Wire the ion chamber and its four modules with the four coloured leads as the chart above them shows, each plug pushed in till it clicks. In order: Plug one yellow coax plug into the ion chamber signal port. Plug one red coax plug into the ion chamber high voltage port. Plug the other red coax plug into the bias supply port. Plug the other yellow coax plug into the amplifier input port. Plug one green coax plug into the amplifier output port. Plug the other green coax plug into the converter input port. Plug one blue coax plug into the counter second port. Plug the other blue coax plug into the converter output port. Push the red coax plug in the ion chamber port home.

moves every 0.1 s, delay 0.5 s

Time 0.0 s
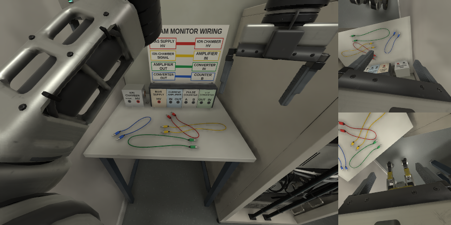C537 R545532306500600500590500456110e593504259 L441516352500600500410500544110e485494306 E526537

hold
R500500498
R501500495e503496495
R503500486e509490487
R506500473e516485476
R509499460e521481465
R511499451e524485460
R512500445e526494460
R513500442e526501460
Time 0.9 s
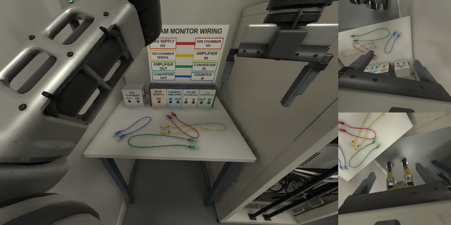C537 R546532304500600500590500456110e593504258 L441516352500600500410500544110e485494306 E526537

R518500443e525506458
R525499448
R533499457
R541499466
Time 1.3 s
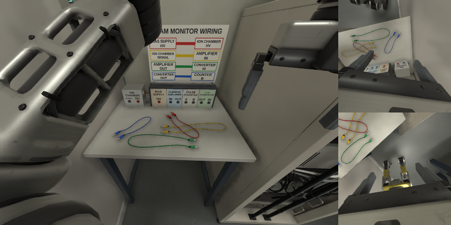C537 R550532286500600501590501456110e602497245 L441516352500600500410500544110e485494306 E526537

R542499474
R537499479
R527499485
R515499492e502505485
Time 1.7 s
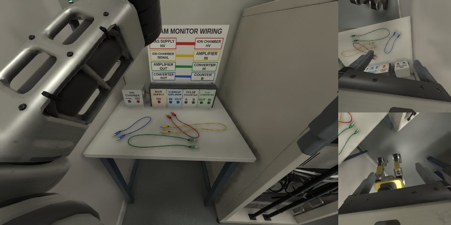C537 R559532263500600501590501456110e614499226 L441516352500600500410500544110e485494306 E526537

R506499497
R502500500
hold
hold
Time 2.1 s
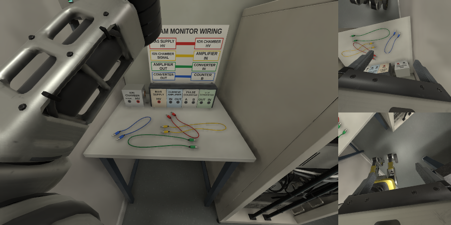C537 R575532252499600501590501456110e621509208 L441516352500600500410500544110e485494306 E526537

hold
B495500495
B482500483
B466501468
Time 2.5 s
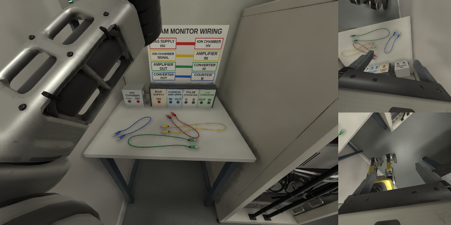C537 R578532251500600500590501456110e622511204 L441516352500600500410500544110e485494306 E526537

L500498496 B455502457
R499499496 B451502454
B456502458
R500500501 B467501469
B484500484
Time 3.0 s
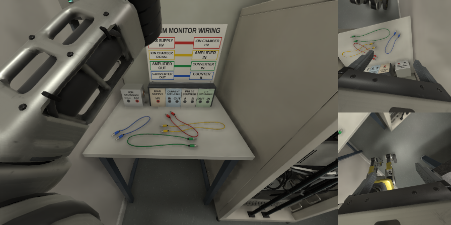C537 R578532251499600500590500456110e621510203 L441516352500600500410500544110e485494305 E526537

L499501503 B498500492
R501501504 B507500486
B511500473
L502499499 B514500460
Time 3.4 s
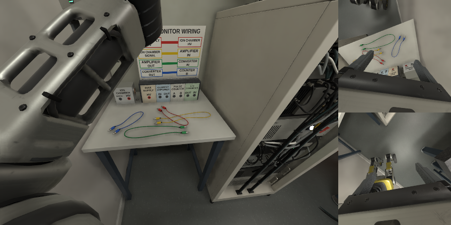C537 R578532250500600500590501456110e622511205 L441516352500600500410500544110e486494307 E526537

R501500499 B517499449
L502501501 B520499440
B523499433
B524498428
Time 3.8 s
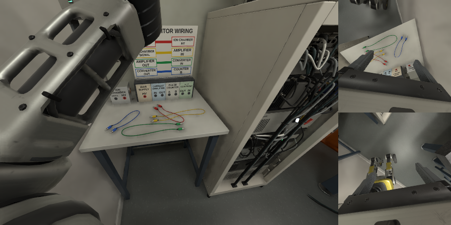C537 R578531250500600500590500456110e622511204 L440516352500600500410500544110e486494306 E526537

B525498425
R501500499 B525498425
B525498427
B523498432
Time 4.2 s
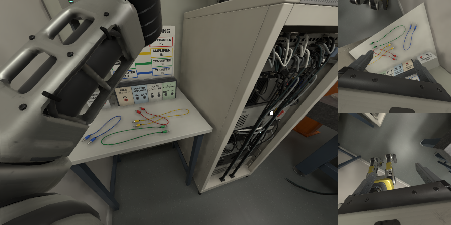C537 R578531250500600500590500456110e622511204 L441516352500600500410500544110e486494306 E526537

B520499439
B517499448
B514500458
R499500500 B510500470
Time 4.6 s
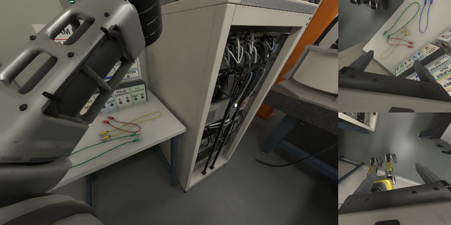C537 R578531250500600500590501456110e622511204 L441516353500600500410500544110e486494306 E526537

L499500500 B506500483
R499500500 L497499499 B503500496
B504500509
R499500501 L499500500 B508500523
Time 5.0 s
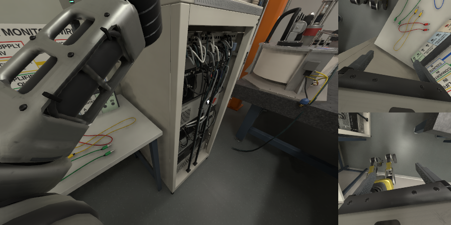C537 R578531250500600500590501456110e622511204 L441516353500600500410500544110e486494306 E526537

R500500502 L500501500 B513500535
B517501546
R500500501 B521501556
R499500501 L498500501 B524501564
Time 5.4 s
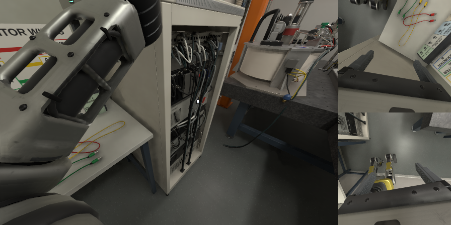C537 R578532250500600500590501456110e622511204 L441516352500600500410500544110e485494306 E526537

B526502570
B528502574
L499501499 B528502575
B527502573
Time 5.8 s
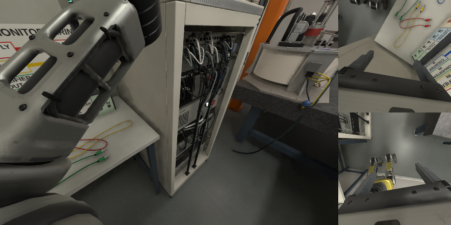C537 R578532251500600500590501456110e622511204 L440516352500600500410500544110e485494306 E526537

B525502569
B523501564
L500500500 B521501556
L501499500 B517501546
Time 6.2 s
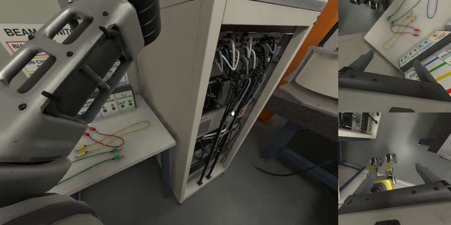C537 R578532251500600500590500456110e622510205 L440516352500600500410500544110e485494306 E526537

B513501535
B508500523
hold
R501500498 L502500500
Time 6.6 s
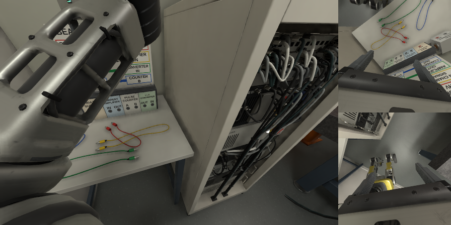C537 R578532251500600500590500456110e622510204 L440516352500600500410500544110e485494306 E526537

hold
hold
hold
hold
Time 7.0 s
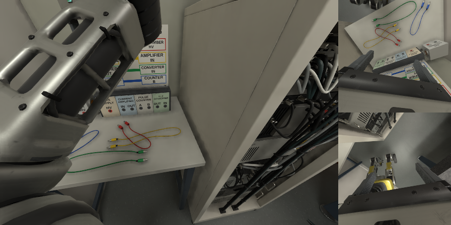C537 R578531251500600500590500456110e622510204 L440516352500600500410500544110e485494306 E526537

hold
E507501
E530506
E561512
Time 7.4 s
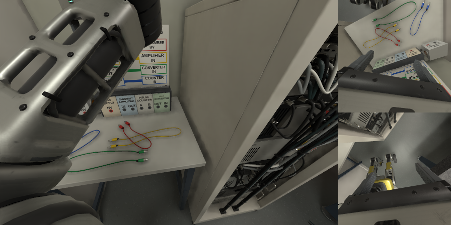C537 R578532251500600500590500456110e622511204 L441516352500600500410500544110e485494306 E526537

E586517
E592518
E575515
hold
hold
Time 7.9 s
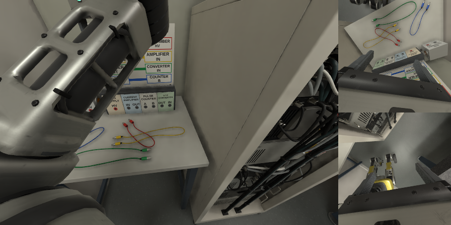C538 R579531245500600500587500450110e620510196 L449516356500600500413500550110e491494307 E530537

hold
hold
hold
hold
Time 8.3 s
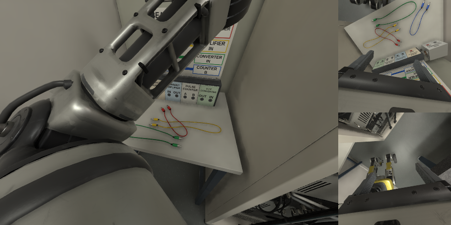C542 R580530217500600500564500423110e601509157 L498514366500600500436500577110e520492306 E551542

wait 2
L499501500
L498502501500500501500
L496504502500500502500
L494506503500500503500
L492508504500499504500
L491510505500499505500e503510507
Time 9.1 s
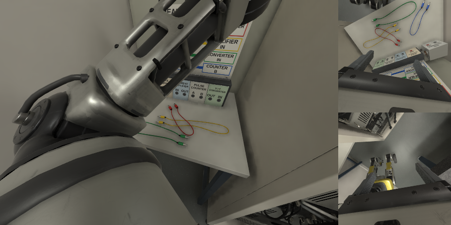C542 R580529214500600500560500420110e598508153 L503514367500600500440500580110e523492305 E553542

L489511505499500505500e504514507
L487513505499500506500e503512508
L484513505500500508500e504514507
L482514505500500509500e505518508
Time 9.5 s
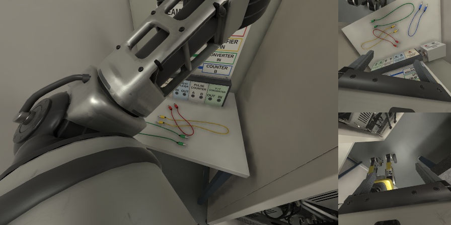C542 R580529214500600500560500420110e598508153 L501516367497600500439498580110e523493306 E553542

L480515505499500510500e504519509
L478515504498500511500e504521509
L475515503498500512500e503522510
L474514503498501512500e503524509
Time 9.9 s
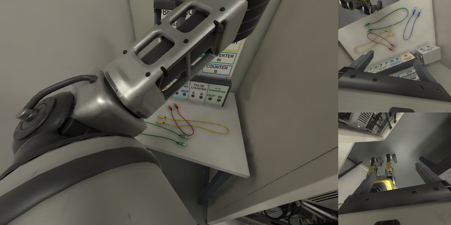C542 R580529214500600500560500420110e598508153 L496521370488599499439493579110e524498309 E553542

L472512502498501514500e502526510
L470511501497501515500e502528508
L469510499497501516500e501532509
L468507498496502518500e499533510
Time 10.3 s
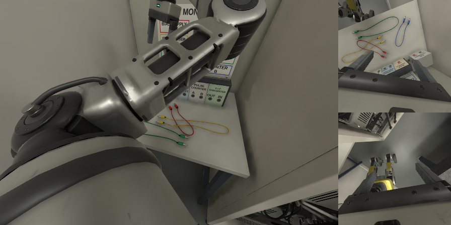C542 R580529214500600500560500420110e598508153 L487528371472596497441485579110e526506313 E553542

L468504496495502519500e498534508
Re500500501 L469500495494502519500e496536507
L470496493494502520500e494536507
L471493492493502522500e492538506
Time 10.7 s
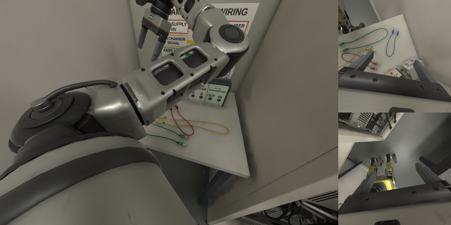C542 R580529214500600500560500420110e598509153 L474533372453588495447476581110e527517317 E553542

L473488491491503523500e490541504
L475482490490503525500e487542503
L479473489489502527500e484541502
L485459486486502531500e479541503
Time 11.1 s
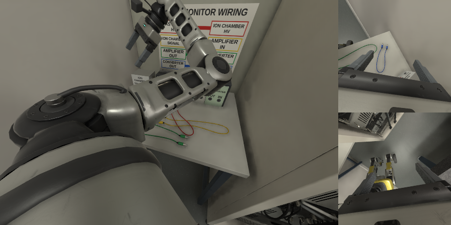C542 R580530214500600500560500420110e598509153 L460534370430570490457469585110e526532321 E553542

L496439483481500538500e473541504
L515418479477495545500e469535507
L539405475474487547500e466526510
L562407469474478546500e465517514
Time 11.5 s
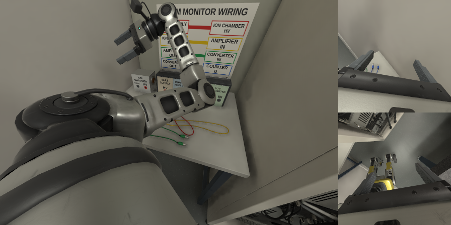C542 R580529214500600500560500420110e598509153 L449527366409539486472468591110e522549322 E553542

L577421465476467542500e464510516
L582441464480456535500e463505518
L577463467487447526500e460500519
L567482472495441516500e457496520
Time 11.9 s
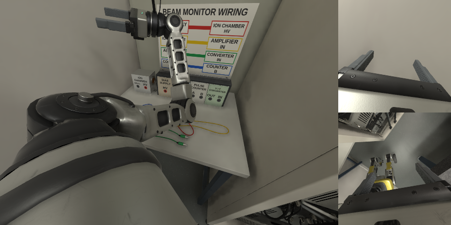C542 R580529214500600500560500420110e598508153 L451498358405476480483485597110e511566324 E553542

L554496478504437508500e455491519
L543505482515435501500e453486518
L535512484526436497500e452479518
L530517484537443496500e453472517
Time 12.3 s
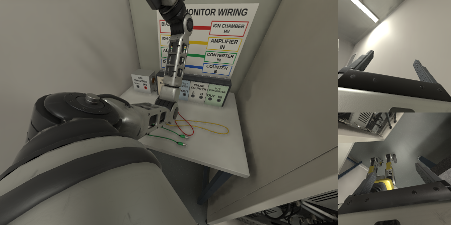C542 R580530214500600500560500420110e598509153 L484467343452423458437496578110e496571331 E553542

L527522482545455501500e457462516
L525526479546470512500e464456513
L518526479537483523500e474454510
L510524483525491529500e483458507
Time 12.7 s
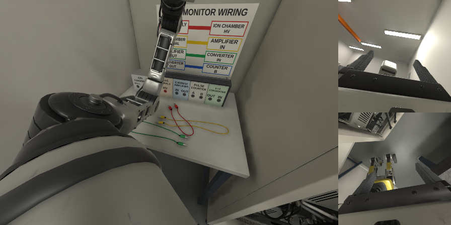C542 R580530214500600500560500420110e598509153 L506467334513428432401488494110e478568338 E553542

L504523487516493531500
L500522491510492532500
L498520493505490532500e488472500
Re500500499 L496518494502487532500e489474498
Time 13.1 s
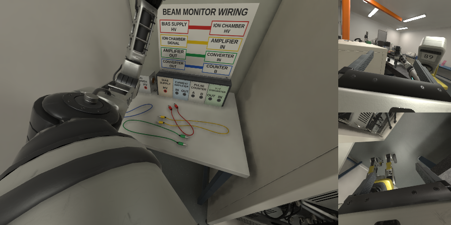C542 R580529214500600500560500420110e598509153 L518477325560481423422505438110e460553345 E553542

L495517495499485531500e490477497
L495516495496482530500e492480497
L495515495494480529500e491481496
L494515495494478528500e492483496
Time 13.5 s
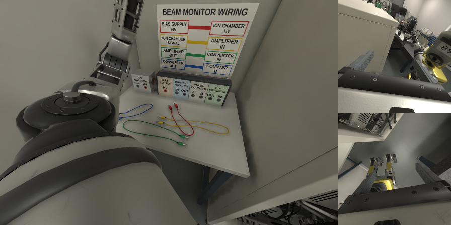C542 R580529214500600500560500420110e598508153 L520487320567528431432485428110e453537347 E553542

L492515497494476526500e492486496
L491514499493474524500e491486495
L490513501493473523500e489486494
L489513502493472522500e490487494
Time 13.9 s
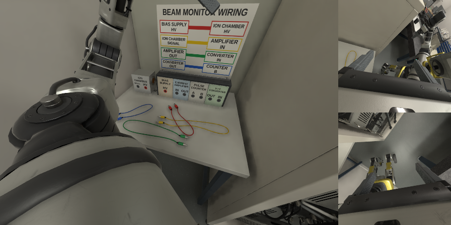C542 R580530214500600500560500420110e598508153 L518494318562557445466457417110e449527346 E553542

L488513503494471520500e489490494
L487513504494471518500e490492494
L487512506494470516500e490493494
L488513508495469516500e490493494
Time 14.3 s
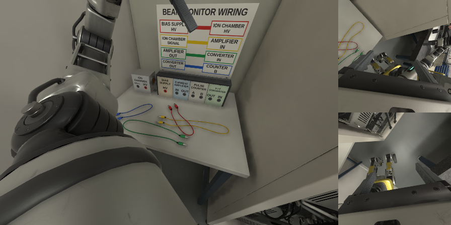C542 R580529214500600500560500420110e598508153 L515501317554574460517444419110e445520344 E553542

L489516510495468515500e491496495
L491519513496468514500e492499496
L494522517498469514500e494499497
L497525521499470513500e497499498
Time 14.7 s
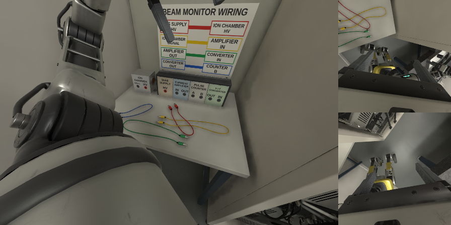C542 R580529214500600500560500420110e598508153 L509506318545586474564449443110e440515341 E553542

L499528524500472513500e498500499
L499532525502474513500e499501500
L499534526504475512500e500501500
L497535527505477512500e501502501
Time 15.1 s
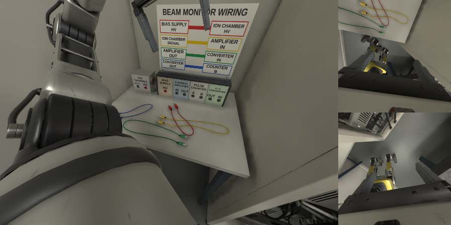C542 R580529214500600500560500420110e598509153 L505514323534593487592464485110e436514339 E553542

L495535526505480512500e502503502
L494535525506482512500e502502502
L492534523507484511500e502501501
L490532520508486510500e502502501
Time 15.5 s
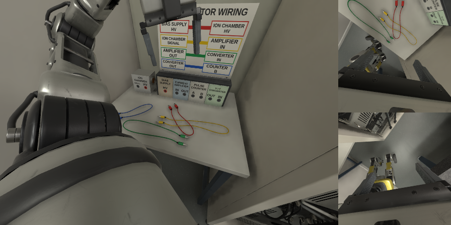C542 R580529214500600500560500420110e598509153 L504527334517598499595483525110e435514338 E553542

L489529518508487510500e501501501
L488526517508488509500
L488524515508490508500
L488522513507492508500
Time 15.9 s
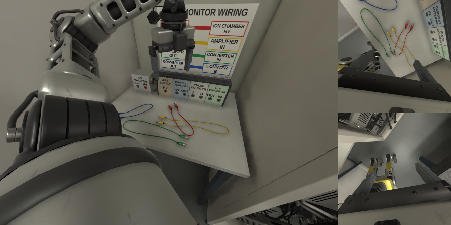C542 R580529214500600500560500420110e598508153 L502543345498599510585497552110e436515339 E553542

L489519511506493507500e502500501
L490516510506494506500e501498500
L490514508506495505500
L491512507505496505500
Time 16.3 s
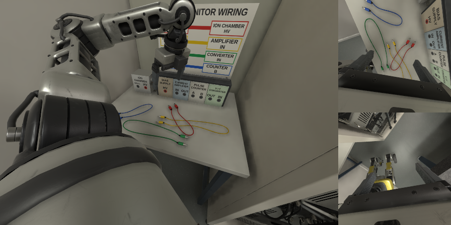C542 R580529214500600500560500420110e598509153 L497555353481596520574501567110e436516339 E553542

L492511506504497504500
L494508505504497503500
L495507503503498502500
L496505502502499502500e501499500
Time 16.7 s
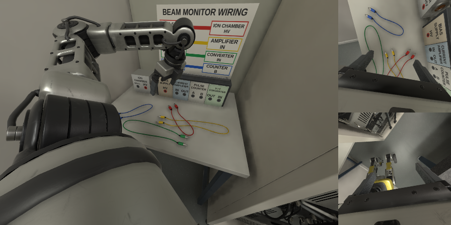C542 R580529214500600500560500420110e598508153 L492563358469591526566502575110e437516340 E553542

L497503501501499501500e499496499
Le501499500
hold
hold
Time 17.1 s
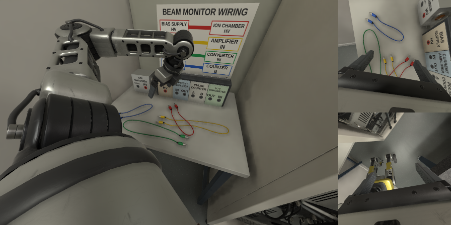C542 R580529214500600500560500420110e598508153 L489568360462588530562500578110e437518340 E553542

hold
L501503500500499500460
L502508499500498499460
L505519498499495498460e504505503
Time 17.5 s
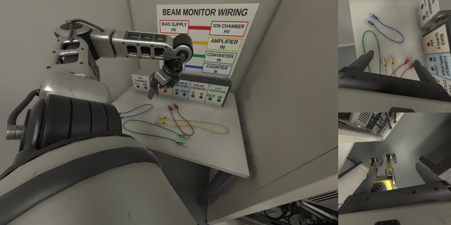C542 R580530214500600500560500420110e598509153 L488569361461587531562500579110e437518340 E553542

L509530496498491497460e509510506
L511538495497489496473e512512507
L511540495497489495500e510513506
L508533496498492496500e509512505
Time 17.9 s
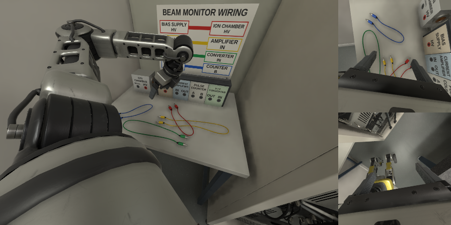C542 R580530214500600500560500420110e598509153 L488570361461587530561500580080e438518340 E553542

L506524497499495497500e505509503
L503515498e501505501
L501509499e501506501
L500504500
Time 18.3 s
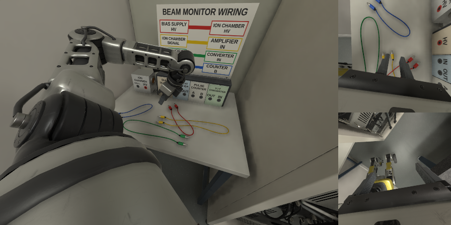C542 R580529214500600500560500420110e598508153 L492584359461590522549500587028e441521343 E553542

hold
L500501500
hold
hold
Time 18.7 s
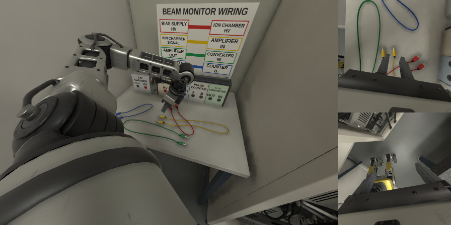C542 R580529214500600500560500420110e598508153 L494593358463591518544500590028e444524344 E553542

hold
L499501501
L498504501
L495510503500499500500
L492516504
L491518505500499500500
L492516504500498500500
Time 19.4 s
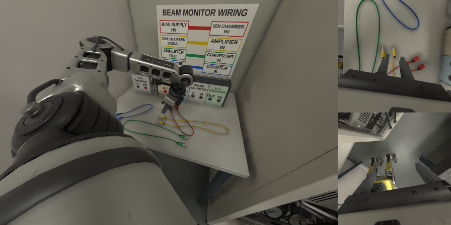C542 R580530214500600500560500420110e598509152 L494595358463591518544500590028e444526344 E553542

L495510503
L497505501
hold
L500501500
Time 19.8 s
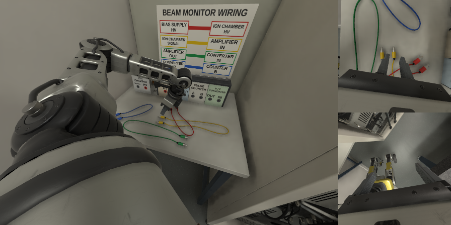C542 R580530214500600500560500420110e598509152 L492599359463591518543500590028e443527344 E553542

hold
hold
hold
L501502500
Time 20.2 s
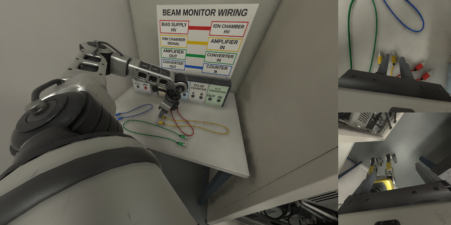C542 R580530214500600500560500420110e598509152 L489604360463591517541500591028e442529344 E553542

L501504500
L500505500
L500505500
L500505500
L500505501
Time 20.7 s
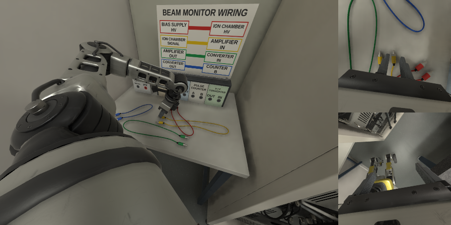C542 R580530214500600500560500420110e598509152 L489604360463591517541500591028e442529344 E553542

L500505501
L500505500
L500505499e499504500
L500505500e498505500
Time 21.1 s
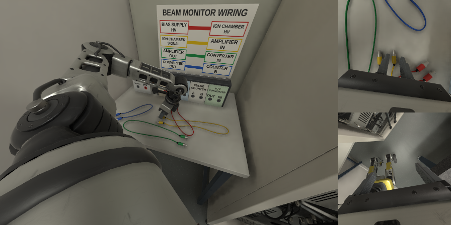C542 R580530214500600500560500420110e598509152 L490606360463591517541500591028e443529344 E553542

L500505500e499506501
L500505500
L500500500
hold
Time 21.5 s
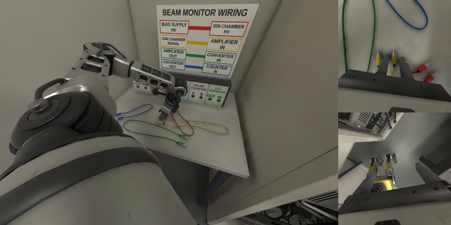C542 R580530214500600500560500420110e598509152 L490608360463591517541500591028e444529344 E553542

hold
hold
hold
hold
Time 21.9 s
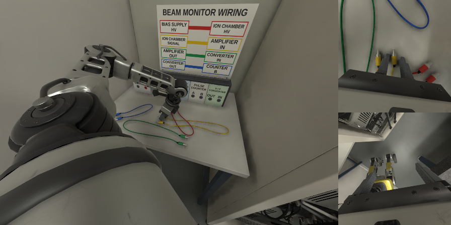C542 R580530214500600501560501420110e598509153 L490609361463591517541500591028e444531345 E553542

hold
L500499500500500500472
hold
hold
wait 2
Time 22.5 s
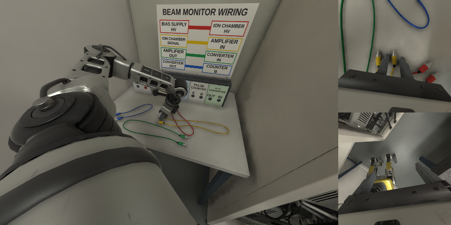C542 R580529214500600500560500420110e598509153 L490609360463591517541500591028e444531344 E553542

hold
hold
L500498500
L499494500
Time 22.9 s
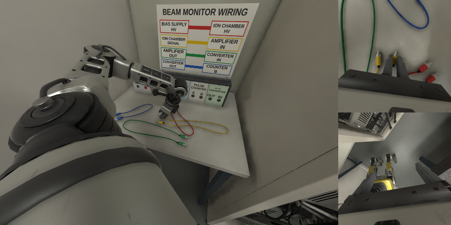C542 R580529214500600500560500420110e598509153 L490609360463591517541500591012e444531344 E553542

L497486502500502500500
L493479506500506500500
L482478515500514500500
L472480523500521500500
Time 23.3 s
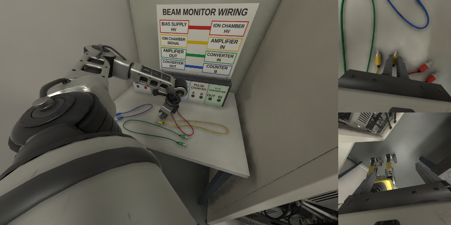C542 R580529214500600500560500420110e598509153 L490609360463591517541500591012e444531344 E553542

L465482529500527500500
L461484533500532501500e453517466
L458489535500534501500
L457495536500535500500
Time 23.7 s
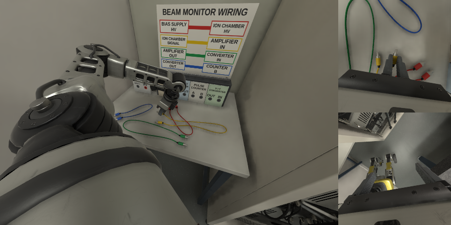C542 R580530214500600500560500420110e598509153 L487602362464591520548500588012e440531343 E553542

L456497537501536500500
L456498537501536500500e477513468
L457499536501535501500e486510478
L459500535501534500500e491498487
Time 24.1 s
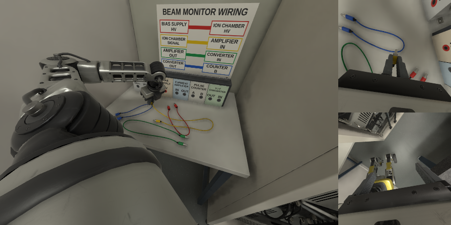C542 R580529214500600500560501420110e598508153 L471594376476591532580500560012e421535332 E553542

L464503533501530500500
L473506531501524500500
L487511526500515501500
L499514520500506501500
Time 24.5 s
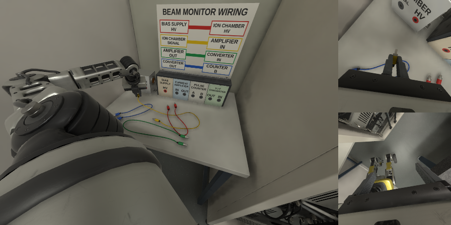C542 R580529214500600500560501420110e598509153 L452593392496591540599499512012e408542316 E553542

L504511514
L504505510
L502502506
L502500503
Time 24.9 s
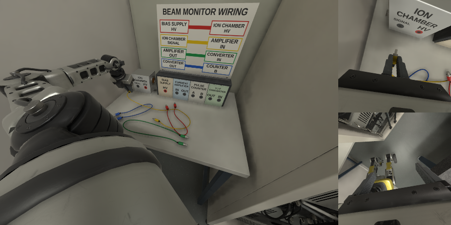C542 R580529214500600500560500420110e598508153 L438595405512591539596499472012e407541315 E553542

L501500501
hold
hold
hold
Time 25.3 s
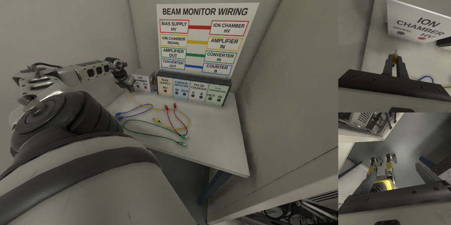C542 R580529214500600500560500420110e598508153 L439599411513591539595500469012e411539321 E553542

hold
hold
hold
hold
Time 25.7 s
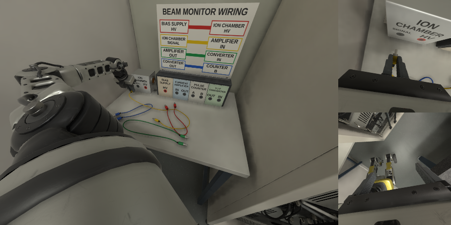C542 R580529214500600500560500420110e598508153 L439599412513591539595500469012e411539322 E553542

hold
hold
hold
L501500502
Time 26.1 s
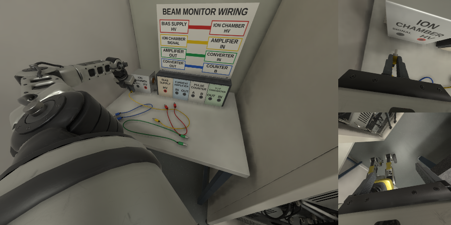C542 R580529214500600500560500420110e598508153 L439599412513591539595500469012e411539322 E553542

L501500503
L502500504
L502500505
L502500506
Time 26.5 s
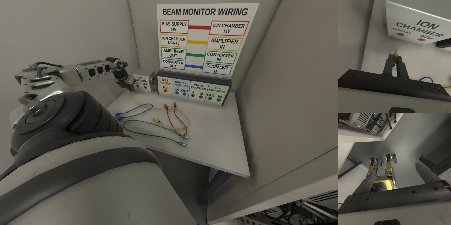C542 R580529214500600500560500420110e598508153 L439599412513591539595500469012e411539322 E553542

L502500505
L502499505
L502499506
L502500506
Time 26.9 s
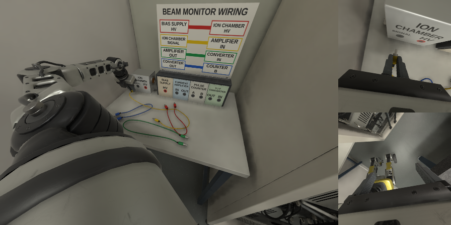C542 R580529214500600500560500420110e598508153 L440599413513591539595500469012e412539323 E553542

L502500505
L501500505
L501500505
L502500506
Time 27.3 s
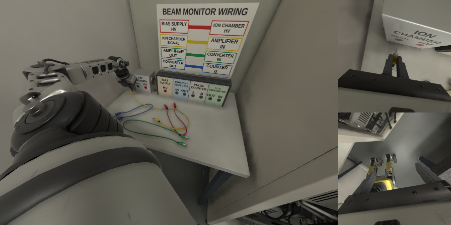C542 R580529214500600500560500420110e598508153 L440599416513591539595500469012e414538325 E553542

L502500506
L502500505
L502500505
L501500505
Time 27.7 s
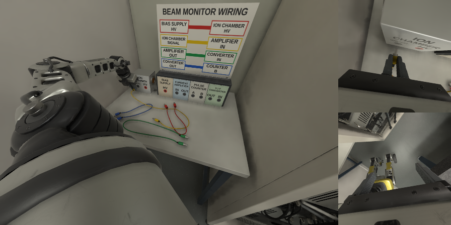C542 R580529214500600500560500420110e598508153 L441599418513591539595500469012e416537327 E553542

L501500505
L502500505
L501500506
L502500507501500500500
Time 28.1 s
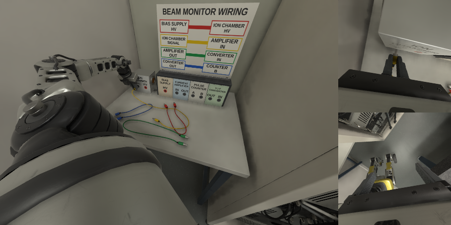C542 R580529214500600500560500420110e598508153 L442599420513591539595500469012e419536329 E553542

L502500508
L502500509
L502500510
L503500512
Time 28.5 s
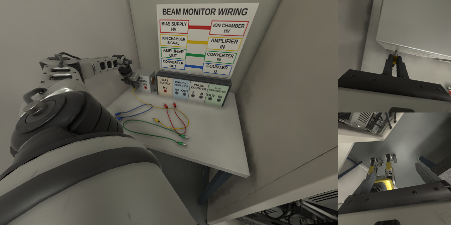C542 R580529214500600500560501420110e598508153 L443599422513591538595500469012e421535332 E553542

L503500511
L500501501501500500500
hold
hold
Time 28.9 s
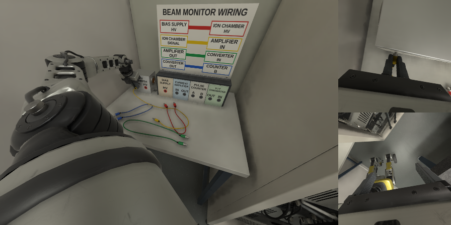C542 R580529214500600501560501420110e598508153 L443599424513592538595500469012e423534334 E553542

hold
hold
hold
hold
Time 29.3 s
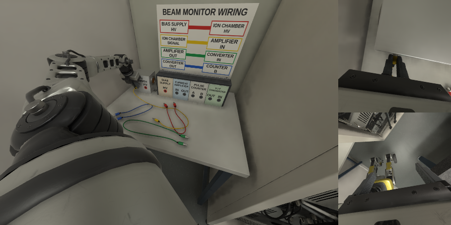C542 R580529214500600500560500420110e598508153 L443599424513592538595500469012e424534334 E553542

L500500500501499500500
L499500499
L499500499501500499500
hold
hold
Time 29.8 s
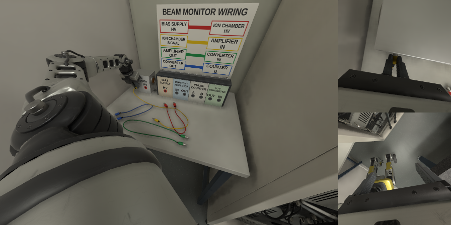C542 R580529214500600500560501420110e598508153 L443599424513592538595500469012e424534334 E553542

hold
hold
hold
hold
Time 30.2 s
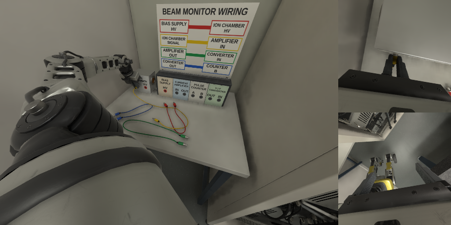C542 R580529214500600500560500420110e598508153 L443599424513591539595500469012e423535333 E553542

hold
hold
L499500499499500501513
hold
L499500499500500500500
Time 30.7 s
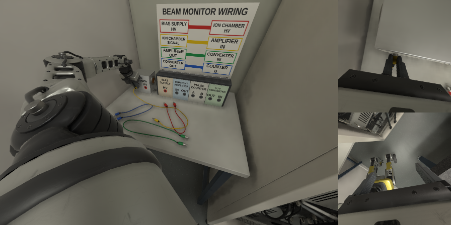C542 R580529214500600500560500420110e598508153 L443599424513591540595500469012e423535333 E553542

hold
L500499500
L500497500
L500493497501500500500
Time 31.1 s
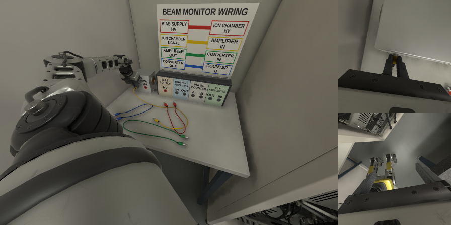C542 R580529214500600500560500420110e598508153 L443599424513591539595500469017e423534333 E553542

L499484492
L501479486500498500500
L511479476500494499500
L524483469501489499506
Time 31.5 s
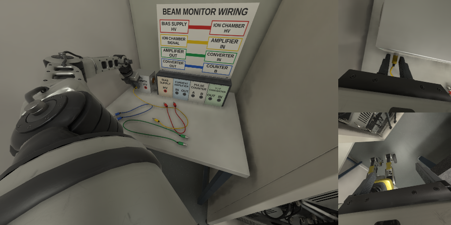C542 R580529214500600500560500420110e598508153 L443599424513591539595500469025e423535333 E553542

L538490466502483500500e489503488
L548497465502480500500e499500499
L552499465503480500500e507499507
L551500464502480500500
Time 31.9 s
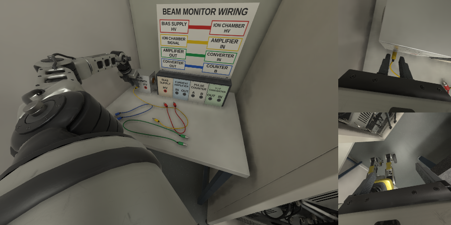C542 R580529214500600500560500420110e598508153 L443593420512591540595500470025e418536329 E553542

L551500465502479500500
L549503465502480500500
L547507467502483500500
L541511470501486500500
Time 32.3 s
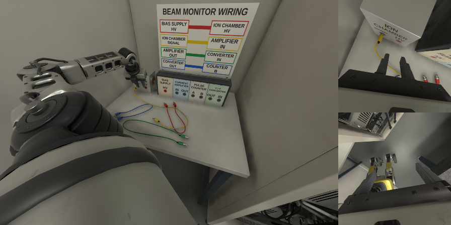C542 R580529214500600500560500420110e598508153 L458587406503589545600500493031e413537324 E553542

L534513476500489500500
L525513483500492500500
L513511491500496500500
L503508497
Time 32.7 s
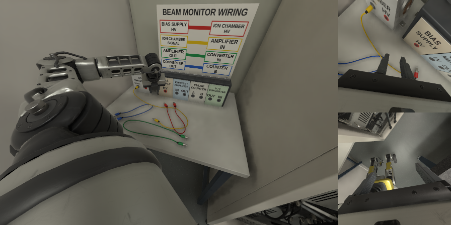C542 R580530214500600500560500420110e598509153 L480588391489587548597500522031e422534332 E553542

L499505500
L500503501
hold
L500500500
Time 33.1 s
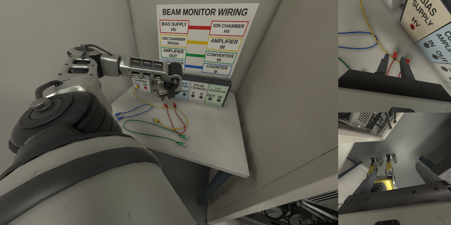C542 R580530214500600500560500420110e598509153 L495593380480586546592500539031e437531341 E553542

hold
hold
L500501502500500500492
L499504504
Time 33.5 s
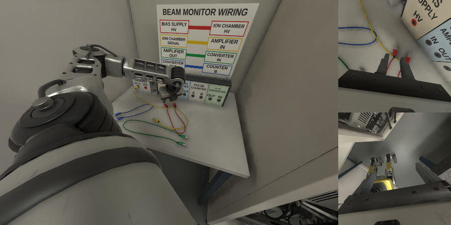C542 R580529214500600500560500420110e598509153 L496596380480586546592500540031e438531342 E553542

L496510509500499500500
L494514513500498500500
L493516516500497500500
L494515515
L496511510500499500500
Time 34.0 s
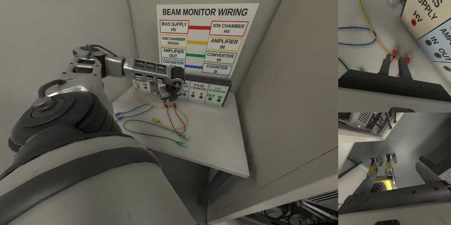C542 R580530214500600500560500420110e598509153 L496596380480587546592500540023e438531342 E553542

L498505506
L499502502500499500500
hold
L500500500
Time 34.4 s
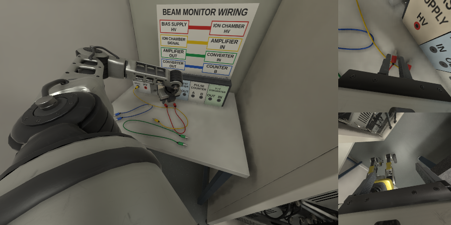C542 R580530214500600500560500420110e598509153 L493602386478587545590500543023e439532342 E553542

hold
hold
L500502500
L500504501
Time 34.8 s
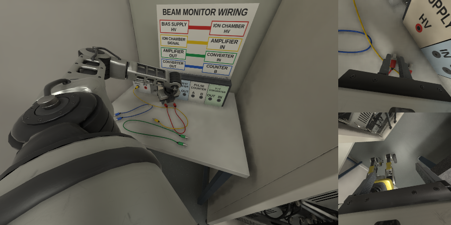C542 R580530214500600500560500420110e598509153 L493604388478587545590500544023e440533343 E553542

L500505501
L500505500
L500505499
L500505500
L500506500
L500506500
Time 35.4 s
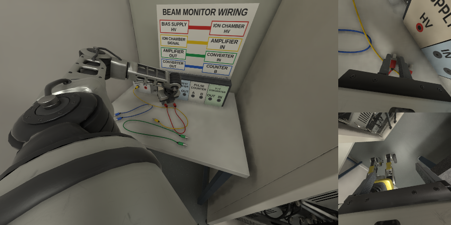C542 R580530214500600500560500420110e598509153 L493605388478587545590500544023e440533343 E553542

L500505500
L500500500
hold
hold
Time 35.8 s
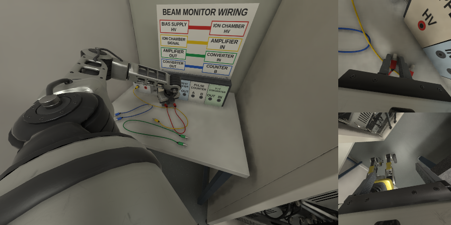C542 R580530214500600500560500420110e598509153 L493608388478587545590500544023e441533343 E553542

hold
hold
hold
L501499497
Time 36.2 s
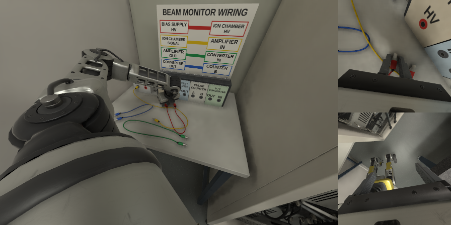C542 R580530214500600500560500420110e598509153 L493609388478587545590500544023e441534343 E553542

L502498495
L503499494
L503500494
hold
L501500499
L500501500500500500477
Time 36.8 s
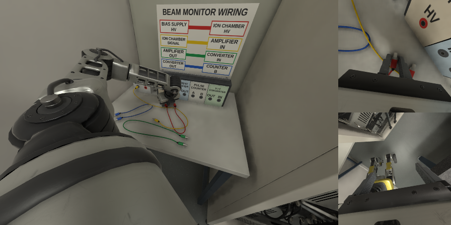C542 R580529214500600500560500420110e598509153 L493608387478587545590500544023e441533343 E553542

L500501500
hold
L500500500
hold
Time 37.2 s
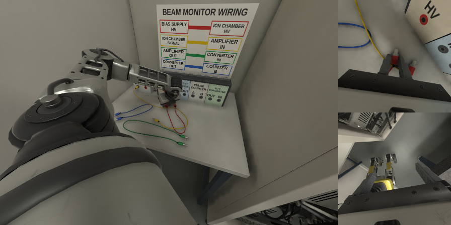C542 R580529214500600500560500420110e598509153 L494608386478587545590500544023e442534343 E553542

hold
hold
L500498500
L499494500
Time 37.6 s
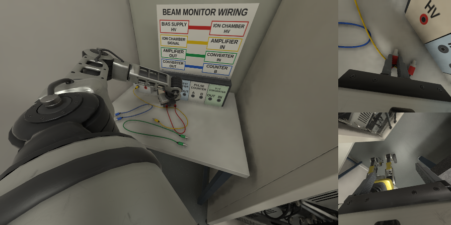C542 R580530214500600500560500420110e598509153 L494608386478587545590500544015e442534344 E553542

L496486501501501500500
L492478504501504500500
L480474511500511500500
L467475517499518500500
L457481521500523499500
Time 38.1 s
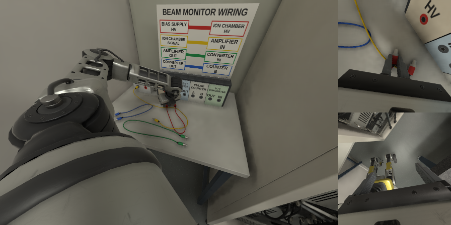C542 R580530214500600500560500420110e598509153 L494608386478587545590500544015e442533343 E553542

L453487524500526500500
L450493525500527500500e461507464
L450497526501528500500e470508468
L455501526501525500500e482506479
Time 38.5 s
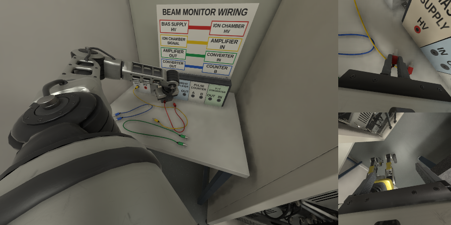C542 R580530214500600500560501420110e598509153 L489600388481586547593500536016e433533340 E553542

L465506525501520501500e493503491
L481511522501513501500
L495515519
L503511515500502501500
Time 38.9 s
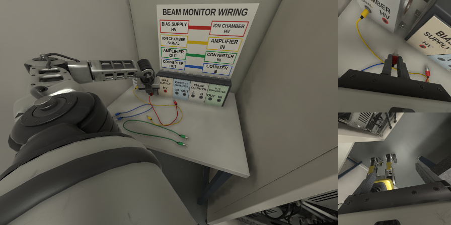C542 R580529214500600500560501420110e598509153 L469593398500587550600500500015e414535325 E553542

L504505510
L502502505500500500500
L501501502
L500500501
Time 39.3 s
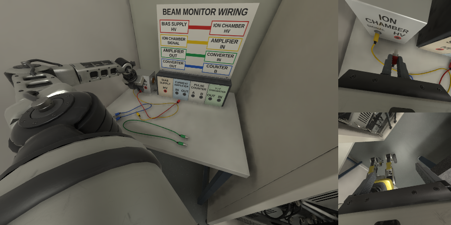C542 R580529214500600500560501420110e598508153 L454596408515586548596500471015e410536320 E553542

hold
hold
hold
hold
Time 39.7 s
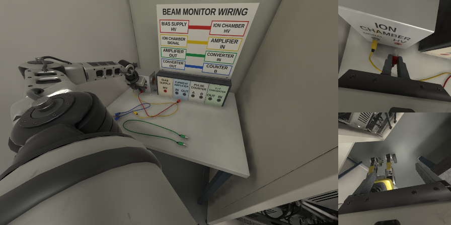C542 R580529214500600500560500420110e598508153 L455599413515586548595500469015e414536325 E553542

L501500502
L502500503
L502500504
L502499505
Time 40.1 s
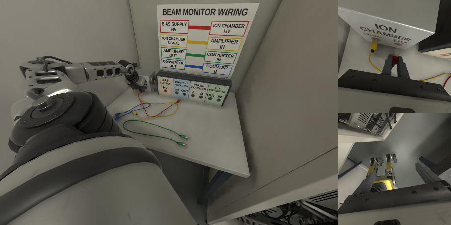C542 R580529214500600500560500420110e598508153 L455599413515586548595500469015e414536325 E553542

L502500506
L501500506
L502500505
L502500505
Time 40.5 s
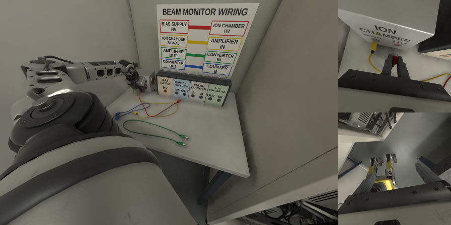C542 R580529214500600500560500420110e598508153 L456599414515586548595500469015e414535325 E553542

L502500506
L502499507
L502498507
L502499508
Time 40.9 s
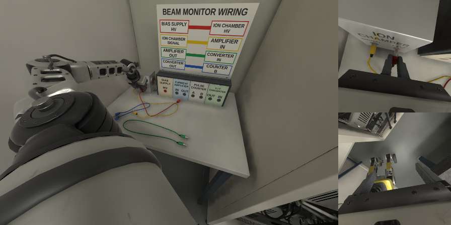C542 R580529214500600500560500420110e598508153 L456599417515586548595500469015e416535327 E553542

L503499510
L503499512
L504499514
L500501501501500500500
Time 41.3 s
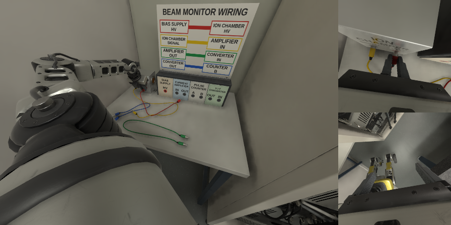C542 R580529214500600500560500420110e598508153 L457599418515587547595500469015e418535329 E553542

L500501500502500499500
hold
hold
hold
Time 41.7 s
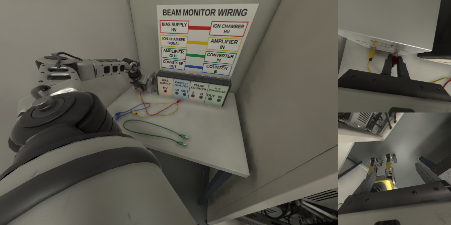C542 R580529214500600501560501420110e598509153 L457599419515588545595500469015e420534331 E553542

hold
hold
L499499499501500500500
L499499498
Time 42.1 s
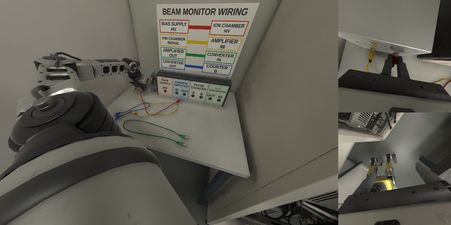C542 R580529214500600500560500420110e598508153 L457599419516587547595500469015e419534330 E553542

L499499498501500500500
hold
hold
hold
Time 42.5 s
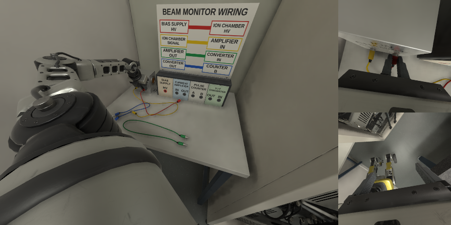C542 R580529214500600500560500420110e598508153 L457599419516587547595500469015e419534330 E553542

hold
hold
L500499499
hold
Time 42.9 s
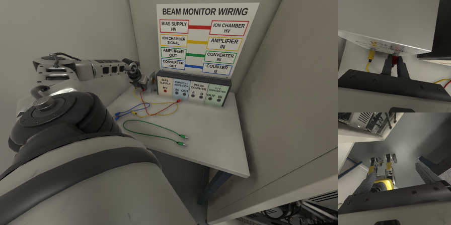C542 R580529214500600500560500420110e598508152 L457599419515586548595500469015e419534329 E553542

hold
hold
hold
L500500500
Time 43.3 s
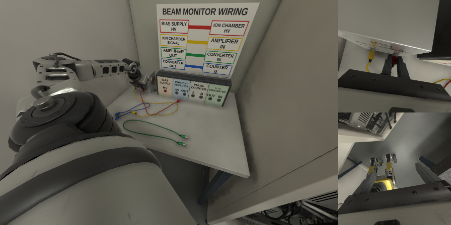C542 R580529214500600500560500420110e598508152 L457599419515586548595500469015e419534329 E553542

hold
hold
hold
L500500500500500500513
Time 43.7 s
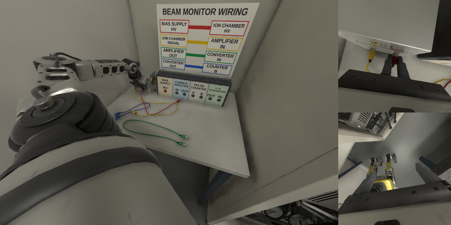C542 R580529214500600500560500420110e598508152 L458599419515586548595500469015e419534329 E553542

hold
hold
hold
L500499499
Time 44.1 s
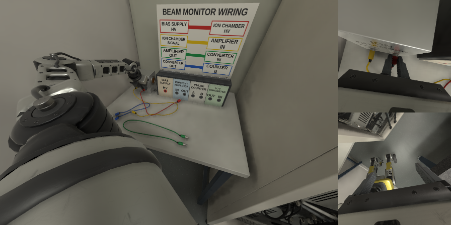C542 R580529214500600500560500420110e598508153 L457599419515586548595500469015e419534330 E553542

L499497498
L498493496
L497486493
L499480490
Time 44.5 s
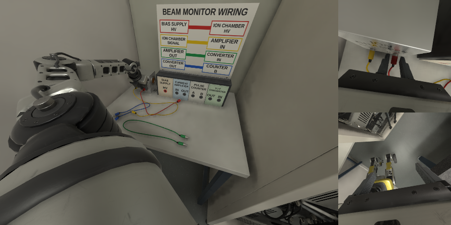C542 R580529214500600500560500420110e598508153 L458599419515586548595500469028e419534330 E553542

L505479485501502499500
L517482480502506499504
L534489478502510499500
L549495478503513499500
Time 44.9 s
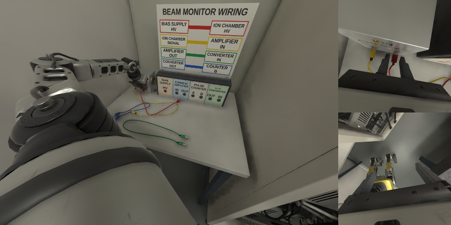C542 R580529214500600500560500420110e598508153 L457597418515586548595500469028e418535329 E553542

L557498479504515498500
L558498478504515497500e509500509
L555499479503514497500e512501511
L552502481502513498500e514500513
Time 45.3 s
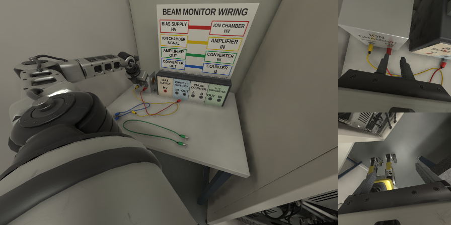C542 R580529214500600500560500420110e598508153 L462589411519585549593500464032e413535324 E553542

L548507482502511498500
L542511484502509498500
L532512487501507498500
L522512491501505499500
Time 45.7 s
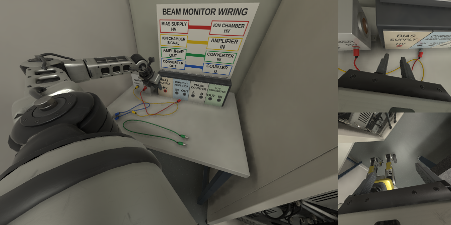C542 R580529214500600500560500420110e598508153 L486587401532582548583500444032e415534326 E553542

L511510495
L503508499
L500505500
hold
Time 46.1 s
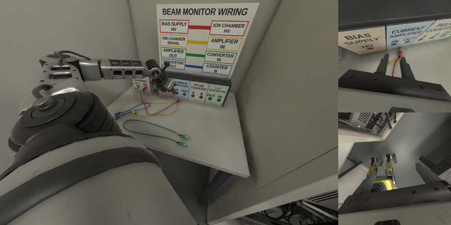C542 R580529214500600500560500420110e598508153 L506591394542579545573500432032e422534332 E553542

hold
L501502501
L503505503
L507512507500501500500
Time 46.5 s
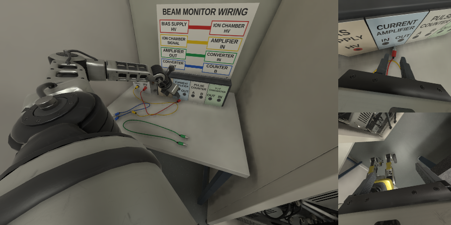C542 R580529214500600500560500420110e598508153 L510595392543579544571500430032e425533335 E553542

L510517511500502500500
L510520510500502500500
L508520508
L504516504
L501512501
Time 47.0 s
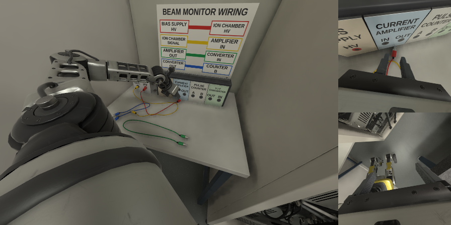C542 R580529214500600500560500420110e598508153 L511596393543579544571500430032e426533335 E553542

L499508500
L500504500
hold
L500500500500500500469
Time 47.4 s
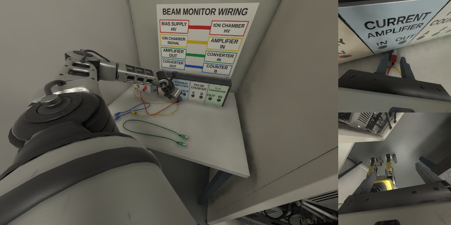C542 R580529214500600500560500420110e598508153 L515604397544579543570500428032e433534339 E553542

hold
hold
hold
hold
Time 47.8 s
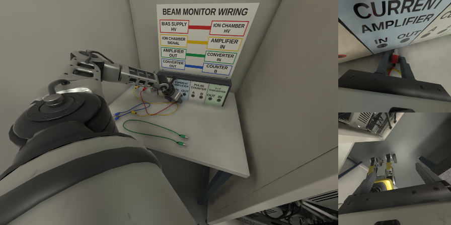C542 R580529214500600500560500420110e598508153 L515608397544579543570500428032e434534340 E553542

hold
L500498499
L499495497
L495487493500499500500
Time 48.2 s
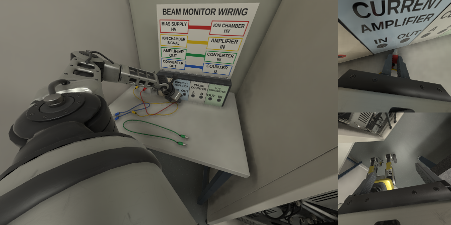C542 R580529214500600500560500420110e598508153 L515608397544579543570500428015e434534340 E553542

L491479492500497500500
L483473497500492500500
L473472503500486500500
L462479503500479500500
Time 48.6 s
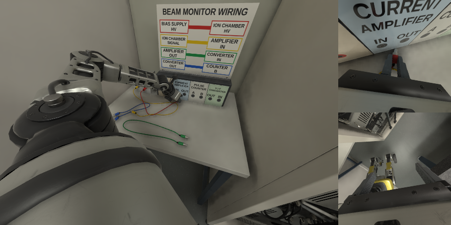C542 R580529214500600500560500420110e598508153 L515607397544579543570500428015e434534340 E553542

L454488502500476500500
L457497503500478500500
L467505505500482500500
L483512509500489500500
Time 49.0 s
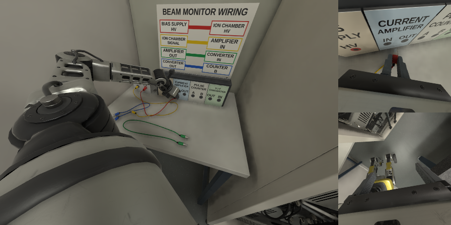C542 R580529214500600500560500420110e598508153 L509598395540579547576500435015e428533337 E553542

L497515513
L503511513500499501500
L503505510
L502502505500500500500
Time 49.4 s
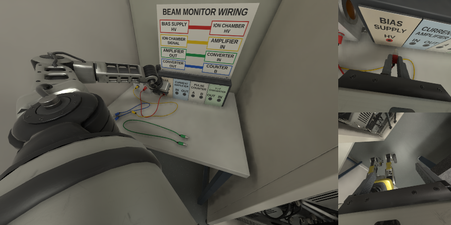C542 R580529214500600500560500420110e598508153 L491594396524578557593499463015e418534329 E553542

L501500502
L500500501
hold
hold
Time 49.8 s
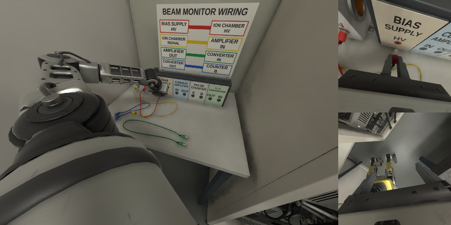C542 R580529214500600500560500420110e598508153 L489599401519579559595500469015e421533331 E553542

hold
L501500501
L501500503
L502500504
L502499505
L502499505
L502500506
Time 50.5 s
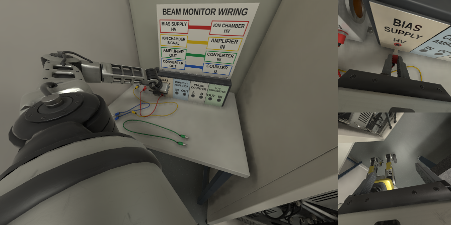C542 R580529214500600500560500420110e598508153 L490599402519579559595500469015e422533332 E553542

L502500506
L502500505
L501500506
L502500507
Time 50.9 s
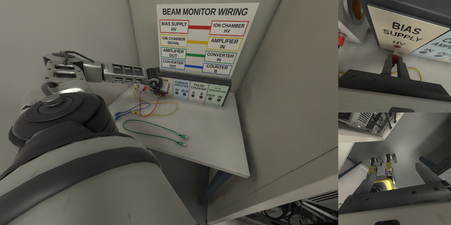C542 R580529214500600500560500420110e598508153 L490599404519579559595500469015e423533333 E553542

L502500508
L502500508
L502500510
L503500511
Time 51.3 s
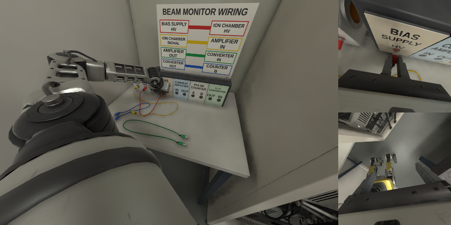C542 R580529214500600500560500420110e598508153 L491599406519579559595500469015e424533334 E553542

L503500511
L500501501500500500500
L500500501501500500500
hold
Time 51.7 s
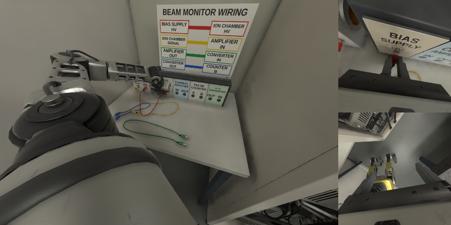C542 R580529214500600501560501420110e598508153 L492599408519579558595500469015e426533336 E553542

hold
hold
hold
L499500501501500499500
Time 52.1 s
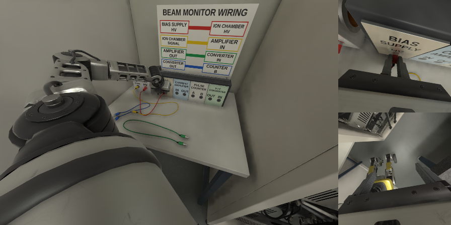C542 R580529214500600501560501420110e598508153 L492599409519580558595500469015e426533336 E553542

L499500500
hold
hold
hold
L499500499500500500513
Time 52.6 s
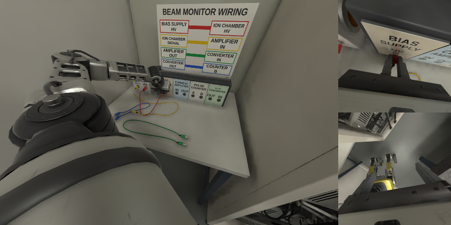C542 R580529214500600500560500420110e598508153 L492599408519579558595500469015e426533336 E553542

hold
hold
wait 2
L500498500
L500494498
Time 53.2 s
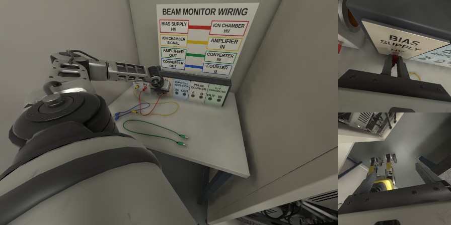C542 R580529214500600500560500420110e598508153 L492599408520579559595500469026e426533335 E553542

L499486494
L496480489500499500500
L491479483500493500500
L485482478499485501500
L481488476498476501500
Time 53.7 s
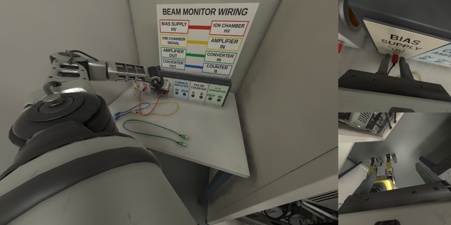C542 R580529214500600500560500420110e598508153 L491599408519579559595500469028e425533335 E553542

L477495475497468500500
L475499475496464500500
L474500475496464500500
L475500475497465499500
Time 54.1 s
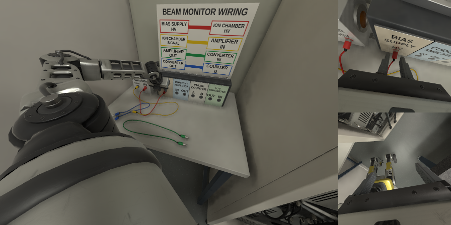C542 R580529214500600500560500420110e598508153 L489591403517579559596500473028e421533332 E553542

L476500476497466499500
L476500476497465499500
L475502475497464499500
L473506473497465498500
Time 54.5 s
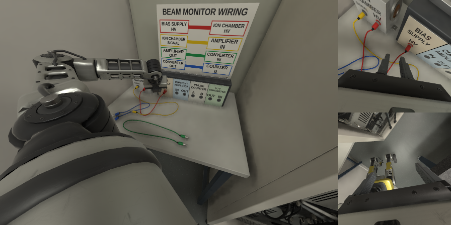C542 R580529214500600500560500420110e598508153 L480588392491581558599499516028e420533331 E553542

L472510472498467498500
Re500500500 L476512476498473498500e492504493
L482513483499481499500
L491511491499490499500
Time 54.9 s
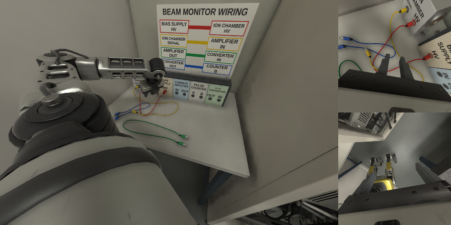C542 R580529214500600500560500420110e598508153 L469587382466584543577499563028e421533332 E553542

L497510496499496500500
L500506499
L500503500
hold
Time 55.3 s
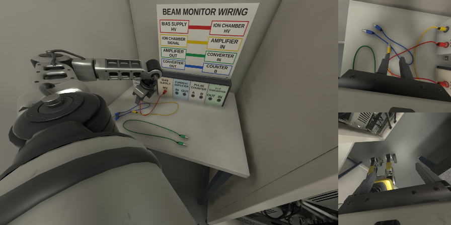C542 R580529214500600500560500420110e598508153 L458591370453586520540500592028e418533329 E553542

hold
hold
L499502501500500500495
L497504501
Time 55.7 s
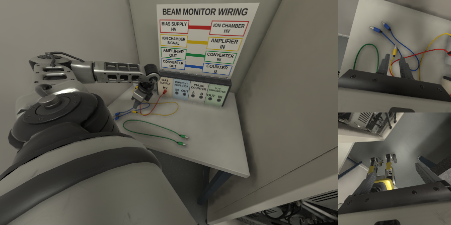C542 R580529214500600500560500420110e598508153 L455595368452586515530500595028e418533329 E553542

L492512502500499500500
L488519503
L489521503500499500500
L492519502
L497515501
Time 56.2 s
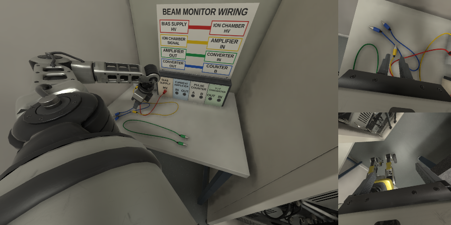C542 R580529214500600500560500420110e598508153 L455596368452586515530500595023e418533329 E553542

L499512500
L500508500
L500504500
hold
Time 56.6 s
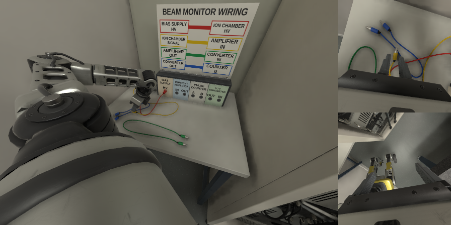C542 R580529214500600500560500420110e598508153 L451603369452586514529500596023e417533328 E553542

L500500500500500500478
hold
hold
hold
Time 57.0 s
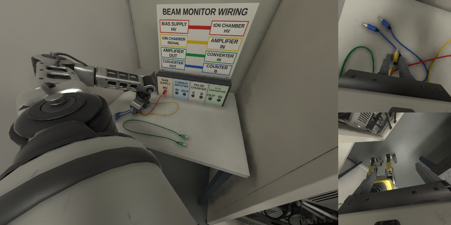C542 R580529214500600500560500420110e598508153 L450608369452586515529500596023e418533329 E553542

hold
hold
L500498500
L500494500
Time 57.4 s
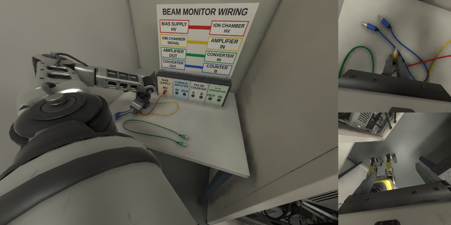C542 R580529214500600500560500420110e598508153 L450608369452586515529500596011e418533329 E553542

L503486501500503500500
L509479503500507500500
L520477507500516500500
L531478510500526500500
L539481513501532501500
L542485514501534500500
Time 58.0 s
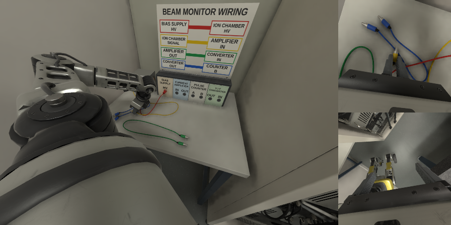C542 R580529214500600500560500420110e598508153 L450607369452586515529500596011e418533329 E553542

L544491514500535500500
L544496514500536500500
L544498515500536500500
L544498515500536499500
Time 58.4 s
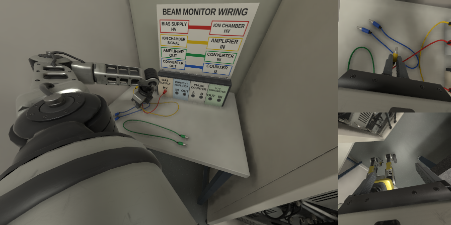C542 R580529214500600500560500420110e598508153 L458598372457586526551500586011e418533329 E553542

L544498515500537499500
L543499514500536500500
L539503515500531500500
L534506517500526499500
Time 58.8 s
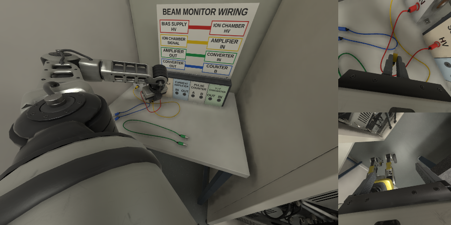C542 R580529214500600500560500420110e598508153 L477593378475586545588500548011e423533333 E553542

L523512517500516499500
Re500500501 L512515517500506499500e513499507
L505512514
L503504511500500500500
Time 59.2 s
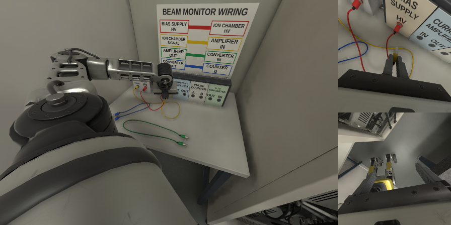C542 R580529214500600500560500420110e598508153 L496593385502586551600501495011e427533336 E553542

L501502506
L501500503500500500500
hold
hold
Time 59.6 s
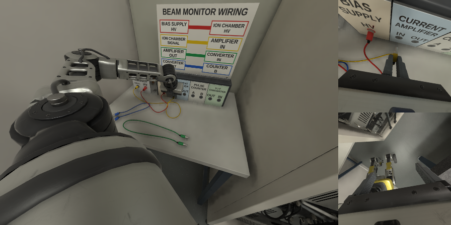C542 R580529214500600500560500420110e598508153 L507598392515586548595500470011e433533340 E553542

hold
L500500501
L501501503
L502501504
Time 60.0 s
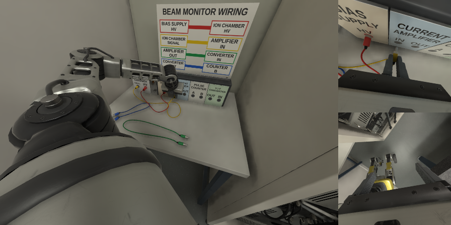C542 R580529214500600500560500420110e598508153 L508599395515586548595500470011e436533341 E553542

L502500505
L501499505
L502500505
L502500505
L502500506
L501500506
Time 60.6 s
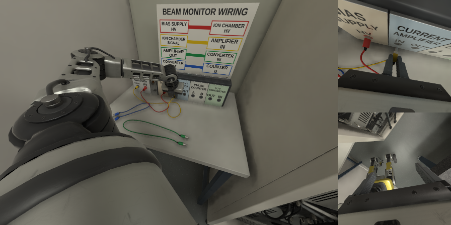C542 R580529214500600500560500420110e598508153 L508599396515586548595500470011e436533341 E553542

L501500507
L502500508
L502500508
L502500510
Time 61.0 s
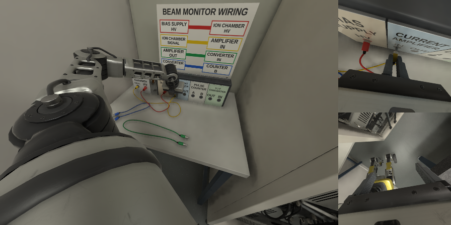C542 R580529214500600500560500420110e598508153 L509599399515586548595500470011e438533342 E553542

L502500512
L503500512
L500501501501500500500
hold
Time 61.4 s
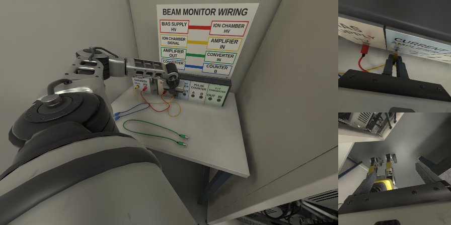C542 R580529214500600501560501420110e598509153 L510599400515587547595500470011e439533343 E553542

hold
hold
hold
hold
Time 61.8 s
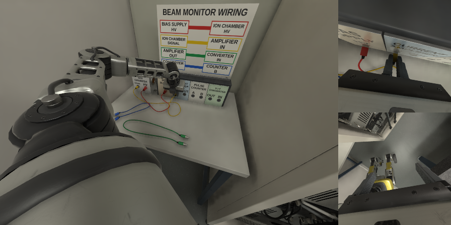C542 R580529214500600501560501420110e598509153 L510599402515587546595500469011e441533344 E553542

L499500500501500499500
L499500499
hold
hold
L499500499500500500513
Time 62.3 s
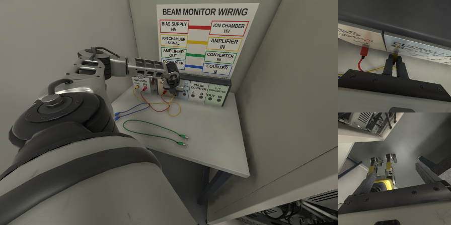C542 R580529214500600500560500420110e598508153 L510599401515587547595500469011e440533343 E553542

hold
hold
hold
L500499500
L500497499
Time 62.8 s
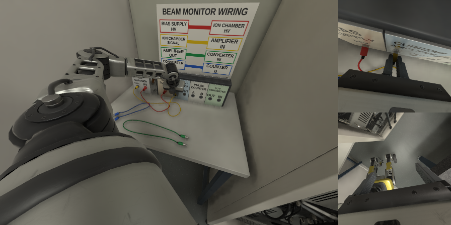C542 R580529214500600500560500420110e598508153 L510599401516586548595499469011e439533342 E553542

L499491496
L497482492
L496478482500505500500
L497479470500513500500
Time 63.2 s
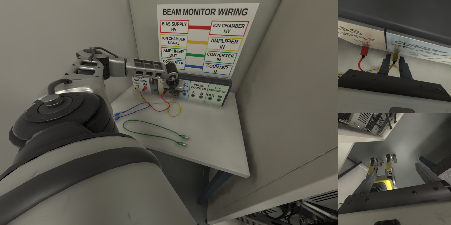C542 R580529214500600500560500420110e598508153 L510599401516586548595499469024e439533342 E553542

L498485461500522500504
L500493456500530500500
L501498453500535500500
L501499452500537500500
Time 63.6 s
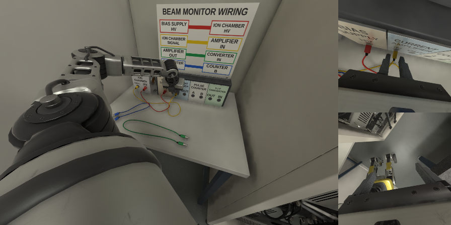C542 R580529214500600500560500420110e598508153 L509593398517586548595499468024e437533341 E553542

L501500452499537500500
L502500452499537500500e485504484
L502500452500537500500
L502500452500537500500
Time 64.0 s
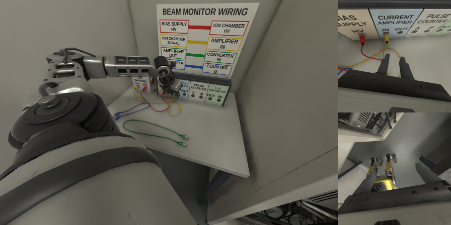C542 R580529214500600500560500420110e598508153 L508588381532586539577500437028e425533335 E553542

L501503451499535500500
L502508451499533500500
L501512455499528501500
L501513462499523500500
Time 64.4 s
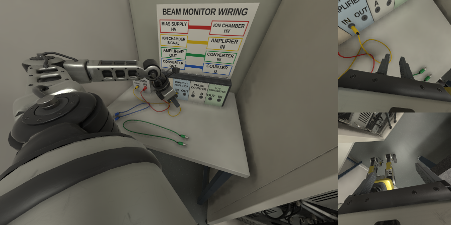C542 R580529214500600500560500420110e598508153 L509587360548586517532500405028e416533327 E553542

L500512474500515500500
L500510488500507500500
L501507497
L500504500
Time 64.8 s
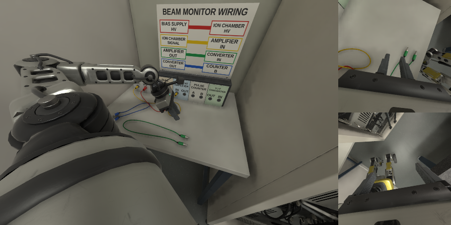C542 R580529214500600500560500420110e598508153 L510590339550586491482500402028e413534324 E553542

L500502500
hold
hold
hold
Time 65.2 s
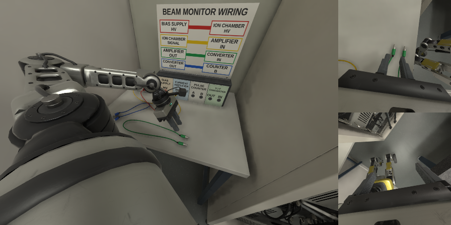C542 R580529214500600500560500420110e598508153 L510594329547586482464500407028e414533326 E553542

L501502500
L504505499
L509512498
L513517497
L513520497
L510520497500501500500
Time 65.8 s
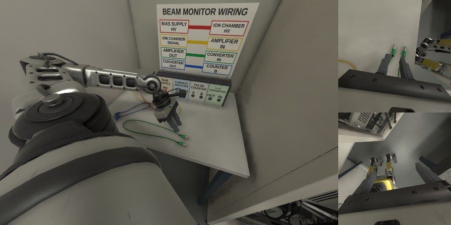C542 R580529214500600500560500420110e598508153 L510595329547586482464500407028e415533326 E553542

L505516498
L501512500
L500507500
L500504500
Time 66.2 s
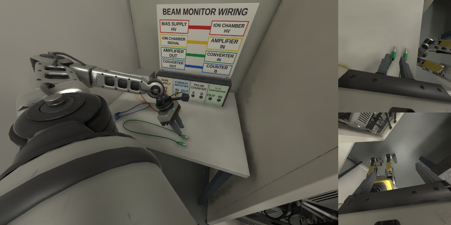C542 R580529214500600500560500420110e598508153 L514600328547586482464500407028e419533330 E553542

hold
L500501500500500500472
L500500500
hold
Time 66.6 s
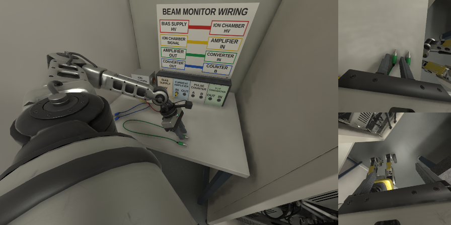C542 R580529214500600500560500420110e598508153 L516607328547586481463500407028e424534334 E553542

hold
hold
hold
L500498500
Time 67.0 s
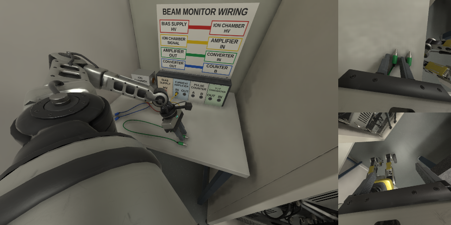C542 R580529214500600500560500420110e598508153 L516608328547586481463500407026e424534334 E553542

L500494501500499500500
L500486503500497500500
L501479509500493500500
L501476522500482500500
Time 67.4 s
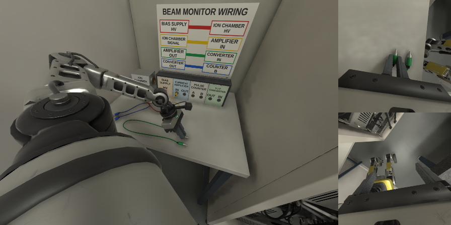C542 R580529214500600500560500420110e598508153 L516608328547586481463500407012e424534334 E553542

L501477535500471500500
L502480542500466500500
L502485544500464500500
L502492544500464500500
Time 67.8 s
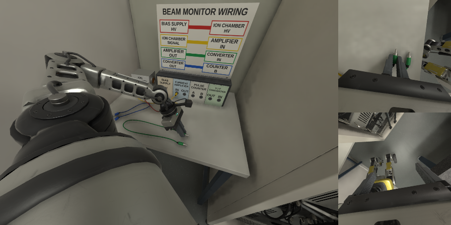C542 R580529214500600500560500420110e598508153 L516604329547586483466500406012e423533333 E553542

L501496544501464500500
L501498544501463500500
L502499544500463500500
L502499543500464500500
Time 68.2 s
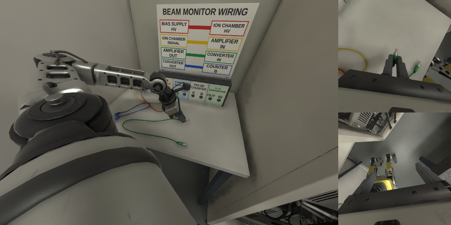C542 R580529214500600500560500420110e598508153 L517595344550586504509500400012e420533330 E553542

L501499543500465500500e528498517
Re499498499 L502501541500467500500e530496516
L503505538501472500500e531498515
L504512532501483500500e525501511
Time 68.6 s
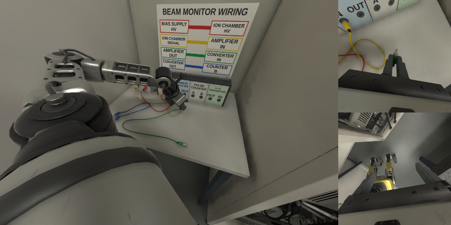C542 R580529214500600500560500420110e598508153 L518593363540586530560500420012e424533334 E553542

L505517524500492500500
L504513516
L503506510
L502501506
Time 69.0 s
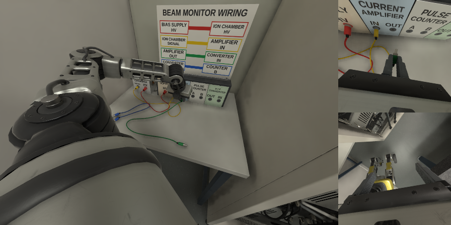C542 R580530214500600500560500420110e598508152 L518594382521587546591499459012e436532341 E553542

hold
hold
L500500500
hold
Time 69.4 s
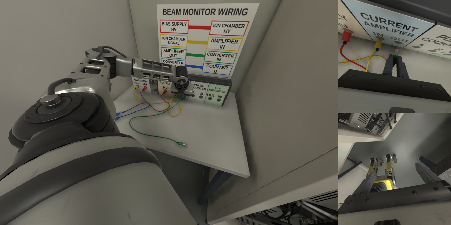C542 R580529214500600500560500420110e598508152 L520599392515586548595500470012e445533345 E553542

hold
hold
L501500501
L501500503
L502500504
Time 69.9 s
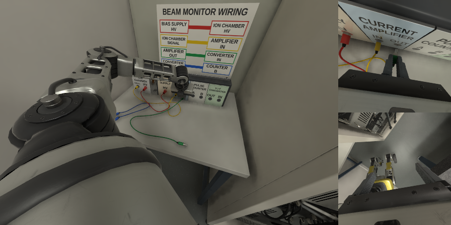C542 R580529214500600500560500420110e598508152 L521599393516586548595500470012e446533345 E553542

L502500505
L502500505
L501500505
L501500506
L502500506
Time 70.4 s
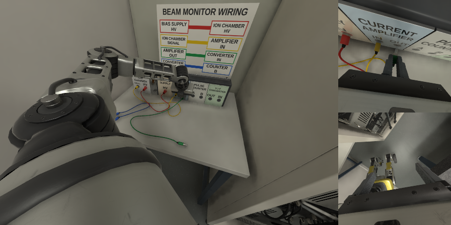C542 R580529214500600500560500420110e598508152 L521599393516586548595500470012e446533345 E553542

L502500506
L502500507
L502501508
L502501509
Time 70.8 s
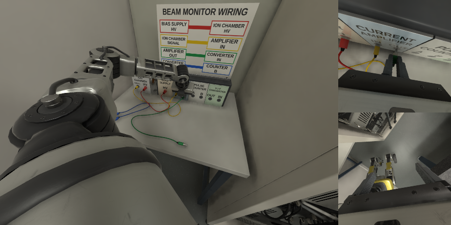C542 R580529214500600500560500420110e598508152 L521599396516586548595500470012e447533345 E553542

L503501510
L503501512
L503501511
L500501501501500500500
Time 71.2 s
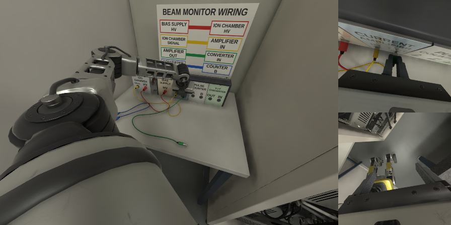C542 R580529214500600500560500420110e598508153 L522599397515587547595500470012e449533346 E553542

hold
hold
hold
hold
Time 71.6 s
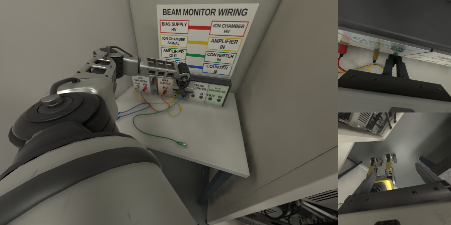C542 R580529214500600501560501420110e598508153 L523599399515587547595500470012e450533347 E553542

hold
L500500500501500499500
hold
L499500499
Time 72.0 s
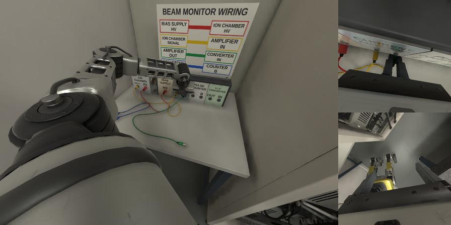C542 R580529214500600500560500420110e598508153 L523599399515587547595500470012e450533346 E553542

hold
hold
L500500499500500501513
hold
hold
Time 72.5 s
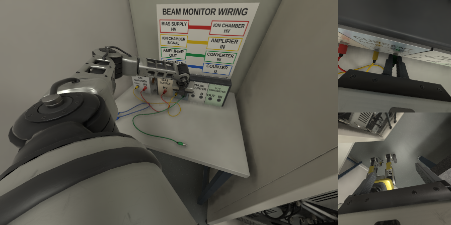C542 R580529214500600500560500420110e598508152 L523599398516586548595500470012e449533346 E553542

hold
L499499500
L499497499
L499491496
L498483492
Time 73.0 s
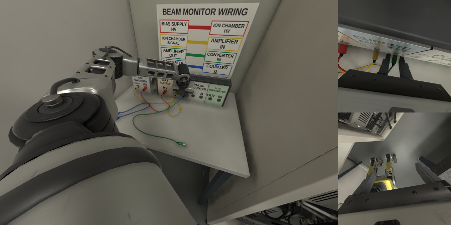C542 R580529214500600500560500420110e598508152 L522599398515586548595500470025e449533346 E553542

L495479482500505499500
L492479468500513499500
L490485457500522500504
L490492450500530501500
L490498447500535500500
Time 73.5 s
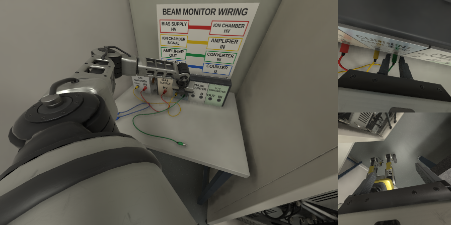C542 R580529214500600500560500420110e598508152 L522597397515586548595500469025e448533346 E553542

L490500446499536500500
L490500446499537500500
L490499445500537500500
L490500445500537500500e477503478
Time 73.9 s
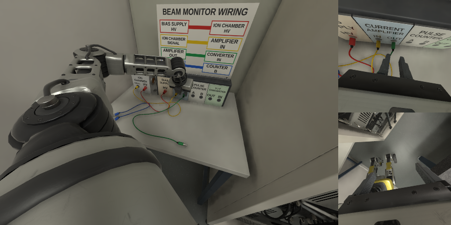C542 R580529214500600500560500420110e598508152 L519589385525586545588500452027e436532341 E553542

L490501446499536501500e482505482
L490504446499534500500
L490508446499531500500
L491511452499527500500
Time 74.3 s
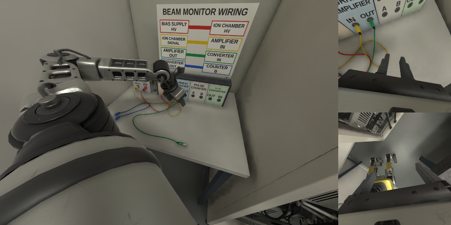C542 R580529214500600500560500420110e598508152 L515588361543586526552500414029e421533331 E553542

L493513460499522500500
L495513473499514500500
L497510487500506501500
L499507496
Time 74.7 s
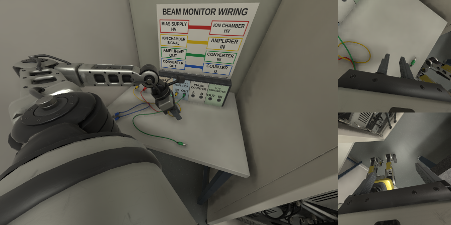C542 R580529214500600500560500420110e598508152 L510588338550586501501501400029e412534323 E553542

L500505500
hold
hold
hold
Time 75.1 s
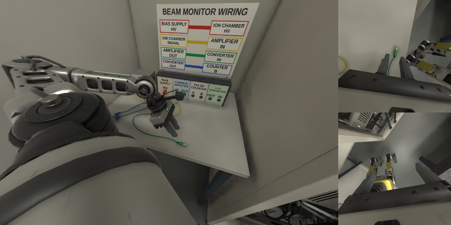C542 R580529214500600500560500420110e598508152 L507593320548586484469500405029e410533320 E553542

L501501500
L504504500
L510512498500501500500
L514519497
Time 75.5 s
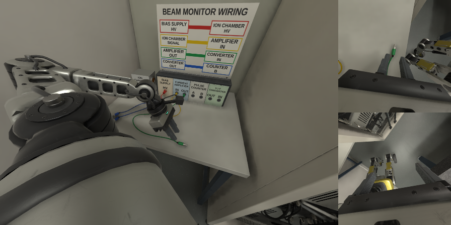C542 R580529214500600500560500420110e598508152 L507595319547587484468500405029e410533321 E553542

L513521498500501500500
L510518498
L505515499
L501512500
L500508500
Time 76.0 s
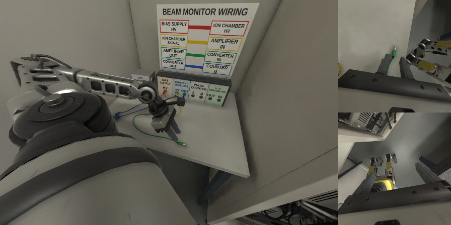C542 R580529214500600500560500420110e598508152 L509598319547587484467500405029e413533324 E553542

L500504500
hold
L500500500500501500472
hold
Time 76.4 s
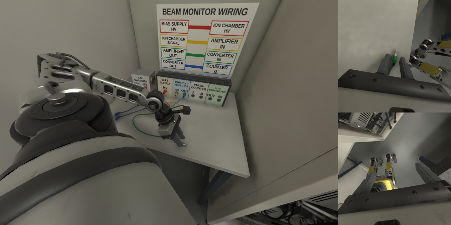C542 R580529214500600500560500420110e598508152 L513606318547587483466500406029e420533331 E553542

hold
hold
hold
hold
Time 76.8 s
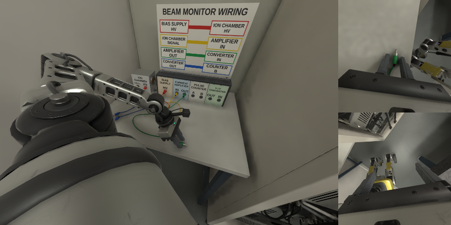C542 R580529214500600500560500420110e598508152 L513608318547587483466500406029e421534331 E553542

L500498500
L500494500
L503486503500497500500
L508479508500493500500
L520477519500483500500
L532478529500473500500
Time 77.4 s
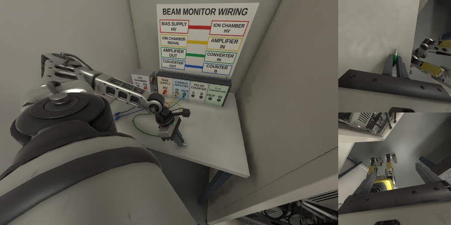C542 R580529214500600500560500420110e598508152 L513608318547587483466500406011e421534331 E553542

L539481535500468500500
L541485538500466500500
Re500500500 L541491539500464499500e548494524
L542495539500463500500
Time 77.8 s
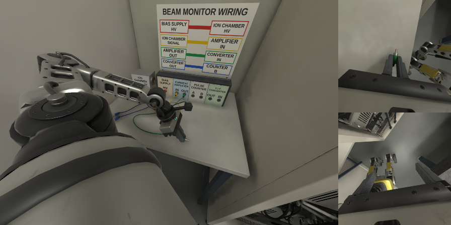C542 R580529214500600500560500420110e598508152 L516601321548587487474500404011e420533331 E553542

L542497540501464500500
L542499539501464500500
L542499540501463500500e565497507
L542500539500464500500e566496501
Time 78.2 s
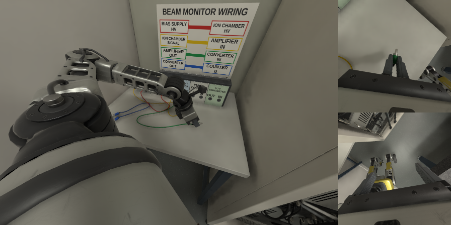C542 R580529214500600500560500420110e598508152 L533594336549587510522499402011e433533340 E553542

L539502537500467500500
L533506535501472500500
L522512530501482500500
L512517524500492500500
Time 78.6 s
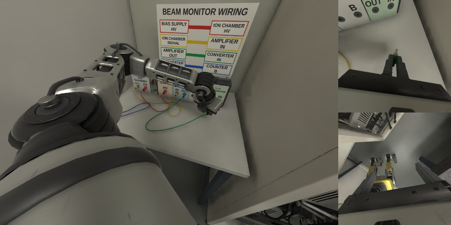C542 R580529214500600500560500420110e598508152 L551593354536587534569500428011e458531348 E553542

L506514518
L503508512
L501502506
L500501503
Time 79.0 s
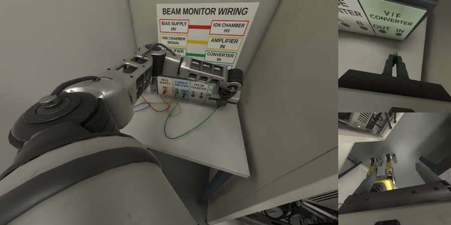C542 R580529214500600500560500420110e598508153 L567594370517587547594500466011e485531346 E553542

hold
L500501500
hold
hold
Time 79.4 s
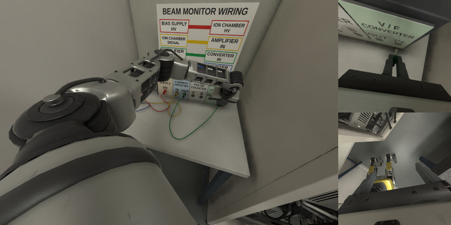C542 R580529214500600500560500420110e598508153 L570598376515587547595500470011e491534345 E553542

L500500500
L500500501
L501500503
L502500504
L502500505
L502500506
L501500506
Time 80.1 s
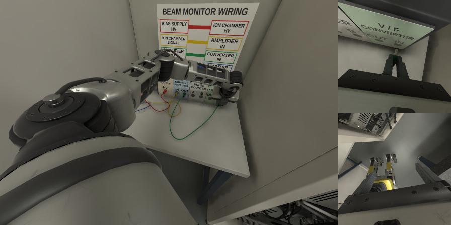C542 R580529214500600500560500420110e598508152 L570598377515587547595500469011e492534345 E553542

L501500505
L502500505
L502500506
L503500507
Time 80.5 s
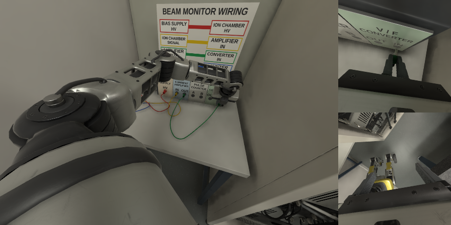C542 R580529214500600500560500420110e598508153 L571598378515587547595500469011e492535344 E553542

L503500508
L503500509501500499500
L503500511
L504500512
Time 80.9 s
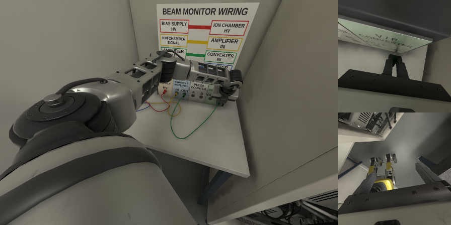C542 R580529214500600500560500420110e598508153 L571598381515587547595500469011e494535344 E553542

L504500511
L504500513
L501501501500500500500
L501501501502500499500
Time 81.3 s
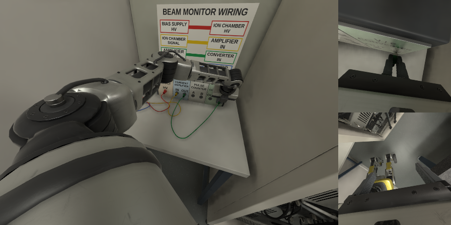C542 R580529214500600501560501420110e598508153 L572598382515587546595500470011e495535344 E553542

hold
L501501502
hold
hold
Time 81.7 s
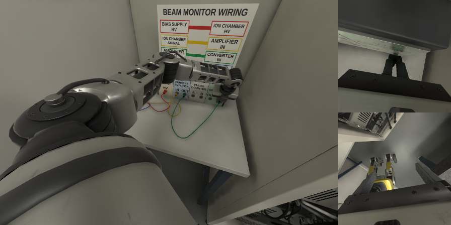C542 R580529214500600501560501420110e598508153 L572598383514588546595500470011e496536344 E553542

L500500501
L500500500501500499500
hold
hold
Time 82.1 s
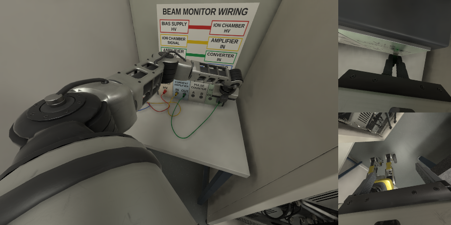C542 R580529214500600500560500420110e598508153 L572598383515587547595500470011e495535344 E553542

L500500500500500500513
hold
hold
hold
hold
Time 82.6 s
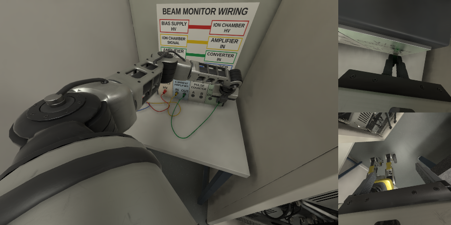C542 R580529214500600500560500420110e598508153 L572598382515586548595500470011e494535344 E553542

L500498499
L500494498
L498486494
L494480490500501500500
L485479487500507500500
L474482486500515500504
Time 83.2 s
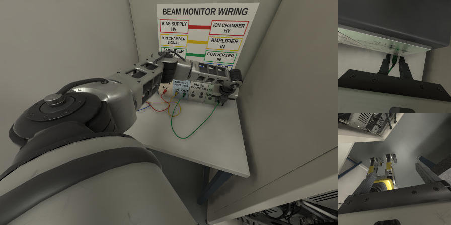C542 R580529214500600500560500420110e598508153 L572598382515586548595500470024e494535344 E553542

L461489489500525500500
L452496493500532500500
L447500494499536500500
L447500494499537500500
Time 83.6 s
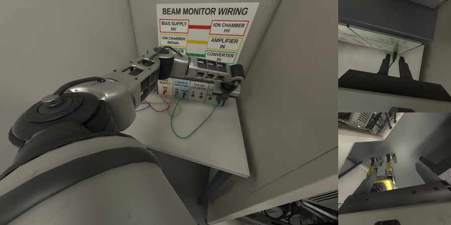C542 R580529214500600500560500420110e598508153 L570592379517586548595500468024e492533345 E553542

L449500494500536500500
L450500495500535500500
L450500495500534501500
L449501495500535501500
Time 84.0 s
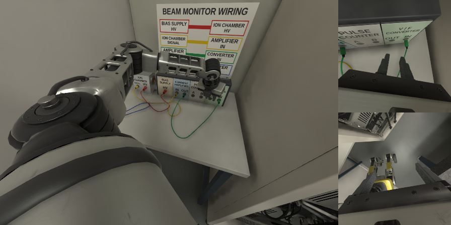C542 R580529214500600500560501420110e598508152 L552588375534586538575500434028e467530348 E553542

L448501495499536500500
L448500495499537500500
L447499495499537500500
L446500495499537500500
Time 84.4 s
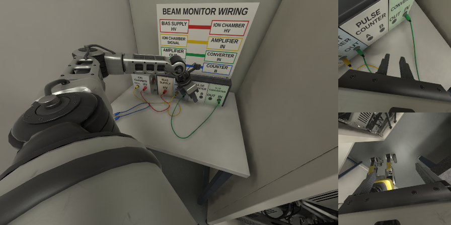C542 R580529214500600500560501420110e598508152 L530587372548586516531500405028e438532342 E553542

L446500494500538500500
L446500494500538500500e497502496
L446500495499537500500e499503498
L446500495499537500500e500502499
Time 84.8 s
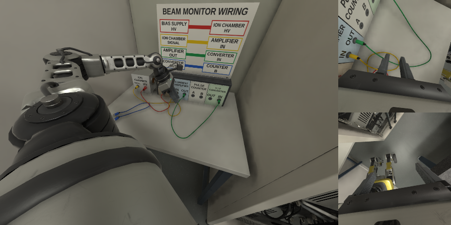C542 R580529214500600500560501420110e598508152 L508587370549587489478500403028e424532334 E553542

L446501495500536501500e499500498
L446503495500534501500e497500496
L446505494500532501500e495501493
L445506494500530501500e491502492
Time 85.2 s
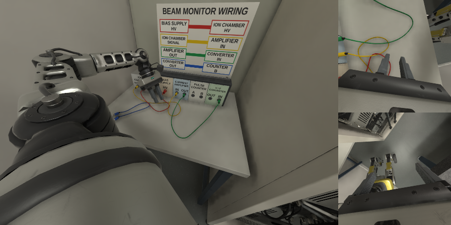C542 R580529214500600500560501420110e598508153 L484587367536586465429501429028e420532330 E553542

L446507495500528501500
L446508495500527501500
L454508496499524500500
L464508496499519500500
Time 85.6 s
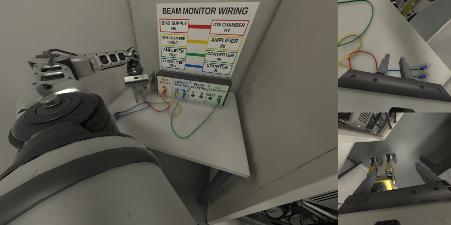C542 R580529214500600500560500420110e598508153 L461587364514587452403501474028e418533329 E553542

L478508498500512501500
L491508499
L498507500
hold
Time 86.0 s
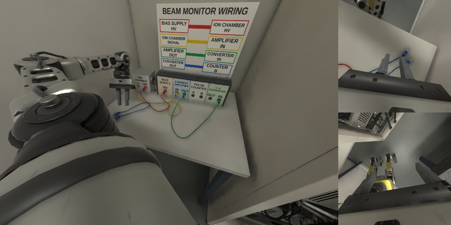C542 R580529214500600500560500420110e598508153 L438591362493587451401500515028e413533324 E553542

L500502500
hold
hold
L500502499500500500504
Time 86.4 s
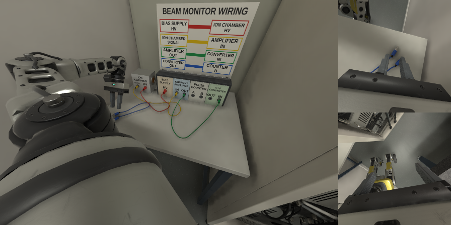C542 R580529214500600500560500420110e598508153 L430594361485586452404500529028e411533322 E553542

L499505496500499500500
L497511490500498500500
L496516486500498500500
L496519487500498500500
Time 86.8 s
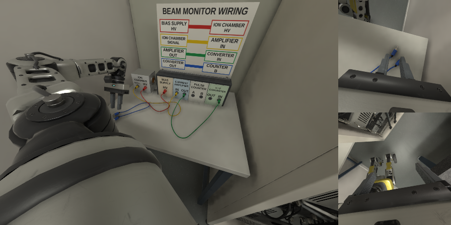C542 R580529214500600500560500420110e598508153 L430595361485586452404500529028e411533322 E553542

L497519490500498500500
L499516494
L500512498
L500508500
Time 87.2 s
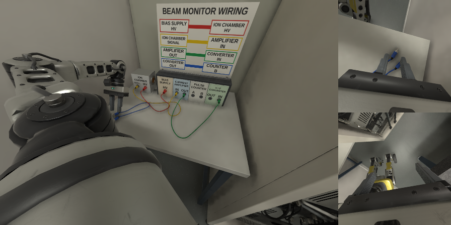C542 R580529214500600500560500420110e598508153 L429598358486586452404500528032e410532321 E553542

L500505500
hold
L500500500500500500468
hold
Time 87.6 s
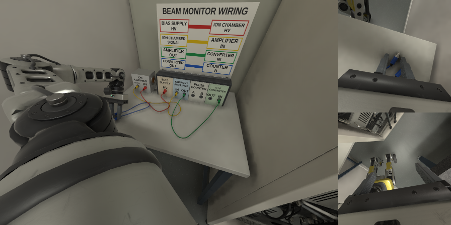C542 R580529214500600500560500420110e598508153 L428606354487586451403500526032e409532319 E553542

hold
hold
hold
hold
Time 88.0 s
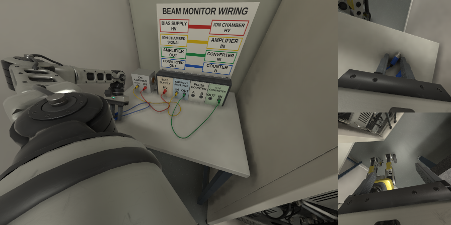C542 R580529214500600500560500420110e598508153 L428608354487586451403500526031e410532320 E553542

hold
L500498500
L500494500
L502488501500498500500
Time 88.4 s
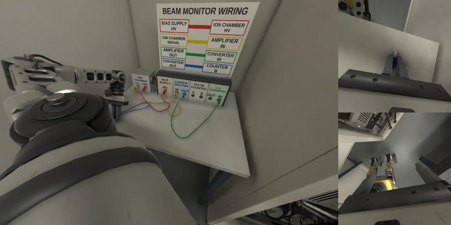C542 R580529214500600500560500420110e598508153 L428608354487586451403500526011e410532320 E553542

L507483501499494500500
L520483503499485500500
L532485506500475500500
L541487508500469500500
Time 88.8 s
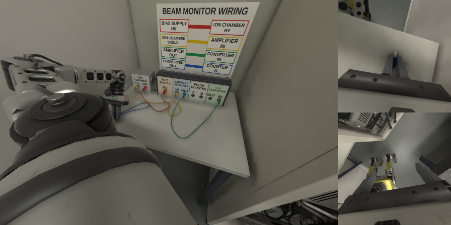C542 R580529214500600500560500420110e598508153 L428607354487586451403500526011e410532320 E553542

L545488509500466500500
L544489508500466500500
L543490508500466499500
L543492508500465499500e499503497
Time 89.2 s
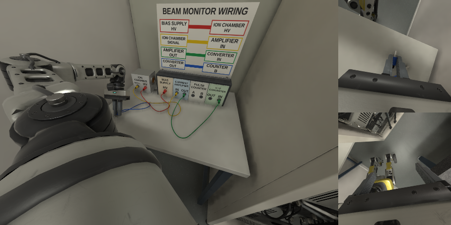C542 R580529214500600500560500420110e598508153 L435600356495586449400500509011e409532320 E553542

L545494509500464500500e497504496
L546496509500464500500e497503496
L546498509500464500500
L545499509501465500500
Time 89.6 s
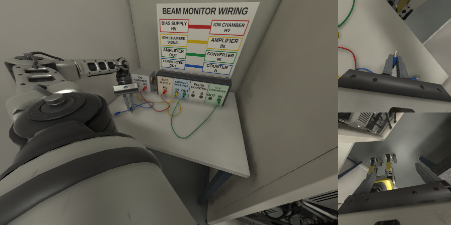C542 R580529214500600500560500420110e598508153 L453595359520586453408499460011e411532322 E553542

L543499509501466500500
L544499509501465500500
L545500509500464500500
L543500508500466500500
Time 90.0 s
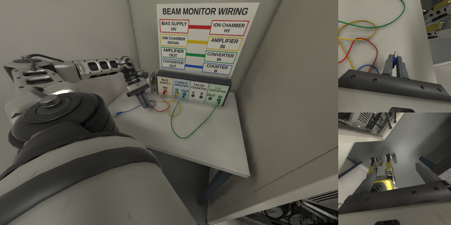C542 R580529214500600500560500420110e598508153 L473593363541586470442499419011e410534321 E553542

L541500508501468500500
L540500508501468500500
L541499507500468500500
L542499508500467499500
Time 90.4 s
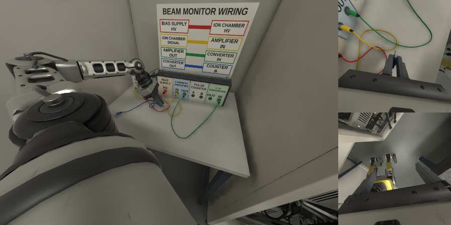C542 R580529214500600500560500420110e598508153 L493593367550586495491500400011e412532322 E553542

L543499508500465500500
L543498509500465500500e554503529
L543498509501466499500e560501525
L539501510501469499500
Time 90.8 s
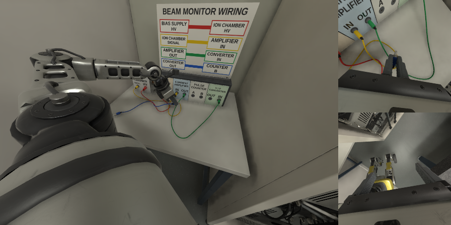C542 R580529214500600500560500420110e598508153 L511593371546586519538500408011e419532330 E553542

L534506512500473500500
L526511514500481500500
L516515515500490500500
L507514515
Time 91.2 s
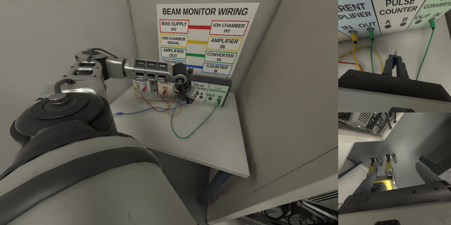C542 R580529214500600500560500420110e598508152 L530592374531586539578500438011e439534342 E553542

L503508511
L502502507
L502500503
L501500502
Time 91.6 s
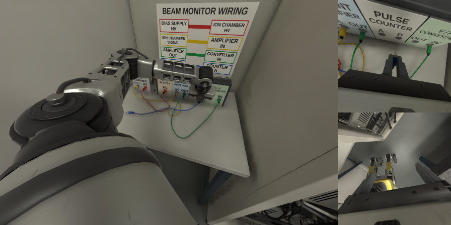C542 R580529214500600500560500420110e598508153 L543595380516586548595500468011e462535348 E553542

hold
hold
hold
hold
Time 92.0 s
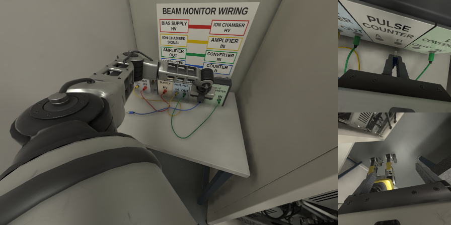C542 R580529214500600500560500420110e598508153 L545598384516586548595500469011e466537348 E553542

L500499502
L501499504
L502500505
L502500505
L501500505
L501500505
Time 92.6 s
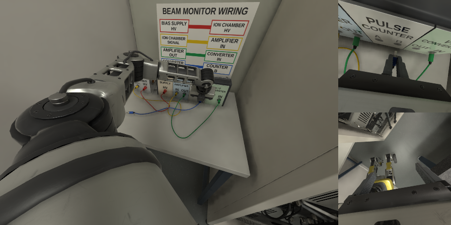C542 R580529214500600500560500420110e598508153 L545598384516586548595500469011e466537348 E553542

L502500506
L502500506
L502500505
L502500505
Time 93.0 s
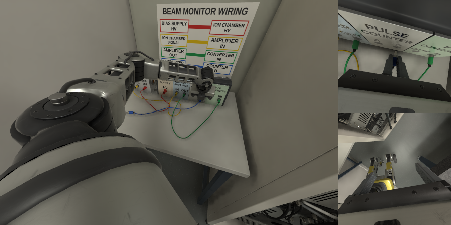C542 R580529214500600500560500420110e598508153 L546598387516586548595500469011e467537348 E553542

L501501506
L502501507
L502501508
L502501509
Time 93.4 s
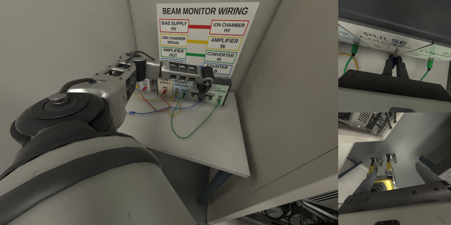C542 R580529214500600500560500420110e598508153 L547598389516586548595500469011e468537348 E553542

L503501510
L503501512
L503501512
L503500513
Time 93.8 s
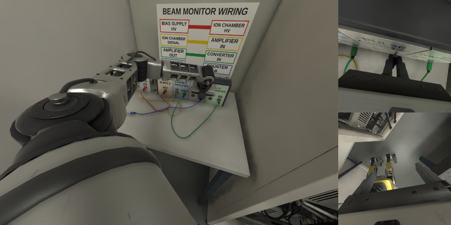C542 R580529214500600501560501420110e598508153 L547598391515587548595500469011e470537348 E553542

L500501501501500500500
L500501501502500499500
hold
hold
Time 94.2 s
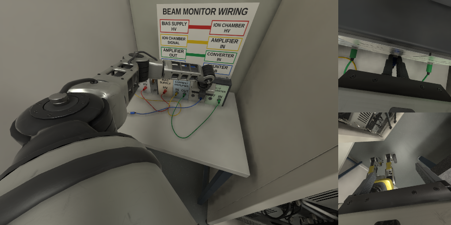C542 R580529214500600501560501420110e598508153 L548598392515587547595500469011e471537349 E553542

hold
hold
hold
L500500501501500499500
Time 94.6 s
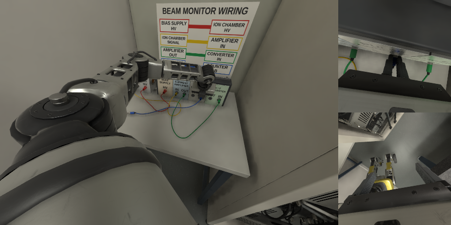C542 R580529214500600500560500420110e598508153 L548598392515587547595500469011e470537348 E553542

L499500500
L499500500501500500500
hold
hold
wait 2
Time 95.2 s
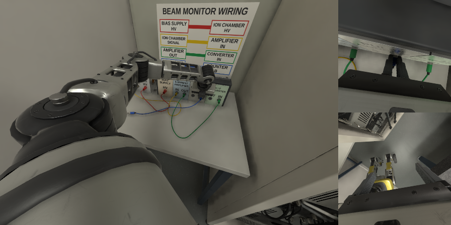C542 R580529214500600500560500420110e598508153 L548598392516586548595500469011e470537348 E553542

L499500500500500500513
hold
hold
hold
L501499500
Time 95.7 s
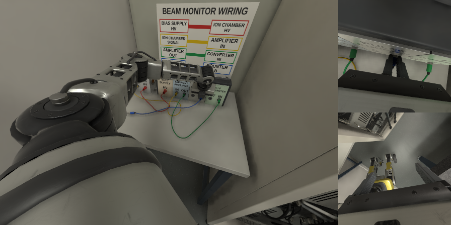C542 R580529214500600500560500420110e598508153 L548598392516586548595500469011e470538348 E553542

L501497499
L499492496
L497483492
L492478488500497500500
L484479485500492500500
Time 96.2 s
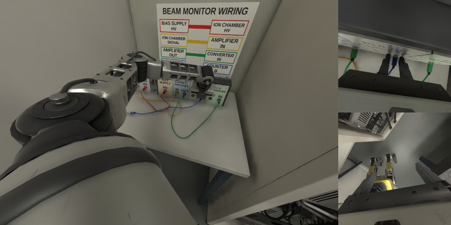C542 R580529214500600500560500420110e598508153 L547598392516586548595500469024e469538348 E553542

L471485485500484500504
L457493487500474500500
L448498488500467501500
L444499489499464501500
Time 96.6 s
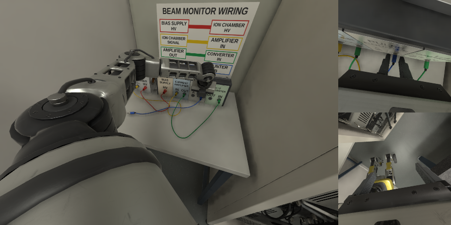C542 R580529214500600500560500420110e598508153 L546593389516586549595500469024e468536348 E553542

L443500489499463500500
L443501489499463500500e478497496
L444500489499463501500
L446500489500465501500
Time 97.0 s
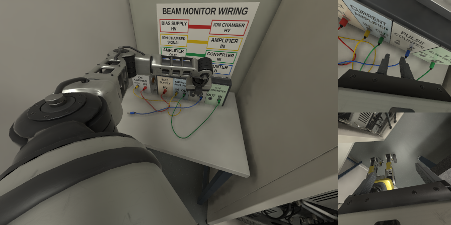C542 R580529214500600500560500420110e598508153 L532587383501586551600499499028e461534348 E553542

L446501489500466501500
L445501489499465500500
L445501489499465500500
L446503489500468500500
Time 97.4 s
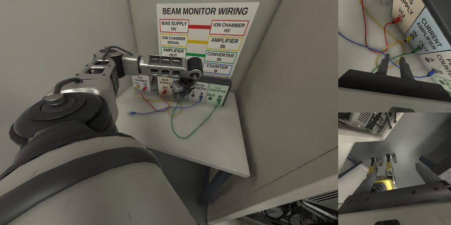C542 R580529214500600500560500420110e598508153 L507587378475586544586499551028e451534346 E553542

L447507490500471500500
L449509490499474500500
L456509491499478501500
L467509494500484501500
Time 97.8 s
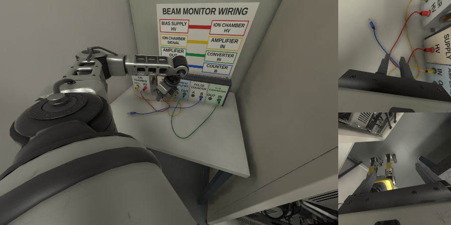C542 R580529214500600500560500420110e598508153 L484587373457587525549499587028e439533343 E553542

L479509496500490500500
L491509498
L498507500500499500500
L500504500
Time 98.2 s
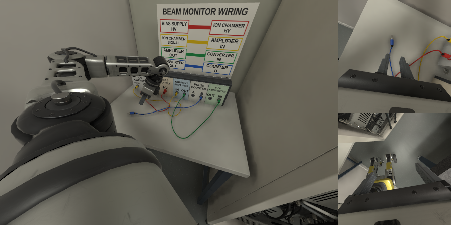C542 R580529214500600500560501420110e598508153 L461590369450587504509500600028e426532335 E553542

L500502500
hold
hold
L499502500
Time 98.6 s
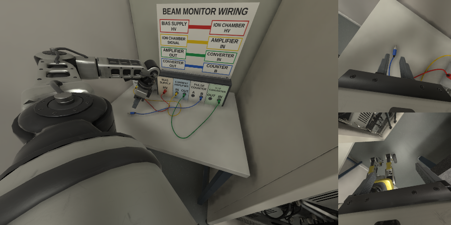C542 R580529214500600500560500420110e598508153 L453594367450587498496500600028e421531331 E553542

L496505500
L490512500500499500500
L486518500
L487520500500499500500e496502498
L490519500e498503499
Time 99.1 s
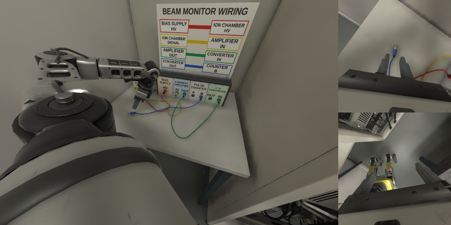C542 R580529214500600500560500420110e598508153 L453595367450586498496500600028e421531331 E553542

L495516500e500502501
L498512500
L500508500
L500504500
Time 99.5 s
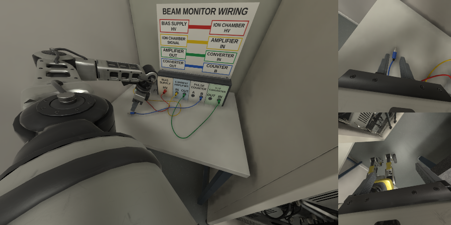C542 R580529214500600500560500420110e598508153 L449600367450586498495500600028e419531330 E553542

hold
L500500500500500500472
hold
hold
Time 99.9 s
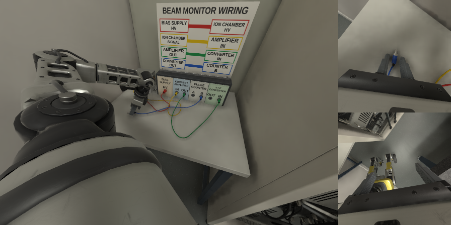C542 R580528214500600500560500420110e598508153 L447606367450586497494500600028e419532330 E553542

hold
hold
hold
L500498500
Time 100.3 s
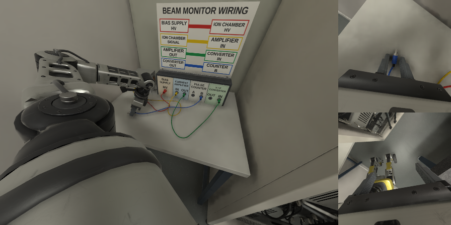C542 R580528214500600500560500420110e598508153 L447607367450586497494500600028e420532331 E553542

L501494500
L504487500500502500500
L511481501500505500500
L526480502500513501500
L541483502500521501500
L548486502500525500500
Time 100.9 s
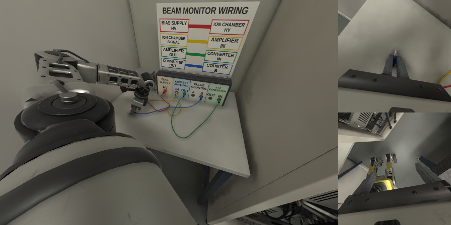C542 R580528214500600500560500420110e598508153 L447607367450586497494500600012e420532330 E553542

L550487503500525500500
L552489503500526500500
L555491503500528500500e530501518
L557494503500530500500e534499517
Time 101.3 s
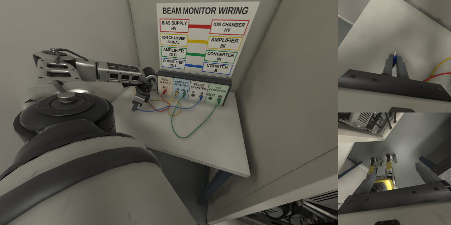C542 R580528214500600500560500420110e598508153 L453600368450586502504500600012e421532331 E553542

L559497503500530500500
L559499503500530499500
L559499503500530499500
L558499503500530500500
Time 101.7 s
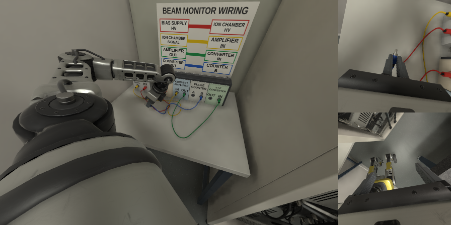C542 R580528214500600500560500420110e598508153 L474594369454586521542500591012e431534339 E553542

L558499503500530500500
L559499503500530499500
L559499503500530499500e529497503
L558499503500530499500
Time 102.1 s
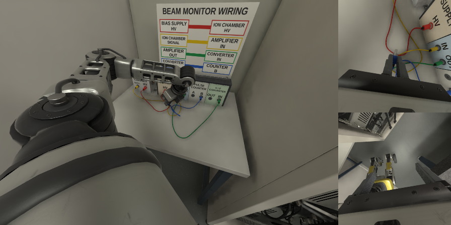C542 R580529214500600500560500420110e598508153 L500593370468586539577500563012e446535345 E553542

L557499503500529499500
L549503505500525499500
L539507508500520499500
L525512513500512499500
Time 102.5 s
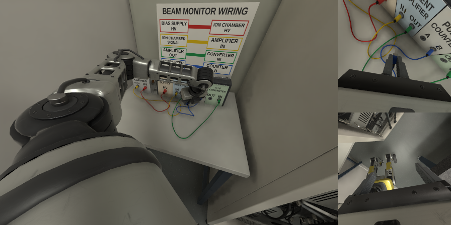C542 R580529214500600500560500420110e598508153 L526592371488586549597501522012e461536348 E553542

L513516516
L506512515500501500500
L503506511
L501501506
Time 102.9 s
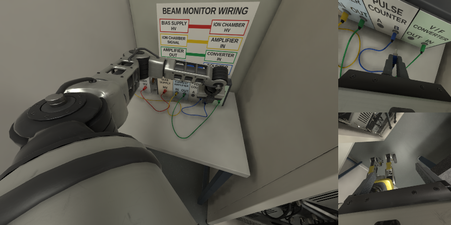C542 R580529214500600500560500420110e598508153 L550592373510586550598500480012e473535348 E553542

L500500503
hold
hold
hold
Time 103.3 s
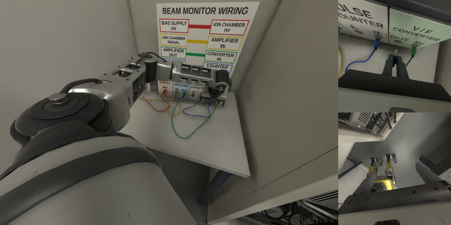C542 R580529214500600500560500420110e598508153 L558598379515586548595500469012e478538347 E553542

L500500501
L500500502
L500500504
L501500505
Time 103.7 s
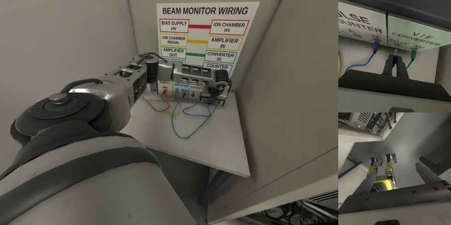C542 R580529214500600500560500420110e598508153 L558598381515586548595500469012e479538347 E553542

L502500505
L502500505
L502500505
L502500505
L502500506
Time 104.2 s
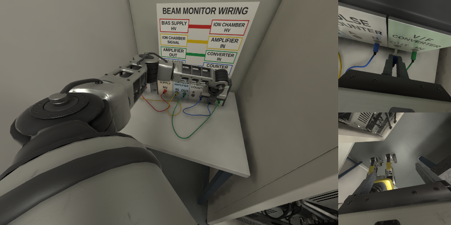C542 R580529214500600500560500420110e598508153 L558598382515586548595500469012e479538347 E553542

L501501507
L501501508
L501501508
L502501510
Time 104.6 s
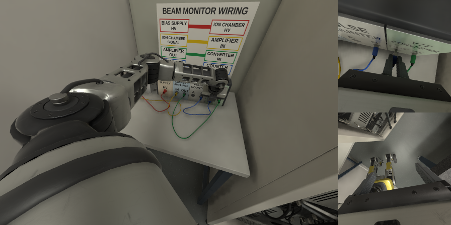C542 R580529214500600500560500420110e598508153 L559598384516586548595500469012e480538347 E553542

L502501511
L502501512
L502501511
L503501514
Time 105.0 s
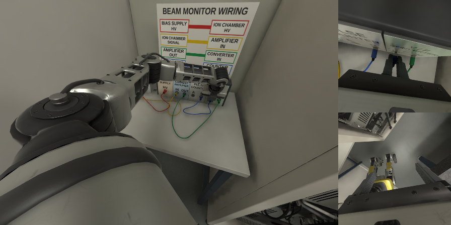C542 R580529214500600501560501420110e598508153 L560598386515587547595500469012e481538347 E553542

L500501502501500500500
L500501502502500499500
hold
L500501502
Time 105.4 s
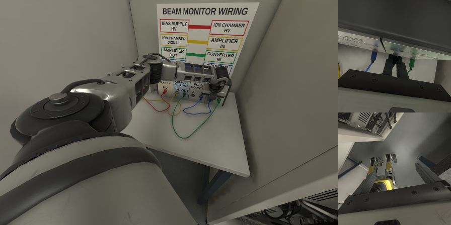C542 R580529214500600501560501420110e598508153 L560598387515587547595500469012e483538347 E553542

hold
hold
L499501501501500499500
L499501500
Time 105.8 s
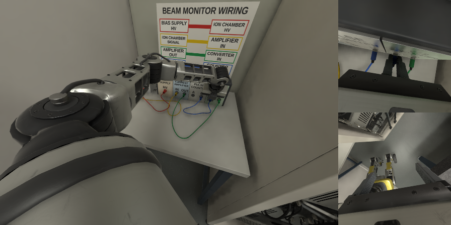C542 R580529214500600500560500420110e598508153 L560598386515587547595500469012e482538347 E553542

hold
hold
hold
L499500499500499500513
hold
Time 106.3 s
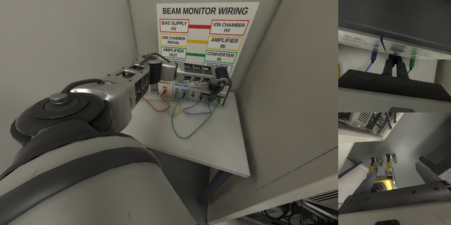C542 R580529214500600500560500420110e598508153 L560598387516586548595500469012e482538347 E553542

L499500500
hold
hold
L500498499
L500495498500501500500
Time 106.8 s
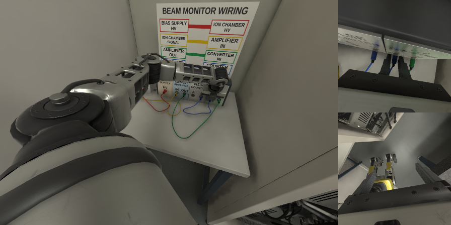C542 R580529214500600500560500420110e598508153 L560598386516586548595500469025e481539347 E553542

L499487495
L497480491
L491472483
L485468477500500500540
L479465475500500500540
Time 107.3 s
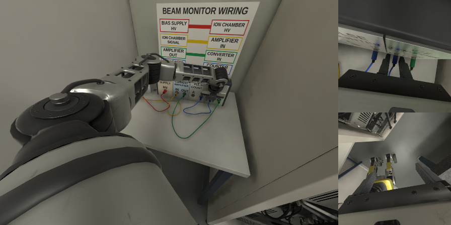C542 R580529214500600500560500420110e598508153 L560598386516586548595500470025e481538347 E553542

L474465474500500501540
L470464473500500501540
L469464472500500500537
L471466474
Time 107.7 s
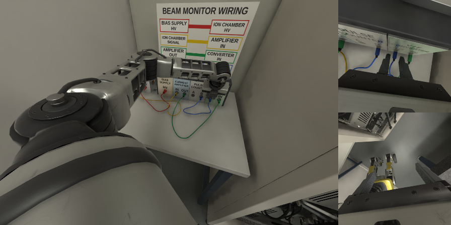C542 R580529214500600500560500420110e598508153 L558590382516586548595500469025e477535348 E553542

L475470478e482487497
L483480485
L491490491
hold
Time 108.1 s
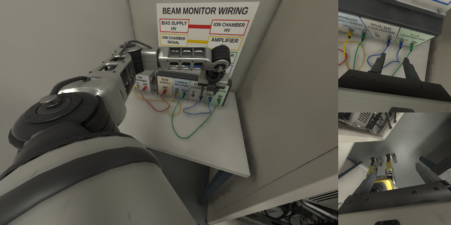C542 R580529214500600500560500420110e598508153 L547574370516586549595500468064e466530348 E553542

L499499499
L500499500
hold
L500500501500500500461
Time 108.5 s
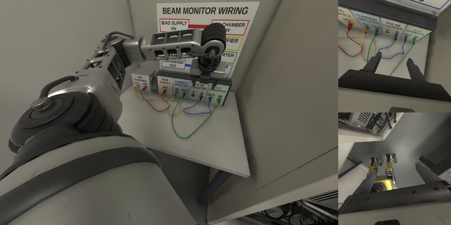C542 R580528214500600500560501420110e598508153 L537561361517586549595499468070e457525347 E553542

L496502503
L490504506
L476508516
L463513526
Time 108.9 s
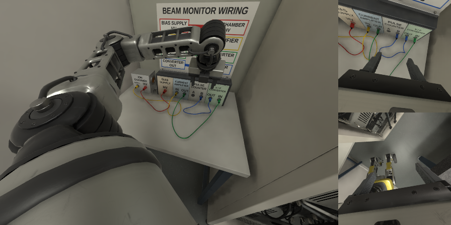C542 R580528214500600500560500420110e598508153 L536560360516586549595500469070e457525347 E553542

L454516531
L450516533
L449517534
L450517534
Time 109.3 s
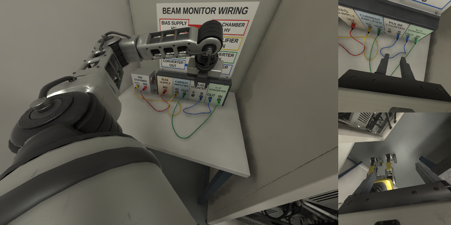C542 R580528214500600500560500420110e598508153 L534561361516586549595500469031e454526347 E553542

L450517534
L450517534499499501500
L452516532
Re500500499 L454515531e482504484
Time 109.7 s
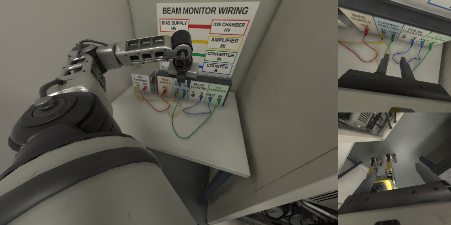C542 R580528214500600500560501420110e598508153 L515568374516586548595500468031e435530340 E553542

L454514531
L454512531
L455510530
L458508528
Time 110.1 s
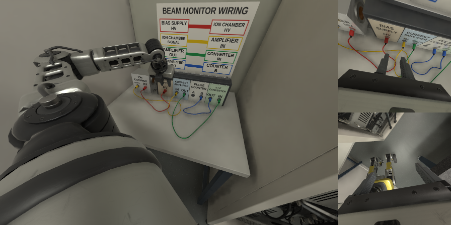C542 R580528214500600500560501420110e598508153 L493575389516586548595500469031e420532330 E553542

L465508523
L475508517
L487508510
L495508503
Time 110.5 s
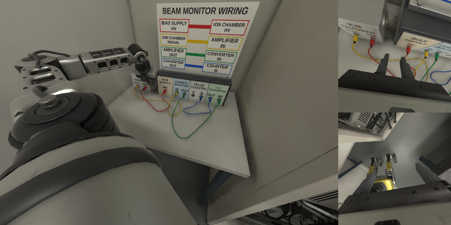C542 R580528214500600500560501420110e598508153 L472581403515587548595500469031e414533325 E553542

L499506500
L500503500
hold
hold
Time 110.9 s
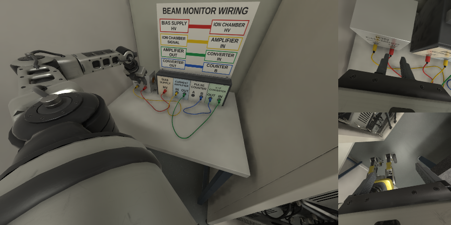C542 R580528214500600500560500420110e598508153 L457585413516587548595500469031e413532324 E553542

hold
L501501501500500500497
L502504503
L503509508
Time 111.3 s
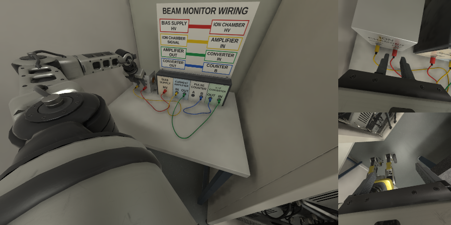C542 R580528214500600500560500420110e598508153 L456588414515587548595500469031e413532324 E553542

L503513512
L503515511
L502514507
L501513503
L501511501
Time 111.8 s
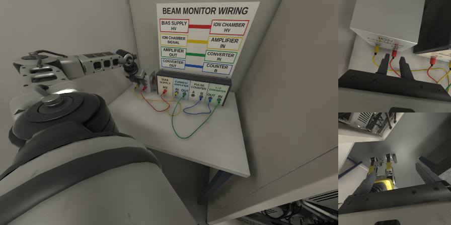C542 R580528214500600500560500420110e598508153 L456588414515586548595500469028e414532325 E553542

L500508500
L500504500
hold
L500500500500500500472
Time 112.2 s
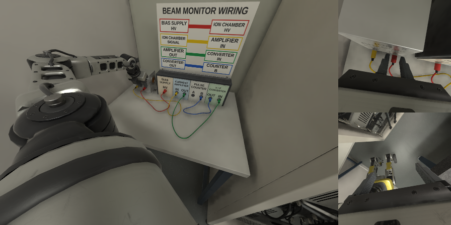C542 R580528214500600500560500420110e598508153 L457594419515587548595500469028e418533329 E553542

hold
hold
hold
hold
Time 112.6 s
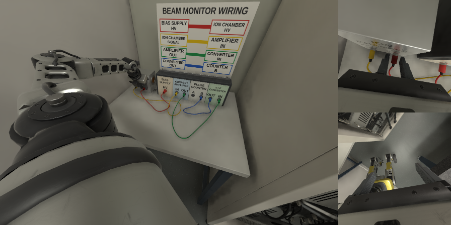C542 R580528214500600500560500420110e598508153 L457598419515587548595500469028e419533330 E553542

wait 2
L500500502
L501500504
L501500506
L502500508
L503500510
L503500512
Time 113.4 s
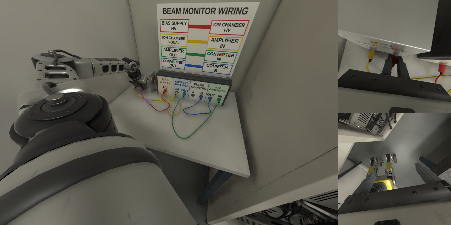C542 R580529214500600500560500420110e598508153 L457598419515587548595500469015e419533330 E553542

L500502501500500500500
L500501502502500499500
hold
hold
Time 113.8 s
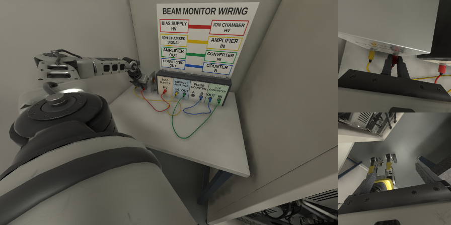C542 R580529214500600501560501420110e598508153 L458598420515587546595500469015e420533331 E553542

L501501502
hold
hold
L500501502502499500500
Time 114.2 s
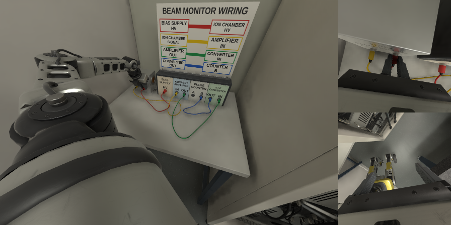C542 R580529214500600500560500420110e598508153 L458598419515588546595500469015e420533331 E553542

L500500500
hold
L500500500
hold
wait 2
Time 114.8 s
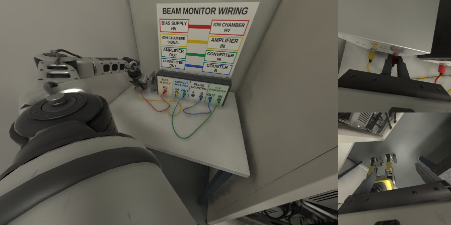C542 R580529214500600500560501420110e598508153 L458598420515587547595500469015e420533331 E553542

hold
L499500500
hold
L499500499
hold
hold
L499500499500500500513
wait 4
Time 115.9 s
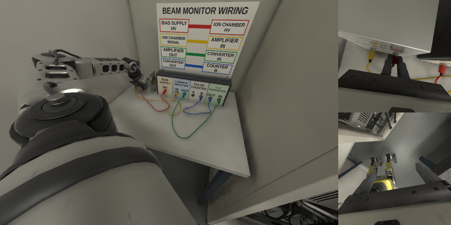C542 R580528214500600500560500420110e598508153 L457598419515587548595500470015e419532330 E553542

L500498500
L499494498
L498486494
L497479489
L498471480
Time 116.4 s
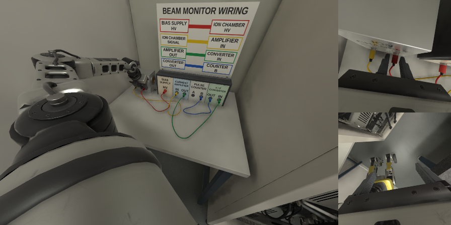C542 R580528214500600500560500420110e598508153 L457598419515587548595500470028e419532330 E553542

L500467471500500500540
L503466466500500500540
L506465463500500500540e483501479
L508464460500500500540
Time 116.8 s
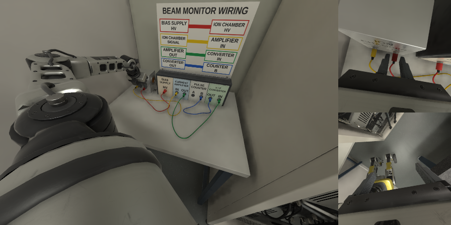C542 R580528214500600500560500420110e598508153 L457594417515587548595500470028e417532328 E553542

L509464460499500500540
L508467462499500500540
L507473469499500500522
L505482480
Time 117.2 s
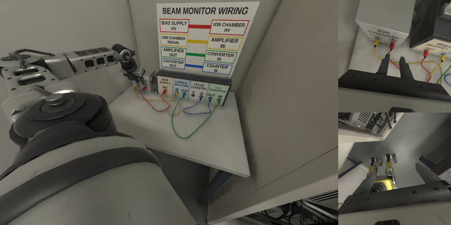C542 R580528214500600500560500420110e598508153 L457579404515586548595500470028e409531320 E553542

L503491490
hold
L500500499
hold
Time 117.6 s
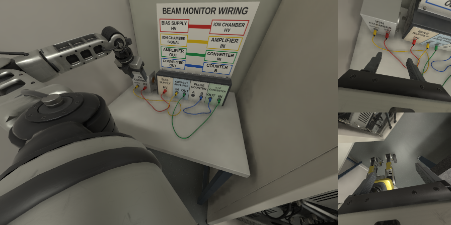C542 R580528214500600500560500420110e598508153 L460564388515586549595501470070e403531311 E553542

hold
hold
hold
hold
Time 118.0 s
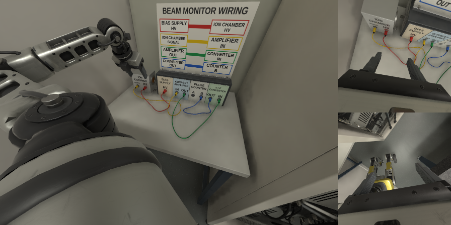C542 R580528214500600500560500420110e598508153 L461561384515587548595500470070e403531309 E553542

hold
hold
hold
hold
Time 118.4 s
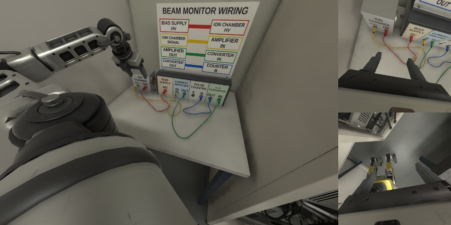C542 R580528214500600500560500420110e598508153 L461561384515587548595500470070e402531309 E553542

hold
hold
hold
hold
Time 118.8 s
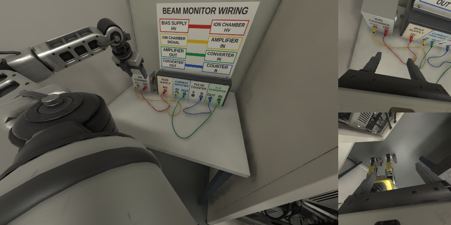C542 R580528214500600500560500420110e598508153 L461561384515587548595500470070e402531309 E553542

done
